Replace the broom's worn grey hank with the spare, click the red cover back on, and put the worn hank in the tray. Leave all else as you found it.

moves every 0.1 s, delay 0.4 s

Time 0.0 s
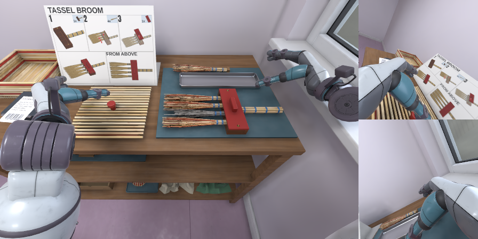C550 R579576372426542552547477585119t521486652i530630654m506630655e628457297 L433574343522543588596507473119t521514652i530370654m506370654e415640220

hold
B500501500
B499504499
B498509498
B497513497
B497518496
B496522495
B495525494
B494528493
B494531492
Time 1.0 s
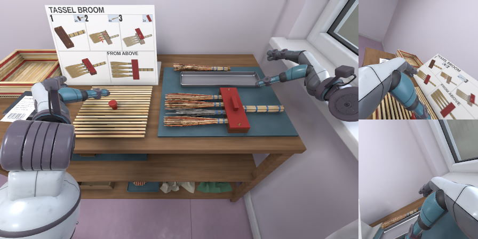C550 R579576372426542552547477585119t521486652i530630654m506630655e627457296 L433574343522543588596507473119t521514652i530370654m506370654e414640219

B493534491
B493536491
B493538491
B493539491
B492539491
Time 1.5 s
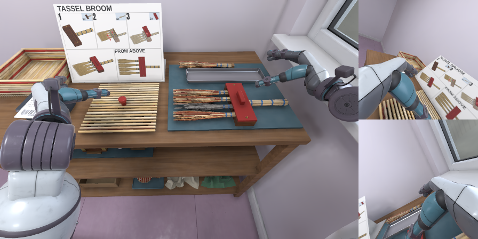C550 R578576372426542552547477585119t521486652i530630654m506630655e627457295 L433574343522543588596507473119t521514652i530370654m506370654e413640219

B492539490
B492539490
B493538491
B493537492
B493535492
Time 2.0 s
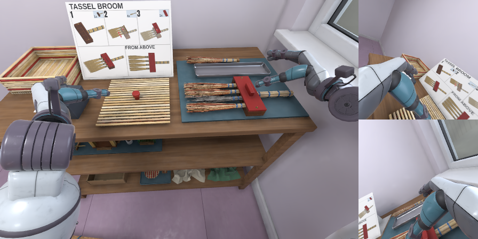C550 R579576372426542552547477585119t521486652i530630654m506630655e627457295 L433574343522543588596507473119t521514652i530370654m506370654e413640219

B493533492
B494530492
B495527493
B496523494
B496519495
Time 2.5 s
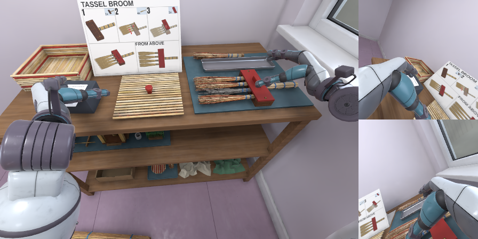C550 R579576372426542552547477585119t521486652i530630654m506630655e628457295 L433574343522543588596507473119t521514652i530370654m506370654e414640219

B497516496
B498512498
B499507499
hold
hold
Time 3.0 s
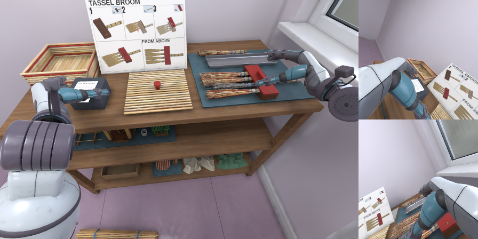C550 R579576372426542552547477585119t521486652i530630654m506630655e628457296 L433574343522543588596507473119t521514652i530370654m506370654e414640220

hold
hold
hold
hold
hold
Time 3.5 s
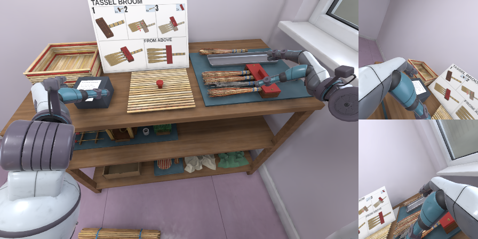C550 R578576372426542552547477585119t521486652i530630654m506630655e628456297 L433574343522543588596507473119t521514652i530370654m506370654e415640220

hold
hold
R501499502500501501500
R502497504499502503500
R503494507498503505500e500499497
R504492510498504508500e499497497
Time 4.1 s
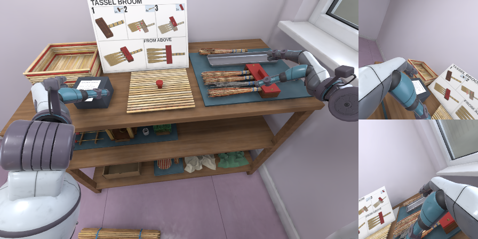C550 R579576372426542552547477585119t521486652i530630654m506630655e628457297 L433574343522543588596507473119t521514652i530370654m506370654e415640220

R505489513498505510500e499497497
R506487515498506512500e501497495
R508484518497507514500e501496494
R510483519497509516500e501495493
R511479521497510518500e501494492
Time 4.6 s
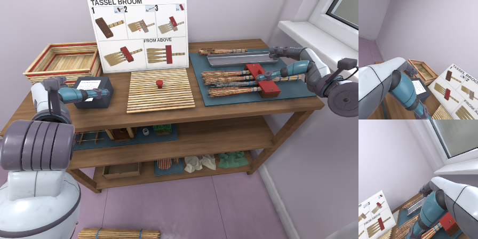C550 R580572377425535556554485583119t521486652i530630654m506630655e629456295 L433574343522543588596507473119t521514652i530370654m506370654e415640220

R512477523497510521500e501494491
R513475524497511523500e501494491
R515473525497512525500e501494490
R516470525497512528500e501493489
R518468524498512530500e501493488
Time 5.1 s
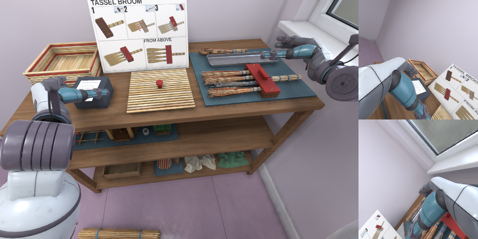C550 R585562388426515565567509574119t521486652i530630654m506630655e630453291 L433574343522543588596507473119t521514652i530370654m506370654e415640220

R519467524499512531500e501493488
R520466523499513533500e501493487
R521465521500513535500e502493486
R520465519500512537500e502493486
R520466517501512538500e501493486
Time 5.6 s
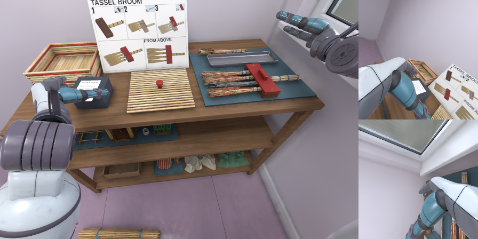C550 R595545401442483580566548558119t521486652i530630654m506630655e631450285 L433574343522543588596507473119t521514652i530370654m506370654e415640220

R519466515502512539500e501493486
R518467514502511540500e501494485
R516468512503510541500e502493484
R514469509503509541500e502494484
R511470507504509541500e502494484
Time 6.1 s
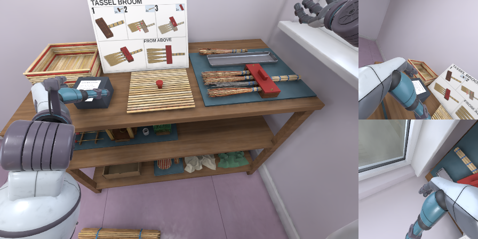C550 R607526412482456588531583547119t521486652i530630654m506630655e633447278 L433574343522543588596507473119t521514652i530370654m506370654e415640220

R508471506504508541500e502495485
R506473505504507540500e502496485
R503473504504506539500e502496484
R500475502504505538500e503497485
R497475501504504536500e503497486
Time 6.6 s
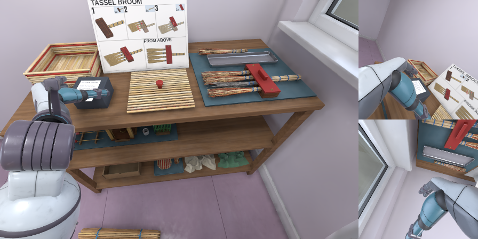C550 R616510417532457585474582551119t521486652i530630654m506630655e634445270 L433574343522543588596507473119t521514652i530370654m506370654e415641220

R496477500504504534500e503498487
R494477500504503533500e503499487
R493478500504502531500e503499488
R492478500503502528500e503499489
R492480499503501525500e503500491
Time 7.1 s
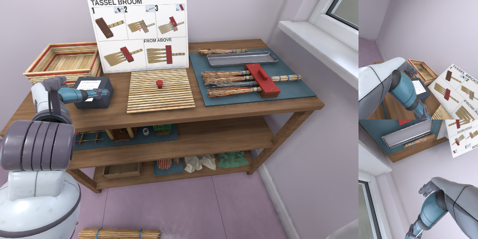C550 R617499418559482579437550559119t521486652i530630654m506630655e635443263 L433574343522543588596507473119t521514652i530370654m506370654e415641220

R492482498503501522500e503500491
R493484498502500519500e503501492
R493486499502500516500e503501494
R494488499502500513500e502501495
R495491499501500510500
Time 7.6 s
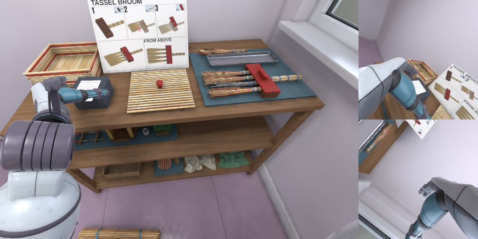C550 R613488417564513576423506564119t521486652i530630654m506630655e636442256 L433574343522543588596507473119t521514652i530370654m506370654e415640220

R497494500501500507500
R499497500
R500500500500500501500
R500500500
hold
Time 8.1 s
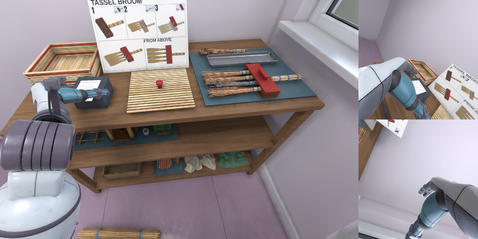C550 R610482416560525576424487564119t521486652i530630654m506630655e637442254 L433574343522543588596507473119t521514652i530370654m506370654e415640220

hold
hold
Ri498500500m500484500
Ri495500500m500452488
Ri493500499m502432459
Ri494500499m503446442
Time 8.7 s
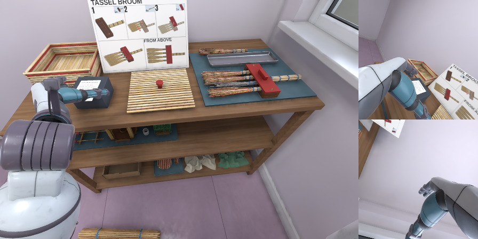C550 R609482416559526576424487564119t521486652i530630654m506630655e638442254 L433574343522543588596507473119t521514652i530370654m506370654e415640220

Rm503474454
hold
Rm500499494
hold
hold
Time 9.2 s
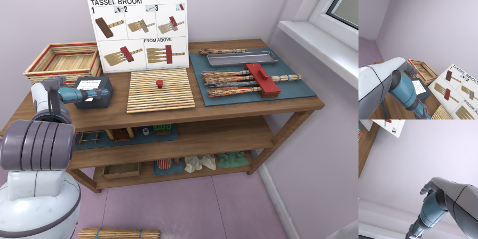C550 R610482416559526576424487564087t521486652i522629653m508557605e638442254 L433574343522543588596507473119t521514652i530370654m506370654e415640220

Li499500500m500502500
Li497500500m500524498
Li494500500m500554482
Li493500499m502566454
Lm503547449
Lm502520464
hold
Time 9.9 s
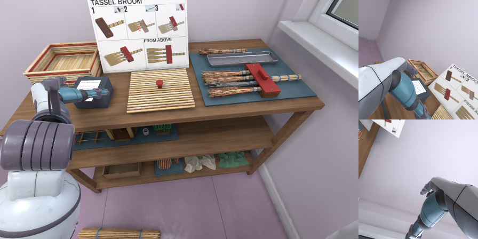C550 R610482416559526576424487564086t521486652i522629653m508555593e637442254 L433574343522543588596507473115t521514652i528371653m506386654e415640220

Lm500502492
Lm500501494
hold
Rt500501500i500495501 Li499501500
R507502493500501502500t500504501i500489502e512509493 L508501504499503499500t500496501i499505500
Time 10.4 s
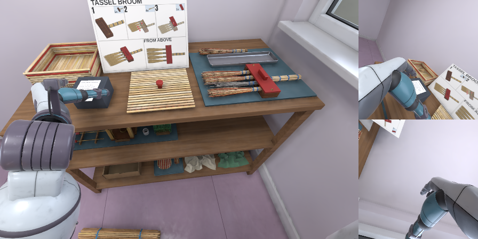C550 R610482416559526576424487564086t521486652i522629653m508555593e637442254 L433574343522543588596507473084t521514652i522374654m508445598e415640220

R516505483501501505500t500505502i500489502e531525484 L520502509498506498500t500493501i500507500
R527509472501502508500t500507501i500491501e545539474 L533502514497509497500t500490501i500507499
R534513465502503510500t500507500i500494500e543540466 L543502517496512496500t500490501i500506499
R535516462502503512500t500504500i500495500e535537460 L547503519496513496500t500490500i500507499
R533518461502503513500i500495500 L547504519496513496500t500489500i500504500
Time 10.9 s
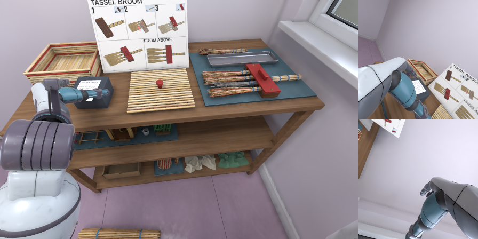C550 R610482415560526576424486564081t522488652i522624654m508555593e639444253 L434574344524543587596506471080t521513652i521379655m508446593e415640220

R531523462502504515500t500501499i500495500 L547503519496513496500t500489500i500504500e515497526
R529527463501504516500t500504500i500495500 L547502519497513496500t500496500i500504500e508493525
R526533467501504517500t500505500i500495500 L548501519498513497500t500497500i500504500e492487526
R521536470501504519500t499505500i499495500 L548502519498513498500t500496500i500505500m500500499e494487526
R514540475500503520500t500504500i500495500 L548501519498512498500t500484499i501515499m500500497e492483529
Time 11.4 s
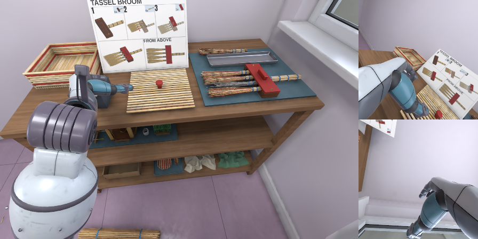C550 R627490396556535575432468566067t522495653i522611655m508555593e663468231 L458576353545546576587497450056t522495653i521390655m508446593e423639235

R510543480500502519500t500504500i500495500 L550501519498512498500t500499500i499500500m500499500e494482529
R504546486499502519500t500504500i500495500 L549501518498512499500i500496500m500500501e489478531
R498547492498501519500t500504500i500495500e509529494 L550501518499512500500e493479532
R493548497496501519500t500504500i500495500 L549501519499511500500i500497500e492475534
R489549501495500519500t500505500i500495500 L550500519499511501500e493472535
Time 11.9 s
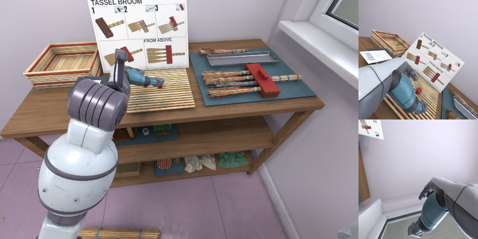C550 R637509381546551573449448569056t521503653i522603655m508555593e673491215 L484577363563547562573491433038t522482653i522403654m508446591e420632250

R485549506495500519500t500505500i500495500 L550500518500511502500e492467537
R483550509494500518500t500505500i500495500 L551500517500511502500e503473535
R481549512492499517500t500505500i500495500 L550501518500510503500e517480531
R480547514491499516500t500505500i501495500 L550500518500510504500e526484529
R479545516490499516500t500505500i501495500 L551500517500509505500e529483529
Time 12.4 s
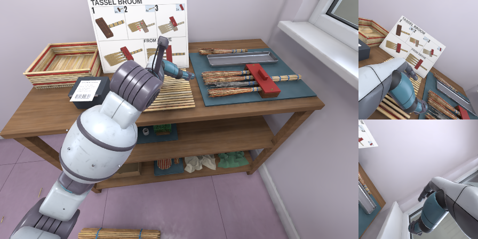C550 R634534378526567569470438572046t522509653i522596655m508555593e678507217 L512577372573549547558490420048t522489653i521395655m508446593e417618268

R480543518489500515500t500505500i501495500 L552501517500509505500e530482528
R481540519488500515500t500505500i500495500 L552501517500509506500e531480528
R482538519487500514500t500505500i500495500 L552502517500509507500e529475529
R483534518486500513500t500505500i500495500 L553503516500509508500e519459535
R485531517486501513500t500505500i500495500 L552502516501509508500e511441540
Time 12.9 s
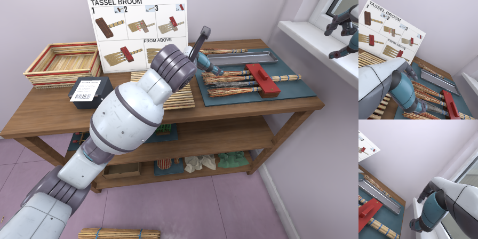C550 R622560384503582557488443581035t521516653i523588655m508554593e680515232 L538578380577555533544493410048t522489653i521395655m508446593e430608284

R488528516486501512500t500506500i500495500 L551503517500508509500e511429541
R491524515486502511500t500506500i501495500 L551506517500508510500e519424539
R495521514485502511500t500506500i501495500 L550508516499508511500e527424533
R498518512485503511500t500506500i501495500 L547510515499508512500e535425527
R501515510485504511500t499506500i500495500 L540509513499507511500e537435519
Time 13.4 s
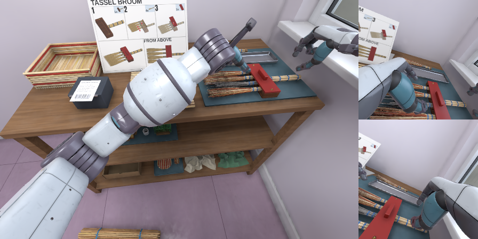C550 R612579393481592536500464593024t522524653i523581655m508554593e679516251 L566580388573565521529498404048t522489653i521395655m508446593e440584303

R504512507485504510500t500506500i500495500 L531510510499506509500e536457511
R504506505489503508500t500506500i500495500 L519507506499504506500e524480504
R502502502t500506500i501495500 L508503503e511494501
Rt500506500i501495500
R499499499500500499500t500506500i501495500
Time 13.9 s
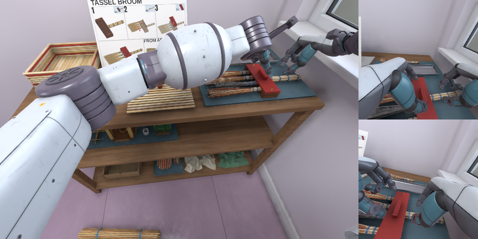C550 R610589398464593511510492599011t521533653i524573655m508554593e676521263 L589586395561579510516500401048t522489653i521395655m508446593e457551315

Rt500506500i500497500
Rt500506500
Rt500506500
Rt500506500
Rt500502500i500499500 L500500500
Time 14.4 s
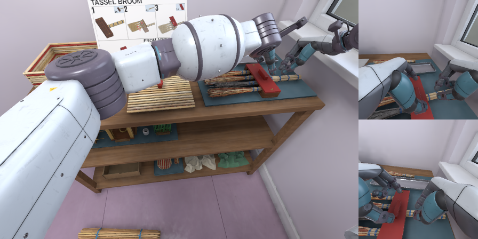C550 R611590399460592505511500599000t522542654i525566655m508554593e676521265 L593588397558581508513500401048t522489653i521395655m508446593e460549315

Rt501510497i502490497m500500498
Ri502490497m500499496
Rt500505498i501494498
Rt500502499i500498499m500500496
Rt500501499i500501500m500500497
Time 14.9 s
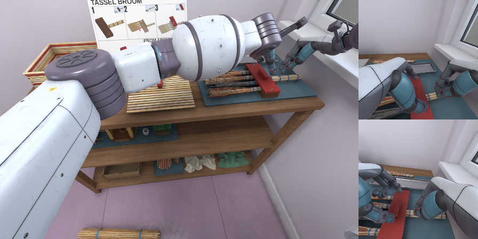C550 R611590399460592505511500599000t522548654i525565655m508554593e676521265 L593588397558581508513500401048t522489653i521395655m508446593e460549315

Rt500502499m500501500
Rt500503499m500500502
Rt500504499i500501500
hold
hold
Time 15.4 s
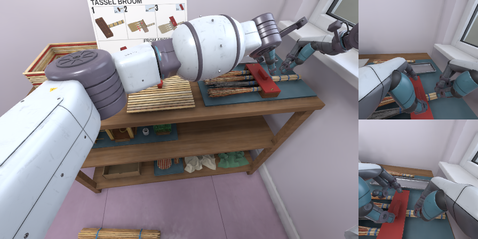C550 R611590399460592505511500599000t521546654i526562654m508554588e676521265 L593588397558581508513500401048t522489653i521395655m508446593e460549315

hold
Ri500502501
R499500500 Lt500499500i500501500
R496504501500500501500 L500506499t500495500i500504500
R493509503500499502500 L500514498500501499500i500505500
R493513503t500504498i500499499m500500499 L500519498t500495500i500505500
R495514503m500500498 L500519499t500496500i500505500e499509498
R497513501501500501500t500503499i500500499 L500516498t500496500i500505500
R499510500t500504499i500501500 L500513498t500497500i500505500
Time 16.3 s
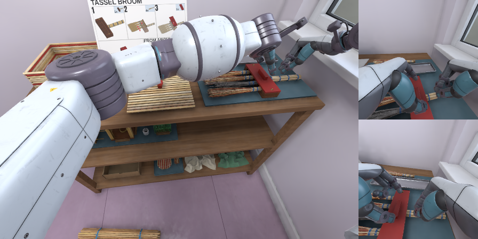C550 R609591399459591505511500599000t521547653i526564655m508554590e676522266 L593589396558581508513500401044t522486653i521397655m508446593e460551315

R500508500500500500500m500500499 L500508499t500496500i500500499
R500507500m500500499
R500508501t500504499 Lt499496500
R500508501i500502500 Lt499496500i500500501
R500510500 Lt499496500
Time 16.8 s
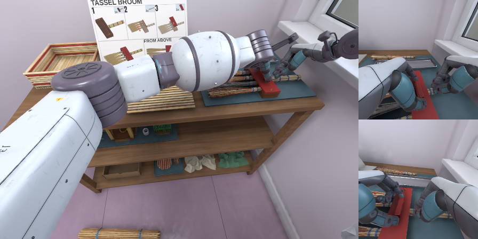C550 R607598400458590505511499599000t521546653i526562654m508554588e676524268 L593598396559580507513500401037t522481653i521402655m508446593e459555314

R501511499i501498499m500500499 Lt499495500
Rt500507498i500495498m500501500 Lt499497499i500504500
R500510499i500495498m500500501 Lt500482496i502520497m500500497
R500510499t500508498 Lt502468492i504534493m500501496
Rm500500502 Lt503461489i506540490
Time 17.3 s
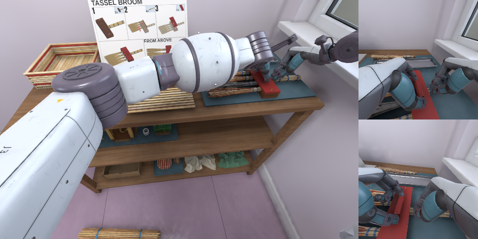C550 R607600401458590506511499599000t521546653i527562654m508554587e676524269 L593598396559580507512500401035t522478654i521400655m508446593e460556315

Rt501509498i500495498 Lm501500496
Lt503460488i506540489m501500496
Lm500500496
Ri500494498 Lm500500496
Rt501509498
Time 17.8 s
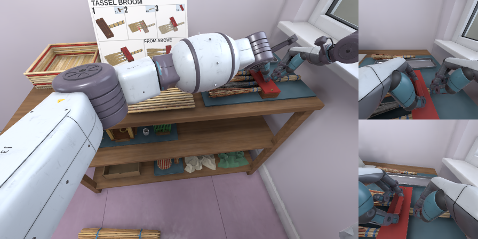C550 R607600401457590506511498599000t521546653i526561654m508554588e676524269 L593598396559580507513500401031t523476653i522403655m508447589e460556315

Lm500500496
hold
Lm500499497
hold
hold
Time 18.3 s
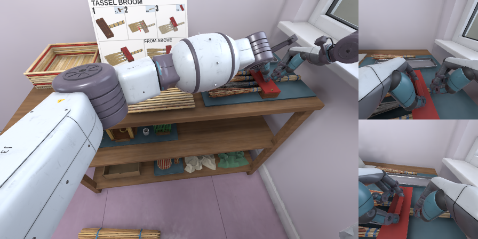C550 R607600401457590506511498599000t520546654i525562654m508555589e676524269 L593598396559580507513500401031t523476653i523402655m509446583e460556315

L501500501m500499499
L501498501
L501495501
L501493501
L501491501
L501493501
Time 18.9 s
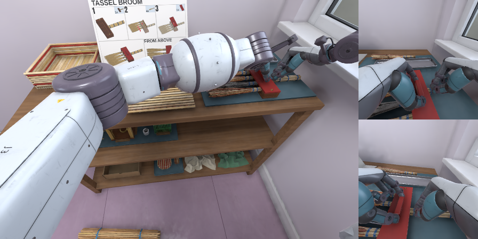C550 R607600401457590506510498599000t520546654i525562654m508555589e676524269 L593598396559581507513500401032t522476653i522402655m509445579e460555315

L501492501
L501492501e499491502
L500491501
L500491501
L501494502
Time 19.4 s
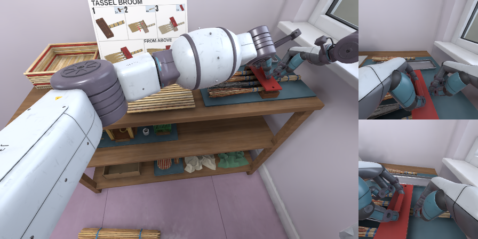C550 R607600401457590506510498599000t520547654i525562654m508555589e676524269 L593593396559581507513500401032t522476653i523403655m509445579e460554315

hold
hold
hold
Lt505461488
hold
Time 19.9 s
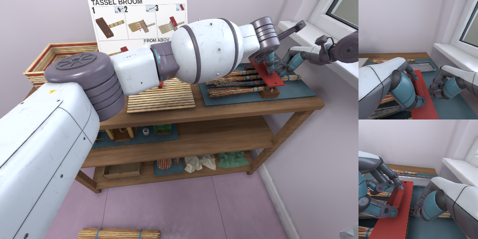C550 R607600401457590506511498599000t520547654i525562654m508555589e676524269 L593589396559581507512500401032t522476653i523403655m509445579e460550316

L501502501
hold
hold
hold
R501506498t502508498i501494498 L488492499
R501501498t502502499i500502500m500500502 L474483495
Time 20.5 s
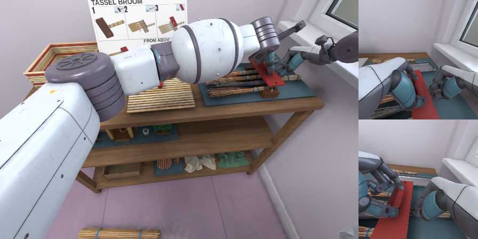C550 R607599401457590506510498599000t520547654i525562654m508555589e676524269 L593589396559580507513500401032t523476653i523402655m509445579e460550316

R501495499t501493499i498513501m500500503 L460478492e457489498
R500488499t501489499i498516501m500500504 L454480489e452488496
R493479497500499500500i497518501 L449483488e447487493
R483475494500497502500i499509499 L448486488e447483491
R467482490500494503500 L447488488499501501500e449484489
R454494487500492504500i500500499 L447488488e449488486
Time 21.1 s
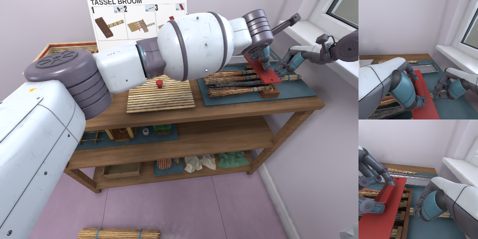C550 R607598400458590505511499599000t521544653i525568655m508554591e676523267 L581583393559580508513500401032t523476653i523402655m509445579e444547314

R449502486500492504500 L447489488e450494483
R453505487500493504500 L446488488e449492480
R465511490500494503500 L447487487e451492478
R477517493500496502500 L447487487e452492476
R490513497500498502500 L447488488e454492474
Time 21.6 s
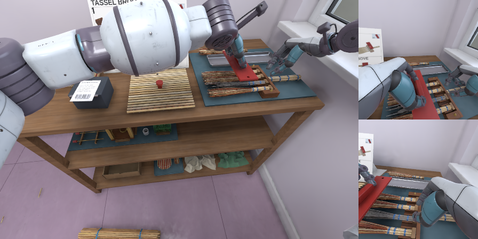C550 R592590395454589502502499600011t522536653i523580654m508555593e675524269 L554576386558581507513500401032t523476653i523403655m509445579e417541308

L447489488e457493473
L449488488e458493471
L452489489e463493472
L460491491e469494475
R500501500 L470493493e478495481
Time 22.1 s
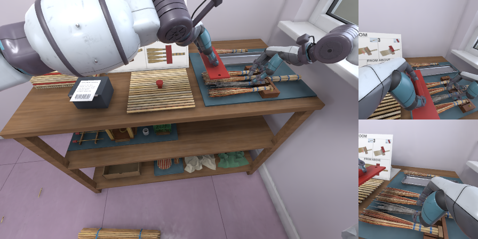C550 R578596391450587498494499600011t522536653i523580655m508555593e674527272 L527570380558581507513500401032t523476653i523403655m509445579e393538295

L484497496
L494499499
hold
hold
hold
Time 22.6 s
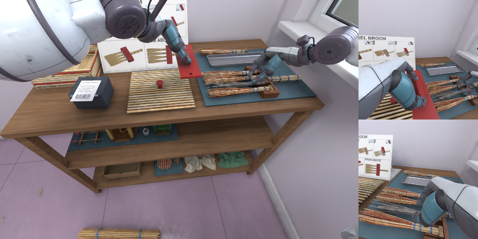C550 R579596391450586498494499600011t522536653i523580655m508555593e674527273 L506565375558581507512500401032t523476653i523403655m509445579e379535284

hold
L500499499
L499498499
hold
hold
hold
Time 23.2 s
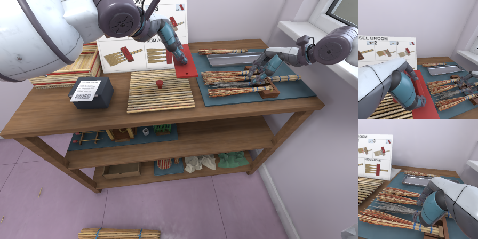C550 R579596391450586498494499600011t522536653i523580655m508555593e674527273 L506565375558581507512499401032t523476653i523403655m509445579e379535284

R500505500500500499500
R501510500
R501513500
R501511500
R500509500
R500507500
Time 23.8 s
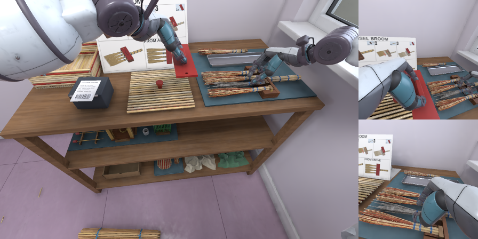C550 R579597391450587498494499600011t522536653i523580655m508555593e674528273 L505565374558581507512499401032t523476653i523403655m509445579e379535283

hold
Rt499499501
R500501499t499498501
hold
Rt499499501
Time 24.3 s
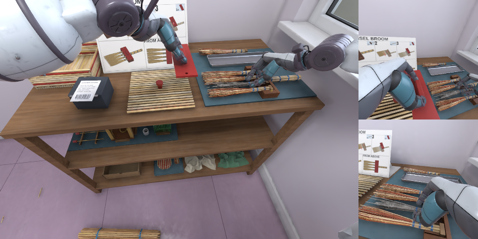C550 R579602391450587498494499600010t522537652i523580655m508555593e674528274 L505565374558581507512499401032t523476653i523403655m509445579e379535283

Rt499503500i500496500
hold
Rt499504500
Rt500504500i500501500
hold
Rt501503499i501495499m500500499
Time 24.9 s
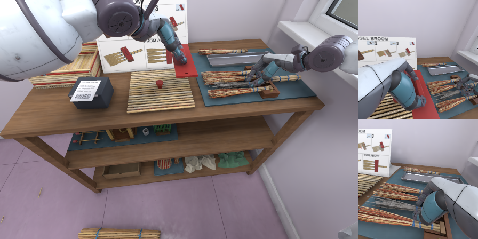C550 R579602391451587498494499600006t521540653i523578655m508555593e674528274 L505565374558581507512499401032t523476653i523403655m509445579e379535283

Rt501510496i502486496m500500496
Rt502514495i503482495
Rm500500496
R500499500t501515495m500500496
R500493500t500509498i501494498m500500496
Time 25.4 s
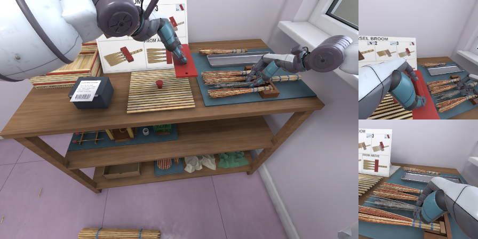C550 R579602391451587498494499600002t522543653i524576654m509555592e674528274 L505565374558581507512499401032t523476653i523403655m509445579e379535283

R500483501t499501500i499500500m500500496
R499469505t499496502i499502501
R497462512t500498501i500500501m500499500
R494469528t499494502i499505502m500500509
R492482544t499499501i499501501m500500509
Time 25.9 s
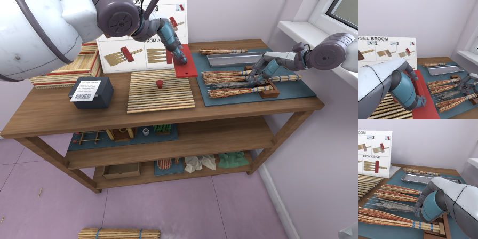C550 R579598391451587498495499600000t522551651i525568653m509555585e674527273 L505565374558581507512499401032t523476653i523402655m509445579e379535283

R490494554t500501501i500498501
R492499545
R496500522t500504500i501495500
Rt500503500i501495500 L500499498
Rt500506498i501492497m500500498
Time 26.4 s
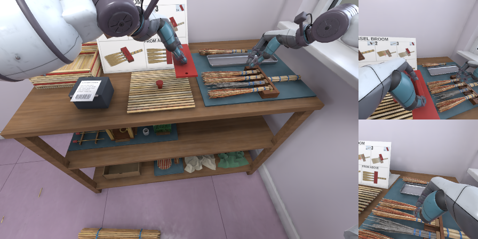C550 R576585407450587497494500600000t521547653i524571655m509554593e669536285 L505565374558581507512499401032t523476653i523403655m509445579e379535283

Rt502516494i503482493m500499496
Rt501514496i502486495
R500501500t500507498i501492498m500500497
R502501490t501503499i501497499m500500499
R504503477t501493500i500507500m500500502
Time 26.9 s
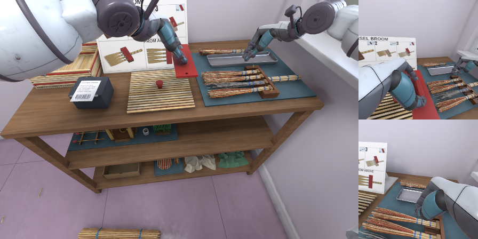C550 R574585413450587498494499600000t521550653i525565655m509554591e667539290 L505565374558581507512499401032t523476653i523403655m509445579e379535284

R507505465t500486500i498515500m500500504
R508507458t500485500i498515500
R508511460
R506516466t500496500
R504518479
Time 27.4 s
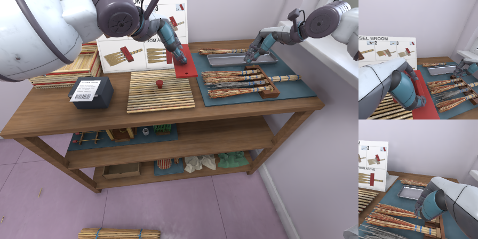C550 R576586407451587498495499600000t522548653i525569655m509554590e669536286 L505565374558581506512499401032t523476653i523403655m509445579e379535283

R502518490
R501512498
R500506500499500500500
R500501500
hold
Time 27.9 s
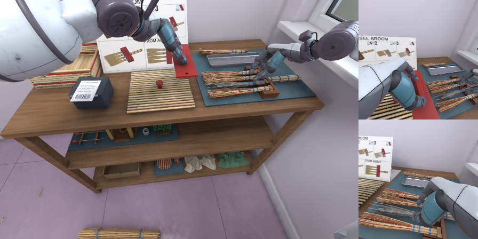C550 R579594390450587499495499600013t521535653i523582655m509554592e674525272 L505565374558581507512499401032t523476653i523403655m509445579e379535283

Rt500501500
hold
R500502501
R500507501
R500511502
R500512501
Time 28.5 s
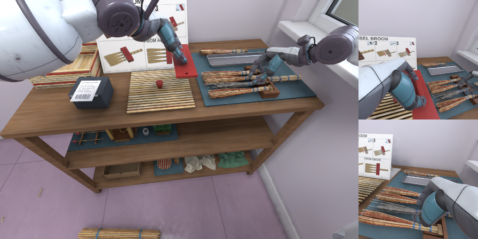C550 R579596390450587498495499600012t521535653i523582655m509554592e674526272 L505565374558581507512499401032t523476653i523403655m509445579e379535283

R499511501
R499509500 Lt505461488
R500507500
hold
hold
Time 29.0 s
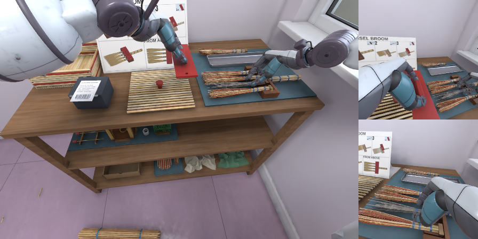C550 R579600391450587498495499600012t521536653i523582655m509554592e674527274 L505565374558581507512499401032t523476653i523403655m509445579e379535283

Rt499497501
hold
Rt499499501i500498500
Rt499503500i500496500
Ri500496500
Rt499504500i500495500
Rt500503500i501495500
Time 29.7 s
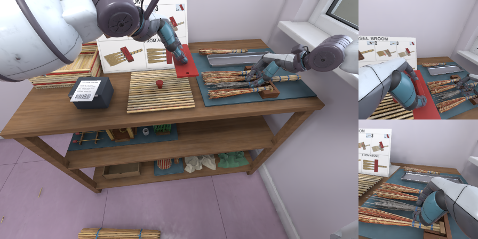C550 R579602391450587498495500600010t522538653i523581655m509554592e674527274 L505565374558581507512499401032t525476653i523403655m509445579e379535283

Rt500503500i501500500
Rt500505498i501493498
Rt501513496i502485495m500500496
Rt502521492i503476491
Rm500500496
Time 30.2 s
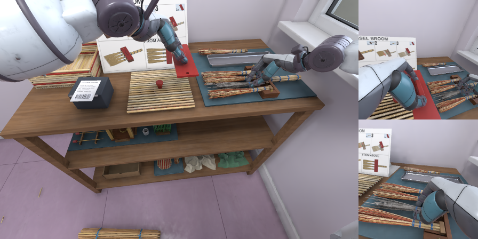C550 R579602391450587498495499600004t521541653i524577656m509554592e674527274 L505565374558581507512499401032t525476653i523403655m509445579e379535283

Rt503522493i504478492m500500496 Lt502461488
Rm500500496
Rm500500496
Rt503521492m500500496
hold
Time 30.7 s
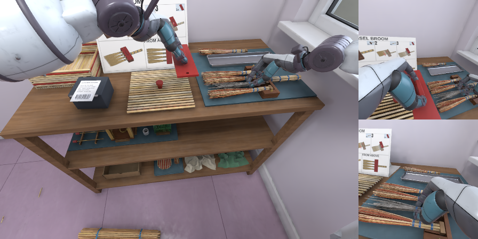C550 R579602391450587498495499600001t521543653i524574655m509554587e674527274 L505565374558581507512499401032t525476653i523403655m509445579e379535283

Rm500500496
hold
R500496500
R499487500m500501498
R499480501t501512496i502487495m500501499
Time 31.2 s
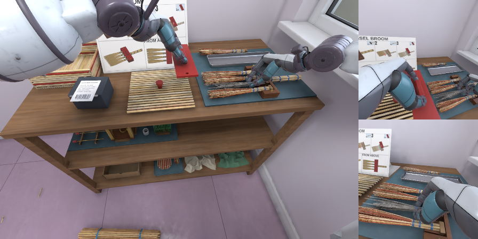C550 R579602391450587498495499600001t521543652i524574655m509555582e674527274 L505565374558581507512499401032t524476653i523403655m509445579e379535283

R499466506t501511496i502488495
R498462516t501512496i502487495
R494471533t499493503i498506502m500499514
R491485548t499496503i498503502
R490496556t499498502i499502502
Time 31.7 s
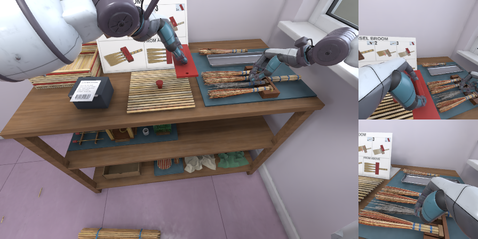C550 R579593392450587498495499600000t522551650i526566652m509555579e674526273 L505565374558581507512499401032t524476653i523403655m509445579e379535283

R490500557t500502501i500499501e476532545
R491500549501500500500t500504500i500496500e476525540
R495498528t500501500e486512522
Rt501509497i502489497m500500498
Rt502518493i503481492m500499496
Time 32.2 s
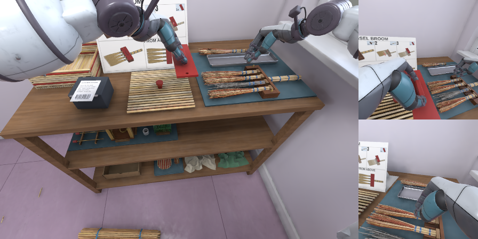C550 R574585414450587497494500600000t521548653i524569655m509554592e666540291 L505565374558581507512499401032t524476653i523403655m509445579e379535283

Rt502520493i503481492
Rt501512496i502488496m500500496
Rt501504499i501497499m500500496
R501501494t501501499i501498499m500500498
R503502482t501495500i500505500m500500502
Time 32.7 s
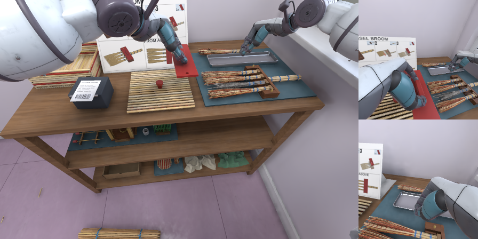C550 R573585422450587498494499600000t521551653i525565654m509554589e662543297 L505565374558581507512499401032t524476653i523403655m509445579e379535284

R506503469t500487500i499512501m500500506
R507505459t500486500i498514500m500501506
R508506453
R509507451
R508510456t500499500
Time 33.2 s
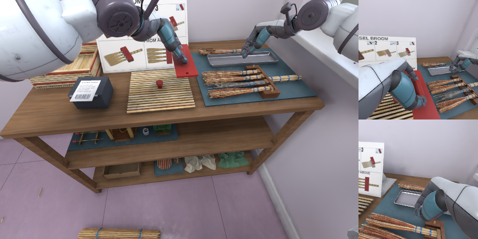C550 R574586415450587498494499600000t521546653i525571655m509554589e666540291 L505565374558581506512499401032t524476653i523403655m509445579e379535283

R506516465
R504520478t500501501
R502520490
R501515497
R500507500
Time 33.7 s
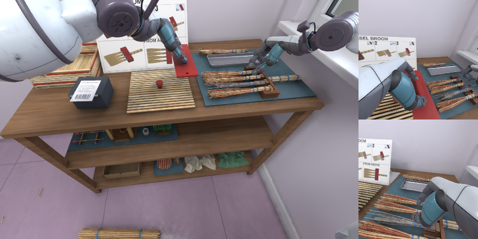C550 R579591393451587499495499600012t521536653i523581655m509555593e674526274 L505565374558581507512499401032t524476653i523403655m509445579e379535284

hold
hold
Lt502461489
hold
R500503501
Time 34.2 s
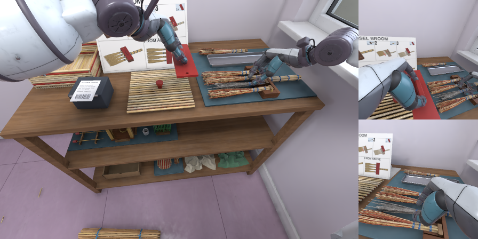C550 R579597390450587498494499600011t521536653i523581655m509555593e674525272 L505565374558581507512499401032t524476653i523403655m509445579e379535283

R499508501500498500500
R499512501
R500513501500498500500
R501512501
R500509500
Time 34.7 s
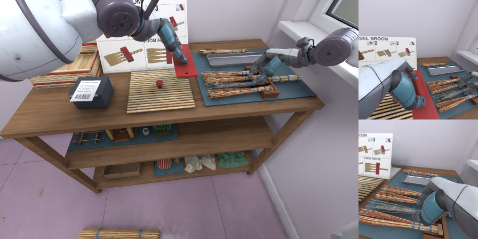C550 R579598390450587497493499600011t521536653i523581655m509555593e674526273 L505565374558581507512499401032t523476653i523403655m509445579e379535283

R499506499
hold
R500503499t499497500
Rt499496501i499500501
Rt498495501
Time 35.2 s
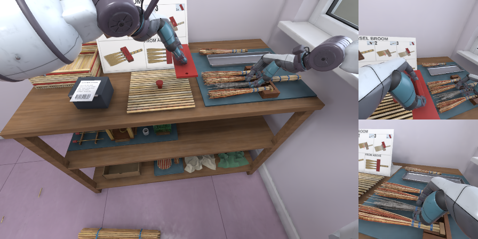C550 R579603391450587497492499600008t522539653i524580655m509555593e674528274 L505565374558581507512499401032t523476653i523403655m509445579e379535283

hold
Rt499501501i500498500
Rt499503501i501495500
Rt499504500i501494500
R500500500t499501500i500498500
Rt500509497i501490497m500500499
R500500500t502518494i503482493m500499496
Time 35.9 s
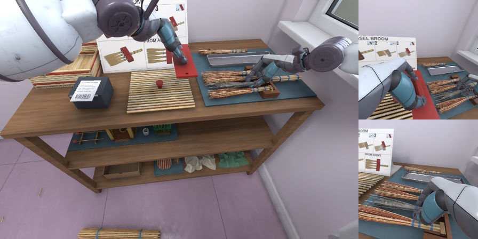C550 R579603391450587497492499600006t522541653i523579655m509555593e674528274 L505565374558581507512499401032t523476653i523403655m509445579e379535283

Rt502520492i504479492
Rt501513496i502487496m500500496
Rt501510497i501490497m500500496
Rm500500496
Rm500500496
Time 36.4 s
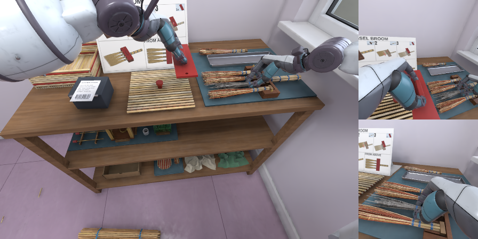C550 R579604391450587497492499600002t522543653i524575655m509554590e674528274 L505565374558581507512499401032t523476653i523403655m509445579e379535283

Rm500500496
hold
Rm500500496
hold
R500499500
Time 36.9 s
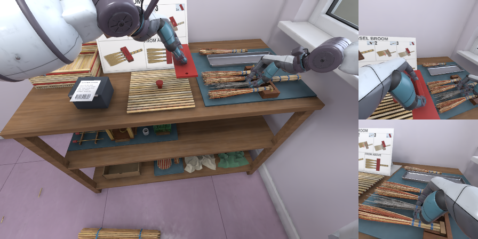C550 R579604391450587497492499600002t522543653i524576655m509554584e674528274 L505565374558581507512499401032t523476653i523403655m509445579e379535283

R500497500m500501499
R500494500
R500491500
R500486500
R500481500
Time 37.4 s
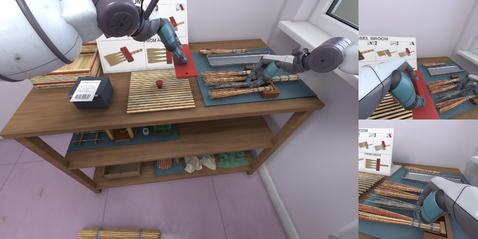C550 R579603391450587497492499600002t522543653i524576655m509554579e674527274 L505565374558581507512499401032t523476653i523403655m509445579e379535283

R500475500
R500471500
R500476500
R499488500
hold
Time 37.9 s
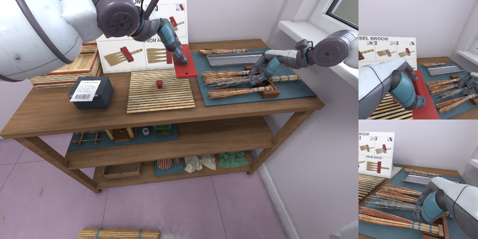C550 R579596390450587497492499600003t522543653i524576655m509555579e674525273 L505565374558581507512499401032t523476653i523403655m509445579e379535283

hold
R500499501
R499492506
R498486514
R495488528t503510497
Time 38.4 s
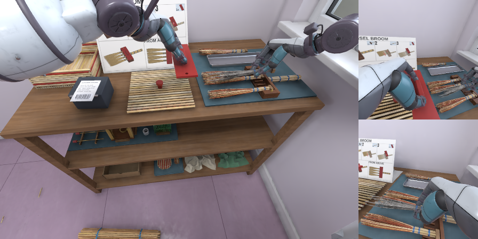C550 R579589390451587497492499600003t522543653i524576655m509555579e674524272 L505565374558581507512499401032t523476653i523403655m509445579e379535283

R493494541
R491499551t503512497i502488497
R490500555t501510497i501490497e477534545
R489500556t501513496i502487496e473529546
R489498556t501515495i502485495
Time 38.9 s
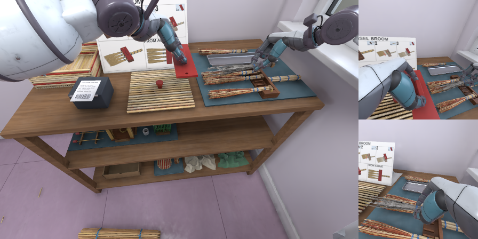C550 R577584399450587497491499600003t522543653i524576655m509555579e671532281 L505565374558581507512499401032t523476653i523403655m509445579e379535284

R490500556501501499500t502517494i503483494
R490500557t502519493i503480493
R490500557t503521492i504478492
R490500556t503523492e458511542
R491499556t503522492e455505542
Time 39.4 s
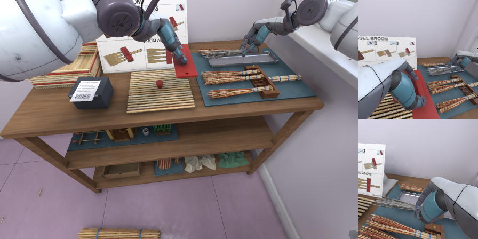C550 R572584427450586495491500600002t522543653i524576655m509555579e656548304 L505565374558581507512499401032t523476653i523403655m509445579e379535283

R491498557i504477491e450502541
R491499557e443500542
R491502556502502499500e440495540
R492515547
R494528537
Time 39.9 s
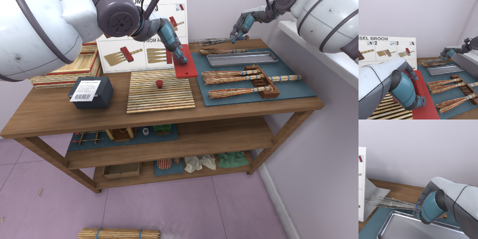C550 R566583456450586495491500600002t522543653i524575655m509555579e632553327 L505565374558581507512499401032t523476653i523403655m509445579e379535283

R498539521
R500541508
R503535501
R502524500t503516495i501484494m500501499
R501512500t503510498i500490497
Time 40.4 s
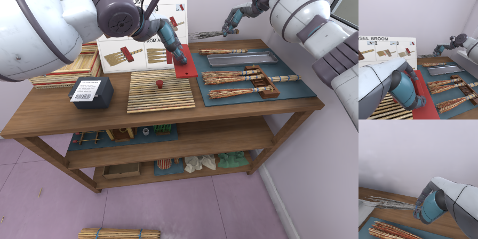C550 R561592479450586496492500600002t522543653i525575655m509555579e604553343 L505565374558581507512499401032t523476653i523403655m509445579e379535283

R499504500
Rt502510497
hold
R501501500
R501503500
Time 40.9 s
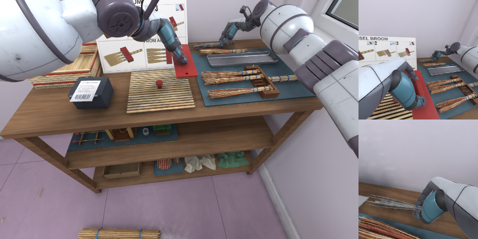C550 R561605480450587497493499600003t523542653i524576655m509556578e603558342 L505565374558581507512499401032t523476653i523403655m509445579e379535283

R500505500
R500506500
R500505500
hold
hold
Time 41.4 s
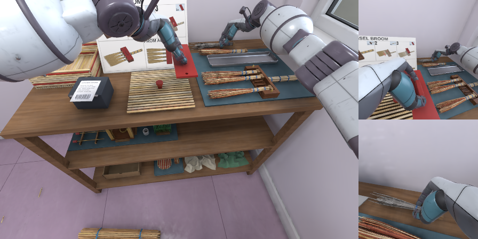C550 R562606480450587497493499600003t524543653i524576655m509556578e602559342 L505565374558581507512499401032t523476653i523403655m509445579e379535283

hold
Rt500505499i501495499
R500499500t499500500i500499500
Rt500499500i500501500
R500498500
Rt501499500i500501500
R500496500i500501500
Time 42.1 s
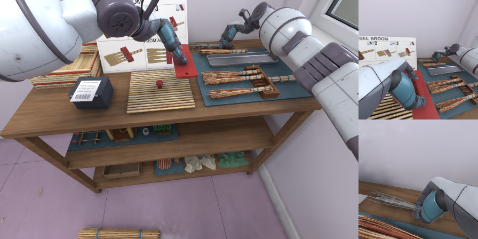C550 R562608480450587497493499600004t523542653i524576655m509556578e602559342 L505565374558581507512499401032t523476653i523403655m509445579e379535283

R500486500t500496500i499504500
R501473498t500497500
R509468488499500500500t499497500i500502500m500500502e527488492
R517472477498501500500t499498500m500499507
R527483467497501500500t498499500
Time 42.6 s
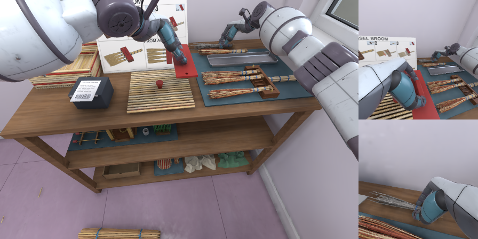C550 R562606480450587497493499600007t524540653i524578655m509556578e603558342 L505565374558581507512499401032t523476653i523403655m509445579e379535283

R528496463497501500500m500499505
R524507469t499499500m500498506
R516512478
R508510489499499501500m500499505
hold
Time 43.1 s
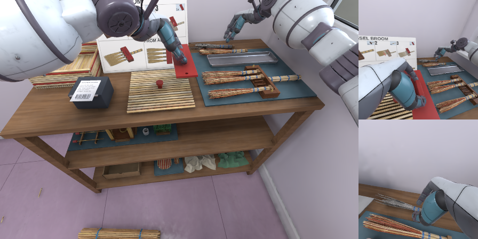C550 R569593470451587496494501600012t522536653i523581655m509555584e624556333 L505565374558581507512499401032t523476653i523403655m509445579e379535283

Rm500501502
Rm499501502
R500501499
R500506499
R501512500
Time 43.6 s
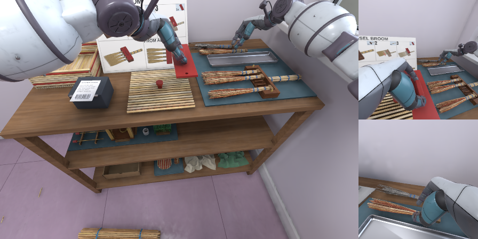C550 R576597463451587495494502600011t522536653i523581655m509553591e630558327 L505565374558581507512499401032t523476653i523403655m509445579e379535283

R500513500
R500510500
R500508501
R500508502
R500508502
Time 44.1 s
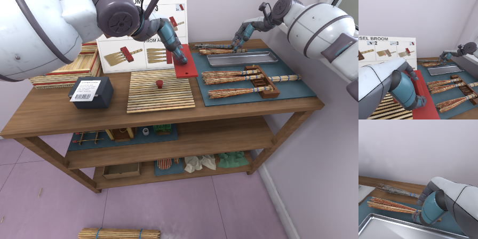C550 R576600462451587495494503600012t522536653i524581655m508554593e630559327 L505565374558581507512499401032t523476653i523403655m509445579e379535283

R500507502
R500505501 Lt504461489
R500503500
Re501497501
hold
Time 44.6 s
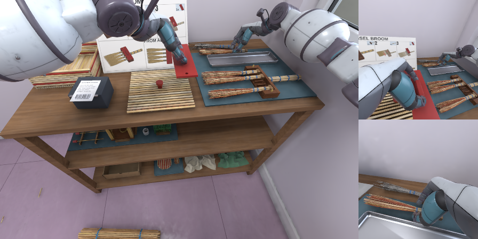C550 R576604463451587495494503600012t522536653i524581655m508554593e629561328 L505565374558581507512499401032t523476653i523403655m509445579e379535283

Ri499499499
hold
Rt500502500i500497500
R500501500t500505500i501496500
R500502500
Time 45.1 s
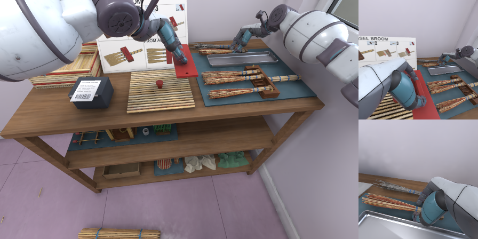C550 R575605463451587495494502600012t522536653i523581655m508554593e629561328 L505565374558581507512499401032t524476653i523403655m509445579e379535283

Rt499505500i500495500
Rt499505500i500496500
Rt499506499i500496500
Rt500506498i501496498
R500503501t501514495i502487495m501500497
Rt501522492i503479492m501499496
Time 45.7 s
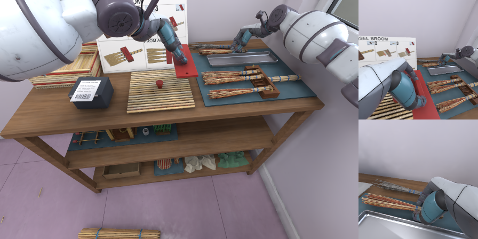C550 R576605463451587495494503600006t522539654i524576655m508554593e629561328 L505565374558581507512499401032t524476653i523403655m509445579e379535284

Rt501524491i503479492
Rt501523492m500500496
Rm500500496
Rm500500496
Rm500500496
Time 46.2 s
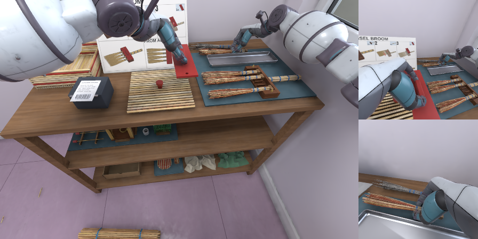C550 R576606463451587495494503600002t523541653i524574654m509554590e629561328 L505565374558581507512499401032t524476653i523403655m509445579e379535283

R500501500
R500499500m500500496
R500495500
R500490500t501519494i503483494m500501497
R500485500t501512497i502490497m500501498
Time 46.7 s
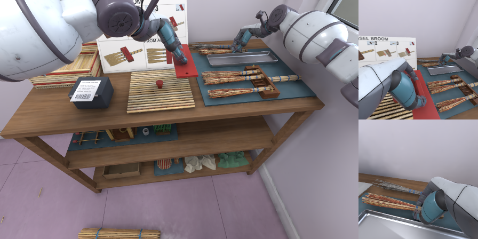C550 R576606463451587495494503600002t522542653i524574654m509554584e629561328 L505565374558581507512499401032t524476653i523403655m509445579e379535283

R500476500t501510498i501492498m500501498
R500466497t501510497m500501499
R500460486
R500464472499500500500e528484482
R501477457i502489497e540486469
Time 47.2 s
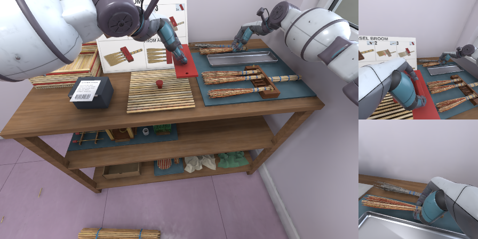C550 R576601463451587495494503600003t521541653i524574654m509555579e630559328 L505565374558581507512499401032t524476653i523403655m509445579e379535283

R501491447t501513496i502487496
R502499442t502515496i503484495
R501501441500499501500t502518495i503482494
R501501441501499501500t503520494i503480493
R501500441t503522492i503478492
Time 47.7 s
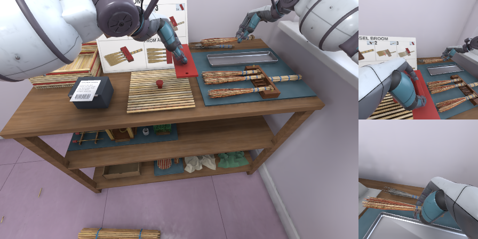C550 R576585450451587495495503600003t521542653i524575655m509556579e645551316 L505565374558581507512499401032t524476653i523403655m509445579e379535283

R501500441500499501500
R501500441500499501500
R502501441
R502504444500500501500
R501513455
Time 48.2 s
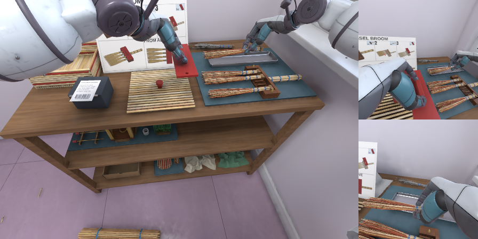C550 R577584420451587497495500600002t521543653i524575655m509556579e665541292 L505564374558581507512499401032t524476653i523403655m509445579e379535283

R501522468
R501526483
R500522495499499501500t503519494i503480493
R500514500t502512497i502487496
Rt502508498i502490497
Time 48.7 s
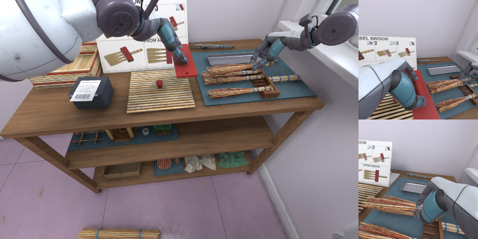C550 R578588393451587499495499600002t521543653i524575655m509556579e674525273 L505564374558581507512499401032t524476653i523403655m509445579e379535284

hold
Ri501491497
hold
hold
R499505499500501500500
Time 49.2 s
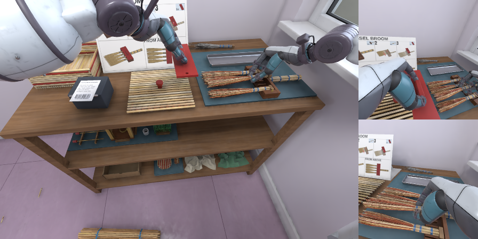C550 R578595390450587498494499600003t522542653i524575655m509556579e674525273 L505565374558581507512499401032t524476653i523403655m509445579e379535283

R499509498
R499513498
R501513500
R504510501
R506505501
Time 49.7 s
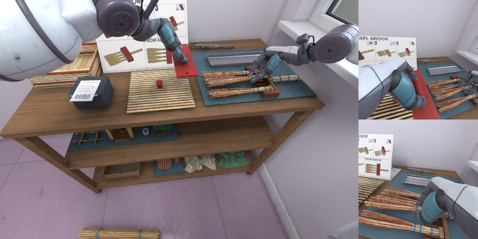C550 R578596390450587498495499600003t522542653i524575655m509556579e674525273 L505564374558581507512499401032t524476653i523403655m509445579e379535283

R504502500
R502502500
R501504500
R500506500
R500505500
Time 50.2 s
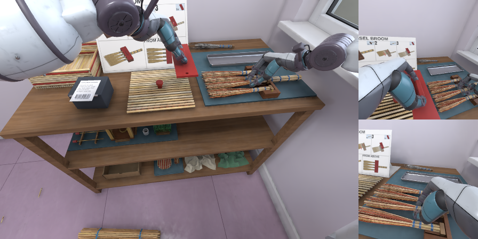C550 R579601390450587498495499600003t522542653i524575655m509556579e674526273 L505565374558581507512499401032t524476653i523403655m509445579e379535283

R500503500
hold
hold
hold
Rt501505499i501495499
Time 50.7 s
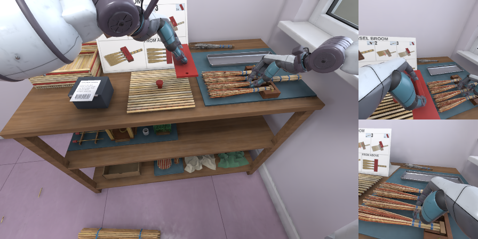C550 R579603390450587498495499600003t522542653i524575655m509556579e674526274 L505565374558581507512499401032t524476653i523403655m509445579e379535283

R500499500t501500500i500499500
Rt500499500i500501500
R500498500 L502500500
R500498500t500499500i500501500 L510501502
R500497500t500499500 L520504505
R500496500t500494500i499505500m500500501 L533506507e525503521
R500494500m500500502 L542508510500500499500e530503524
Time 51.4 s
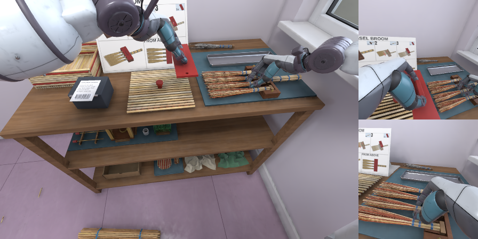C550 R580603390450587498495499600005t522541653i524577655m509556579e674526274 L505565374558581507512499401032t524476653i523403655m509445579e379535283

R501485500m500499509e502499495 L549509511e538505528
R504477500500501500500t499497500i500501500m500499506 L552510512e541507528
R515473502m499499509 L554510511501500499500e544508527
R528477504500502499500m499500507 L554510511e545508525
R540484506500505499500 L554511512501499498500e547510523
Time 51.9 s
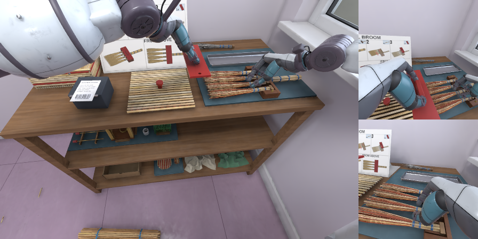C550 R579601390450587498495499600012t522536653i523582655m509556580e674526273 L520568378559581506512499401032t524476653i523403655m509445579e392537294

R546492507500508498500 L554511512e546509520
R545496507500509497500 L554510512e548508518
R542497506500509497500 L554510512501500499500e549508516
R534497504500507498500 L554510512501500498500e550508514
R526498503500505499500 L553511513e552508512
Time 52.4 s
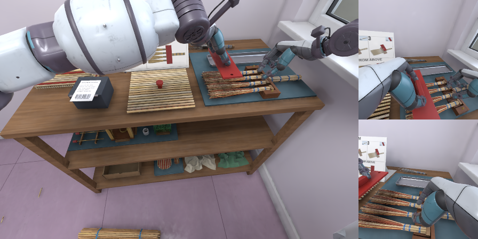C550 R592590393451587501500499600014t521534653i523582655m508554592e676520266 L548573384560579506512499401032t524476653i523403655m509445579e416541307

R514499502 L553512512501499498500e551508509
R506500501500501499500 L551515512e550509506
L540522509e542514503
L527529506e529518500
L513529504e514518498
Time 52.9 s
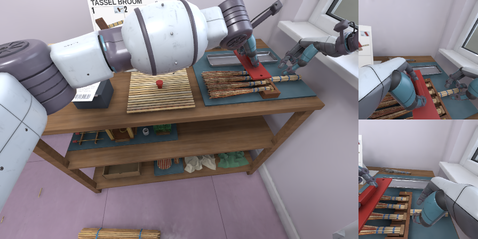C550 R610589396455589506513499599014t521534653i523582655m508554592e677516261 L577578391562578506511499401032t524476653i523403655m509445579e443545314

L504522502e505514498
L500512500500500499500t503462489e501508499
hold
hold
hold
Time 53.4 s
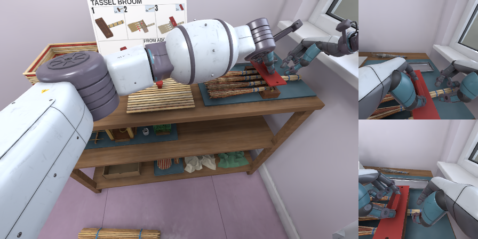C550 R611589396455589506513499599014t521534653i523582655m508554592e676516261 L592590394563578507512499401032t524476653i523403655m509445579e456552315

L500502500500499503500
L501503501500499505500
L502505500500500504500
L501508500
L500510500
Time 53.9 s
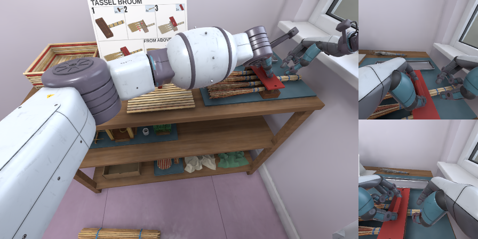C550 R611589396455589507513499599014t521534653i523582655m508554592e677516261 L592592394563577507512499401032t524476653i523403655m509445579e457552315

L499509500
L500509500
L500511500e500504499
L500513500e500503499
L500518500
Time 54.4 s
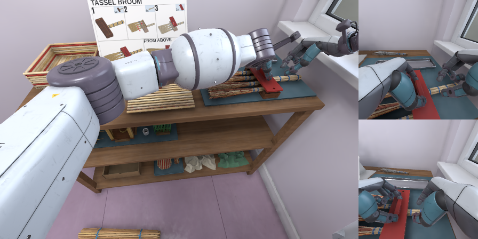C550 R611589396455589506513499599014t521534653i523582655m508554592e677516261 L593596395559580507512500401032t524476653i523403655m509445579e459553315

L501521501t500460488
L502523500
hold
L502521501
L502516501
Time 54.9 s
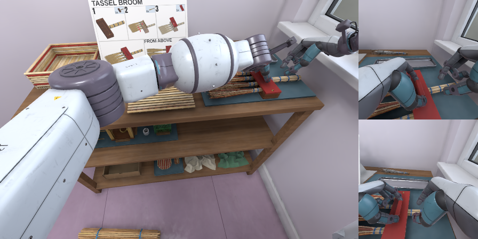C550 R611588396456589507513499599014t521534653i523582655m508554592e677516262 L593598395560580508512501401032t526476653i524403655m509445579e459555315

L502511501
L503506501
L502501501
L501497500e501495501
L501495500e500493501
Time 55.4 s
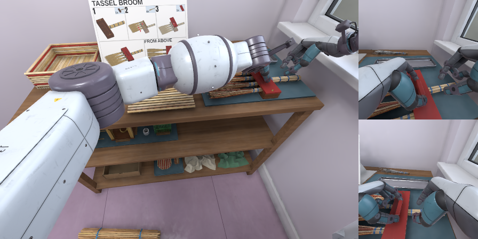C550 R611588396456589507513499599014t521534653i523582655m508554592e677516262 L592598395560580508512501401032t527475653i524402655m509445579e458555315

L500494500
hold
Lt504461488i505540490
hold
R499500502t500499500i500501500 L500500500t503470492i503531494
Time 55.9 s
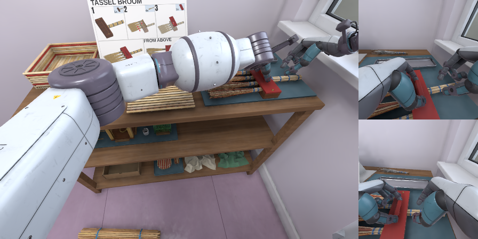C550 R611589396455589506513499599014t521534653i523582655m508554592e676516261 L593597394559580507513500401032t522476653i523402654m509445579e459553315

R493499513 L500501500t501490499i501511499
R486497525500499500500 L500502500t500501500i501500500
R478496538500498501500 L500502501i501500500
R475496546 L500502501t500500499i500499500
R472497550500498500500
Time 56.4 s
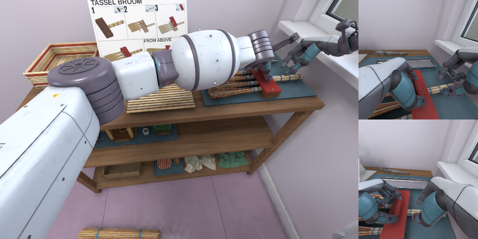C550 R610588398455589507513499599015t521533653i523583655m508554592e676517263 L593597395559580507512500401032t522476653i522402655m509445579e459553315

R472497551500498500500 L500500500t500501500i500497500
R471498552500498501500 L500499500t500507500i500493500m500501504
R471499552500498501500e468533552 L500496500t500514500i500490500m500501508
R471501552500497501500 L499486500t499514500i499489500m500502509
R472501552 L497474499t499510500i499491500m500500508e495484502
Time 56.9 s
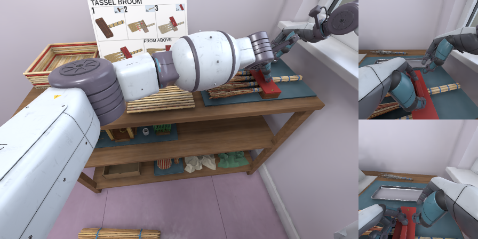C550 R597586420454589504509501600016t521533653i523583655m508555592e669537286 L593597395559580507513500401037t522479653i522400655m509445579e459553315

R472503551501498500500 L488465497i500496500m500500506e487478503
R472502551501498500500 L478462494i499500500e474478501
R471502551500498500500 L463471492i500502500e462485499
R471502552501498500500 L453481490500500501500i500503500m500499501e452491495
R472503552501498500500 L448488489i500503500e447493492
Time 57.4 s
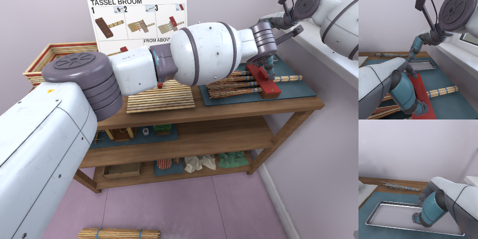C550 R582587447451587500504502600016t521533653i523583655m508555592e649552312 L591588394559580507513500401058t521495653i522386655m509446590e456547315

R473504551501499500500 L448490488e448495490
R478512542501500500500 L448491487e450496488
R483522532 L448490487e449495485
R492526518 L448489487e450492483
R498523507 L449490487499501501500
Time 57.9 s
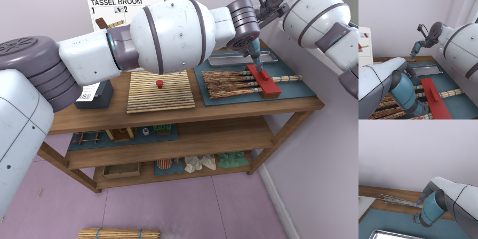C550 R567589472450586496499504600016t521533653i523583655m508555592e618554336 L568577389559581508513501401058t521495653i521389655m509445593e433542313

R503514502 L449489488
L449490487e454493477
L447491488500500501500e455491475
L447490488e458492474
L449490488e459494472
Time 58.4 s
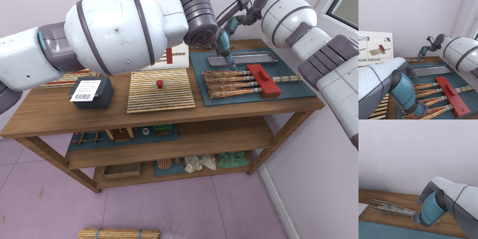C550 R562600481450587497500503600016t521533653i523583655m508555592e603556343 L541571382558581508513501401058t521495653i521389655m509445593e408540303

L452490488e463494472
L458491490e468494474
L466494493
L481497496
L494499499499500501500
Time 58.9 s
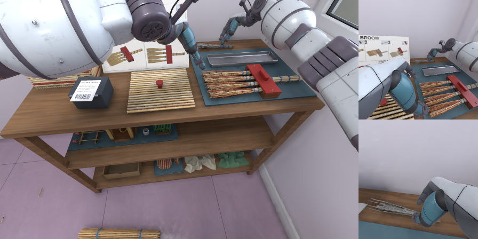C550 R562600481450587498500503600016t521533653i523583655m508555592e603556343 L515566375557581509513501401058t521495653i521389655m509445593e385536289

hold
hold
hold
hold
hold
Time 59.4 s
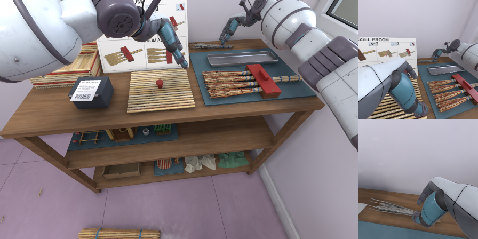C550 R562600481450587498500503600016t521533653i523583655m508555592e603556342 L506564373557582508513501401058t521495653i521389655m509445593e379535283

R500500500
hold
hold
hold
R499506498
R499513497
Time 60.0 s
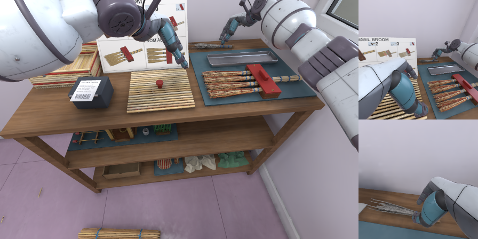C550 R562600481450587498500503600016t521533653i523583655m508555592e603556342 L506564373557582508513500401058t521495653i521389655m509445593e379535283

R500517497
R501515499
R500512499
R499509500
R500505500
hold
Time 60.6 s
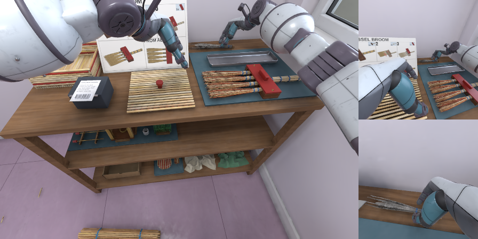C550 R562605480450587498500503600016t521533653i523583655m508555592e604559341 L506564373557582508513500401058t521495653i521389655m509445593e379535283

hold
R500501500
Rt500502500i500498500
Rt500506500i500495500
Ri500494500
Rt500505500i500494500
Rt500505500i501494500
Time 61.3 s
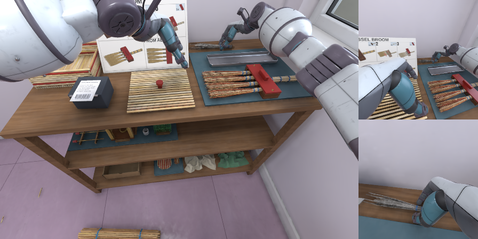C550 R562608480450587498500502600015t521533653i523583655m508555592e604560341 L506564373557582508513500401058t521495653i521389655m509445593e379535283

Ri501494500
Rt500502500
Rt500508497i501491497m500500499
Rt501517494i502483493m500500496
Rt501520493i503480492
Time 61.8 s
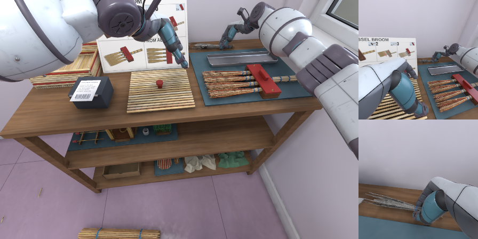C550 R562608480450587498500503600005t522540654i524576656m508555592e604560341 L506564373557582508513500401058t521495653i521389655m509445593e379535284

Rt501518494i503483494m500500496
Rt501511497i502490497m500500496
Rt501510497i502491497
Rm501500496
Ri501490497m501500496
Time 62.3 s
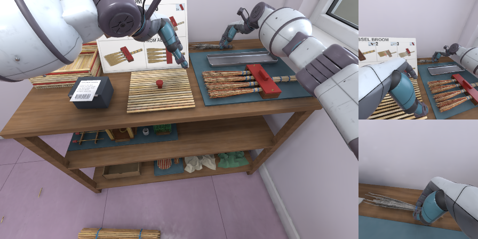C550 R562608480450587498500503600003t522541653i524573655m508555588e604560341 L506564373557582508513500401058t521495653i521389655m509445593e379535283

hold
Rm500500496
hold
hold
Rm500501498
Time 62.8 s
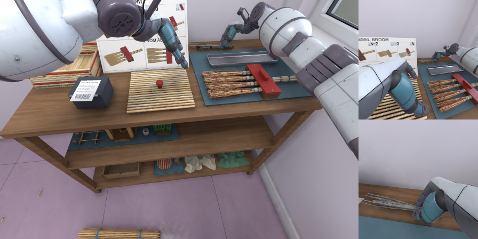C550 R562608480450587498500503600003t522541653i524574655m509555582e604560341 L506564373557582508513500401058t521495653i521389655m509445593e379535283

R501501501
hold
hold
hold
R500498500t501513496i502486495
R500495500t502516496i503484495
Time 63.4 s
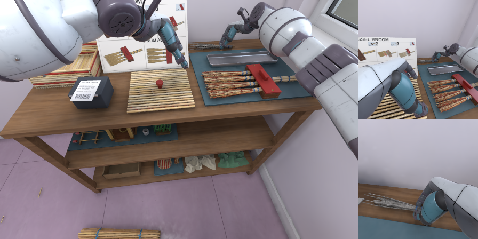C550 R562608480450587498500503600004t522541653i524574655m509556578e603560342 L506564373557582508513500401058t521495653i521389655m509445593e379535284

R500491500t501510498i501490497
R500486500
R500477500i501490497
R501468498
R505460493e518483495
R513458485
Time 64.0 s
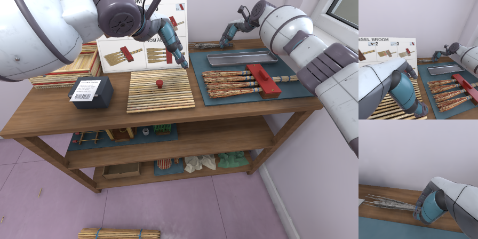C550 R562604480450587498500503600004t521541653i524574655m509556578e604559341 L506564373557582508513500401058t521495653i521389655m509445593e379535283

R523470472t502511497i502489497
R532487462500498500500t502513496i502486496
R537499457501497501500t502516495i502484495
R537501457501497501500t502518494i503482493
R536501456501497501500t503520493i504480492e551497459
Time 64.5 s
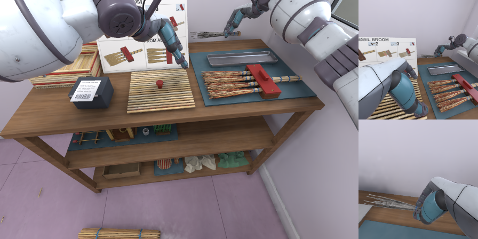C550 R567586474451587498500502600004t522541653i524574655m509556578e617553337 L506565373557582508513500401058t521495653i521389655m509445593e379535283

R535501457500497501500t503522492i504478491
R531507462500497501500
R525514470
R515519483
R507519493
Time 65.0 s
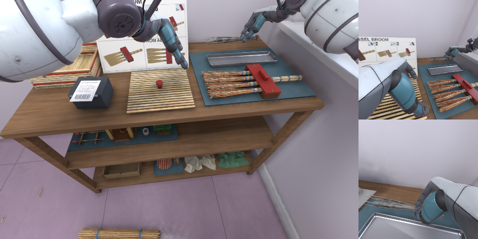C550 R586586452451587499497499600003t522542653i525574655m509556578e645554316 L506565373557582508513500401058t521495653i521389655m509445593e379535283

R502513498t502515495i502484494
Rt502509497i501490497
hold
hold
R499508498
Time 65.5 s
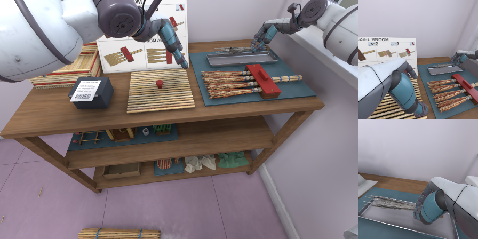C550 R593593444450587498495499600003t522542653i524574655m509556578e653554307 L506565373557582508513500401058t521495653i521389655m509445593e379535283

R497516496
R497521496
R499519498
R500516499
R500511500
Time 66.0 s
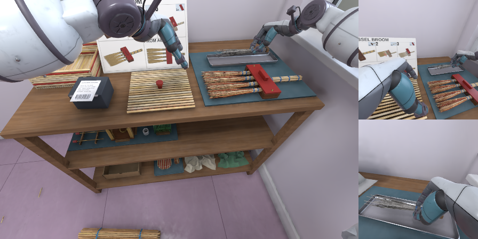C550 R593597443451587498495499600004t522541653i524574655m509556578e653554307 L506565373557582508513500401058t521495653i521389655m509445593e379535283

R500506500
hold
R500500500
hold
Rt501507498i501493498
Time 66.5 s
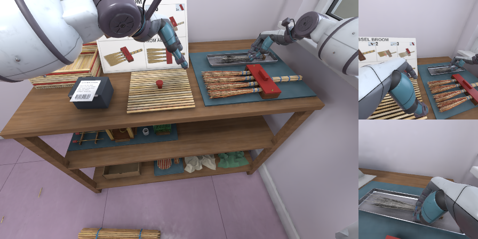C550 R593604442450587498495499600004t522541653i524574655m509556578e653556306 L506565373557582508513500401058t521495653i521389655m509445593e379535283

Rt500502499i500497499
R500499500t500499500i500501500
hold
R500498500i500501500
Rt500499500i500501500
R500496500t500497500i499503500
R500487500t500492500i499508499m500498503
R500475498t500490500i499510499m500499505e503489500
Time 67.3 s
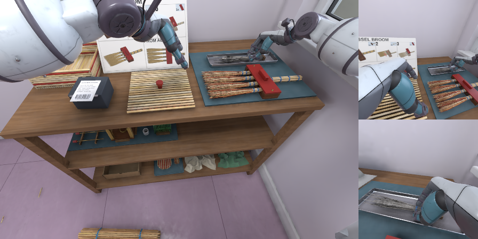C550 R593603442450587498495499600007t522539653i524576655m509556578e653556306 L506565373557582508513500401058t521495653i521389655m509445593e379535283

R498464493t500489500i499511500m500498509e507484496
R496457488t500490500i499510500m500499509e510482491
R495457480m499500508
R494460476i499503500m499501505
R494468476
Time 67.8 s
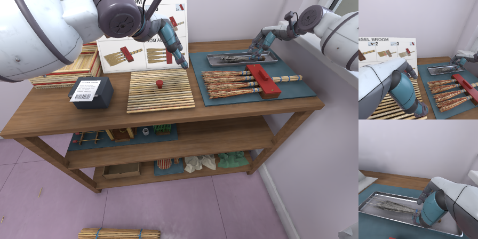C550 R592594441450587498495499600021t521529653i522587654m509554584e654552305 L506565373557582508513500401058t521495653i521389655m509445593e379535283

R495476480m500500502
R497487489m500500501
R499496496
R499501500
hold
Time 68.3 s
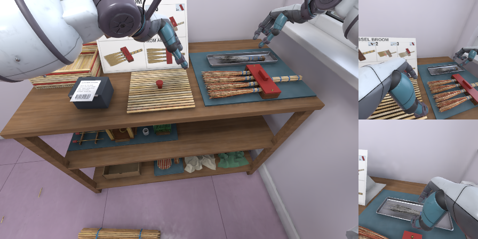C550 R590575431451587499495499600031t521523653i522593654m508554592e661544299 L506564373557582508513500401058t521495653i521389655m509445593e379535284

hold
hold
hold
hold
hold
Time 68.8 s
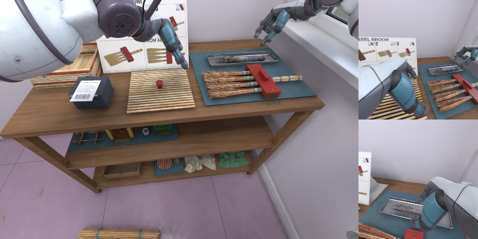C550 R589574429450587498495499600031t521522653i522593654m508554592e661544298 L506565373557582508513500401058t521495653i521389655m509445593e379535283

hold
hold
hold
hold
hold
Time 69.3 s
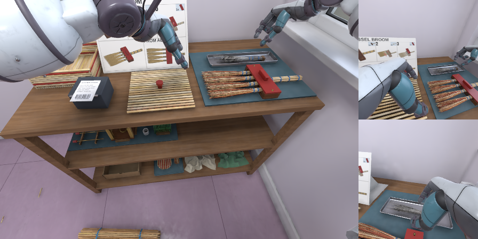C550 R589574429450587498495499600031t521522653i522593654m508554592e661544298 L506564373557582508513500401058t521495653i521389655m509445593e379535283

hold
hold
hold
hold
hold
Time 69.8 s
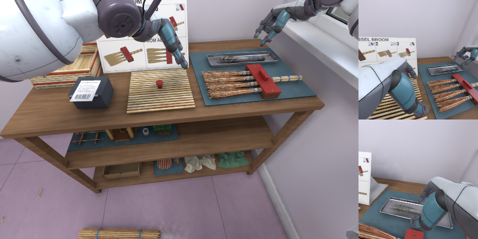C550 R589574429450587498495499600031t521522653i522593654m508554592e661544298 L506564373557582508513500401058t521495653i521389655m509445593e379535283

done
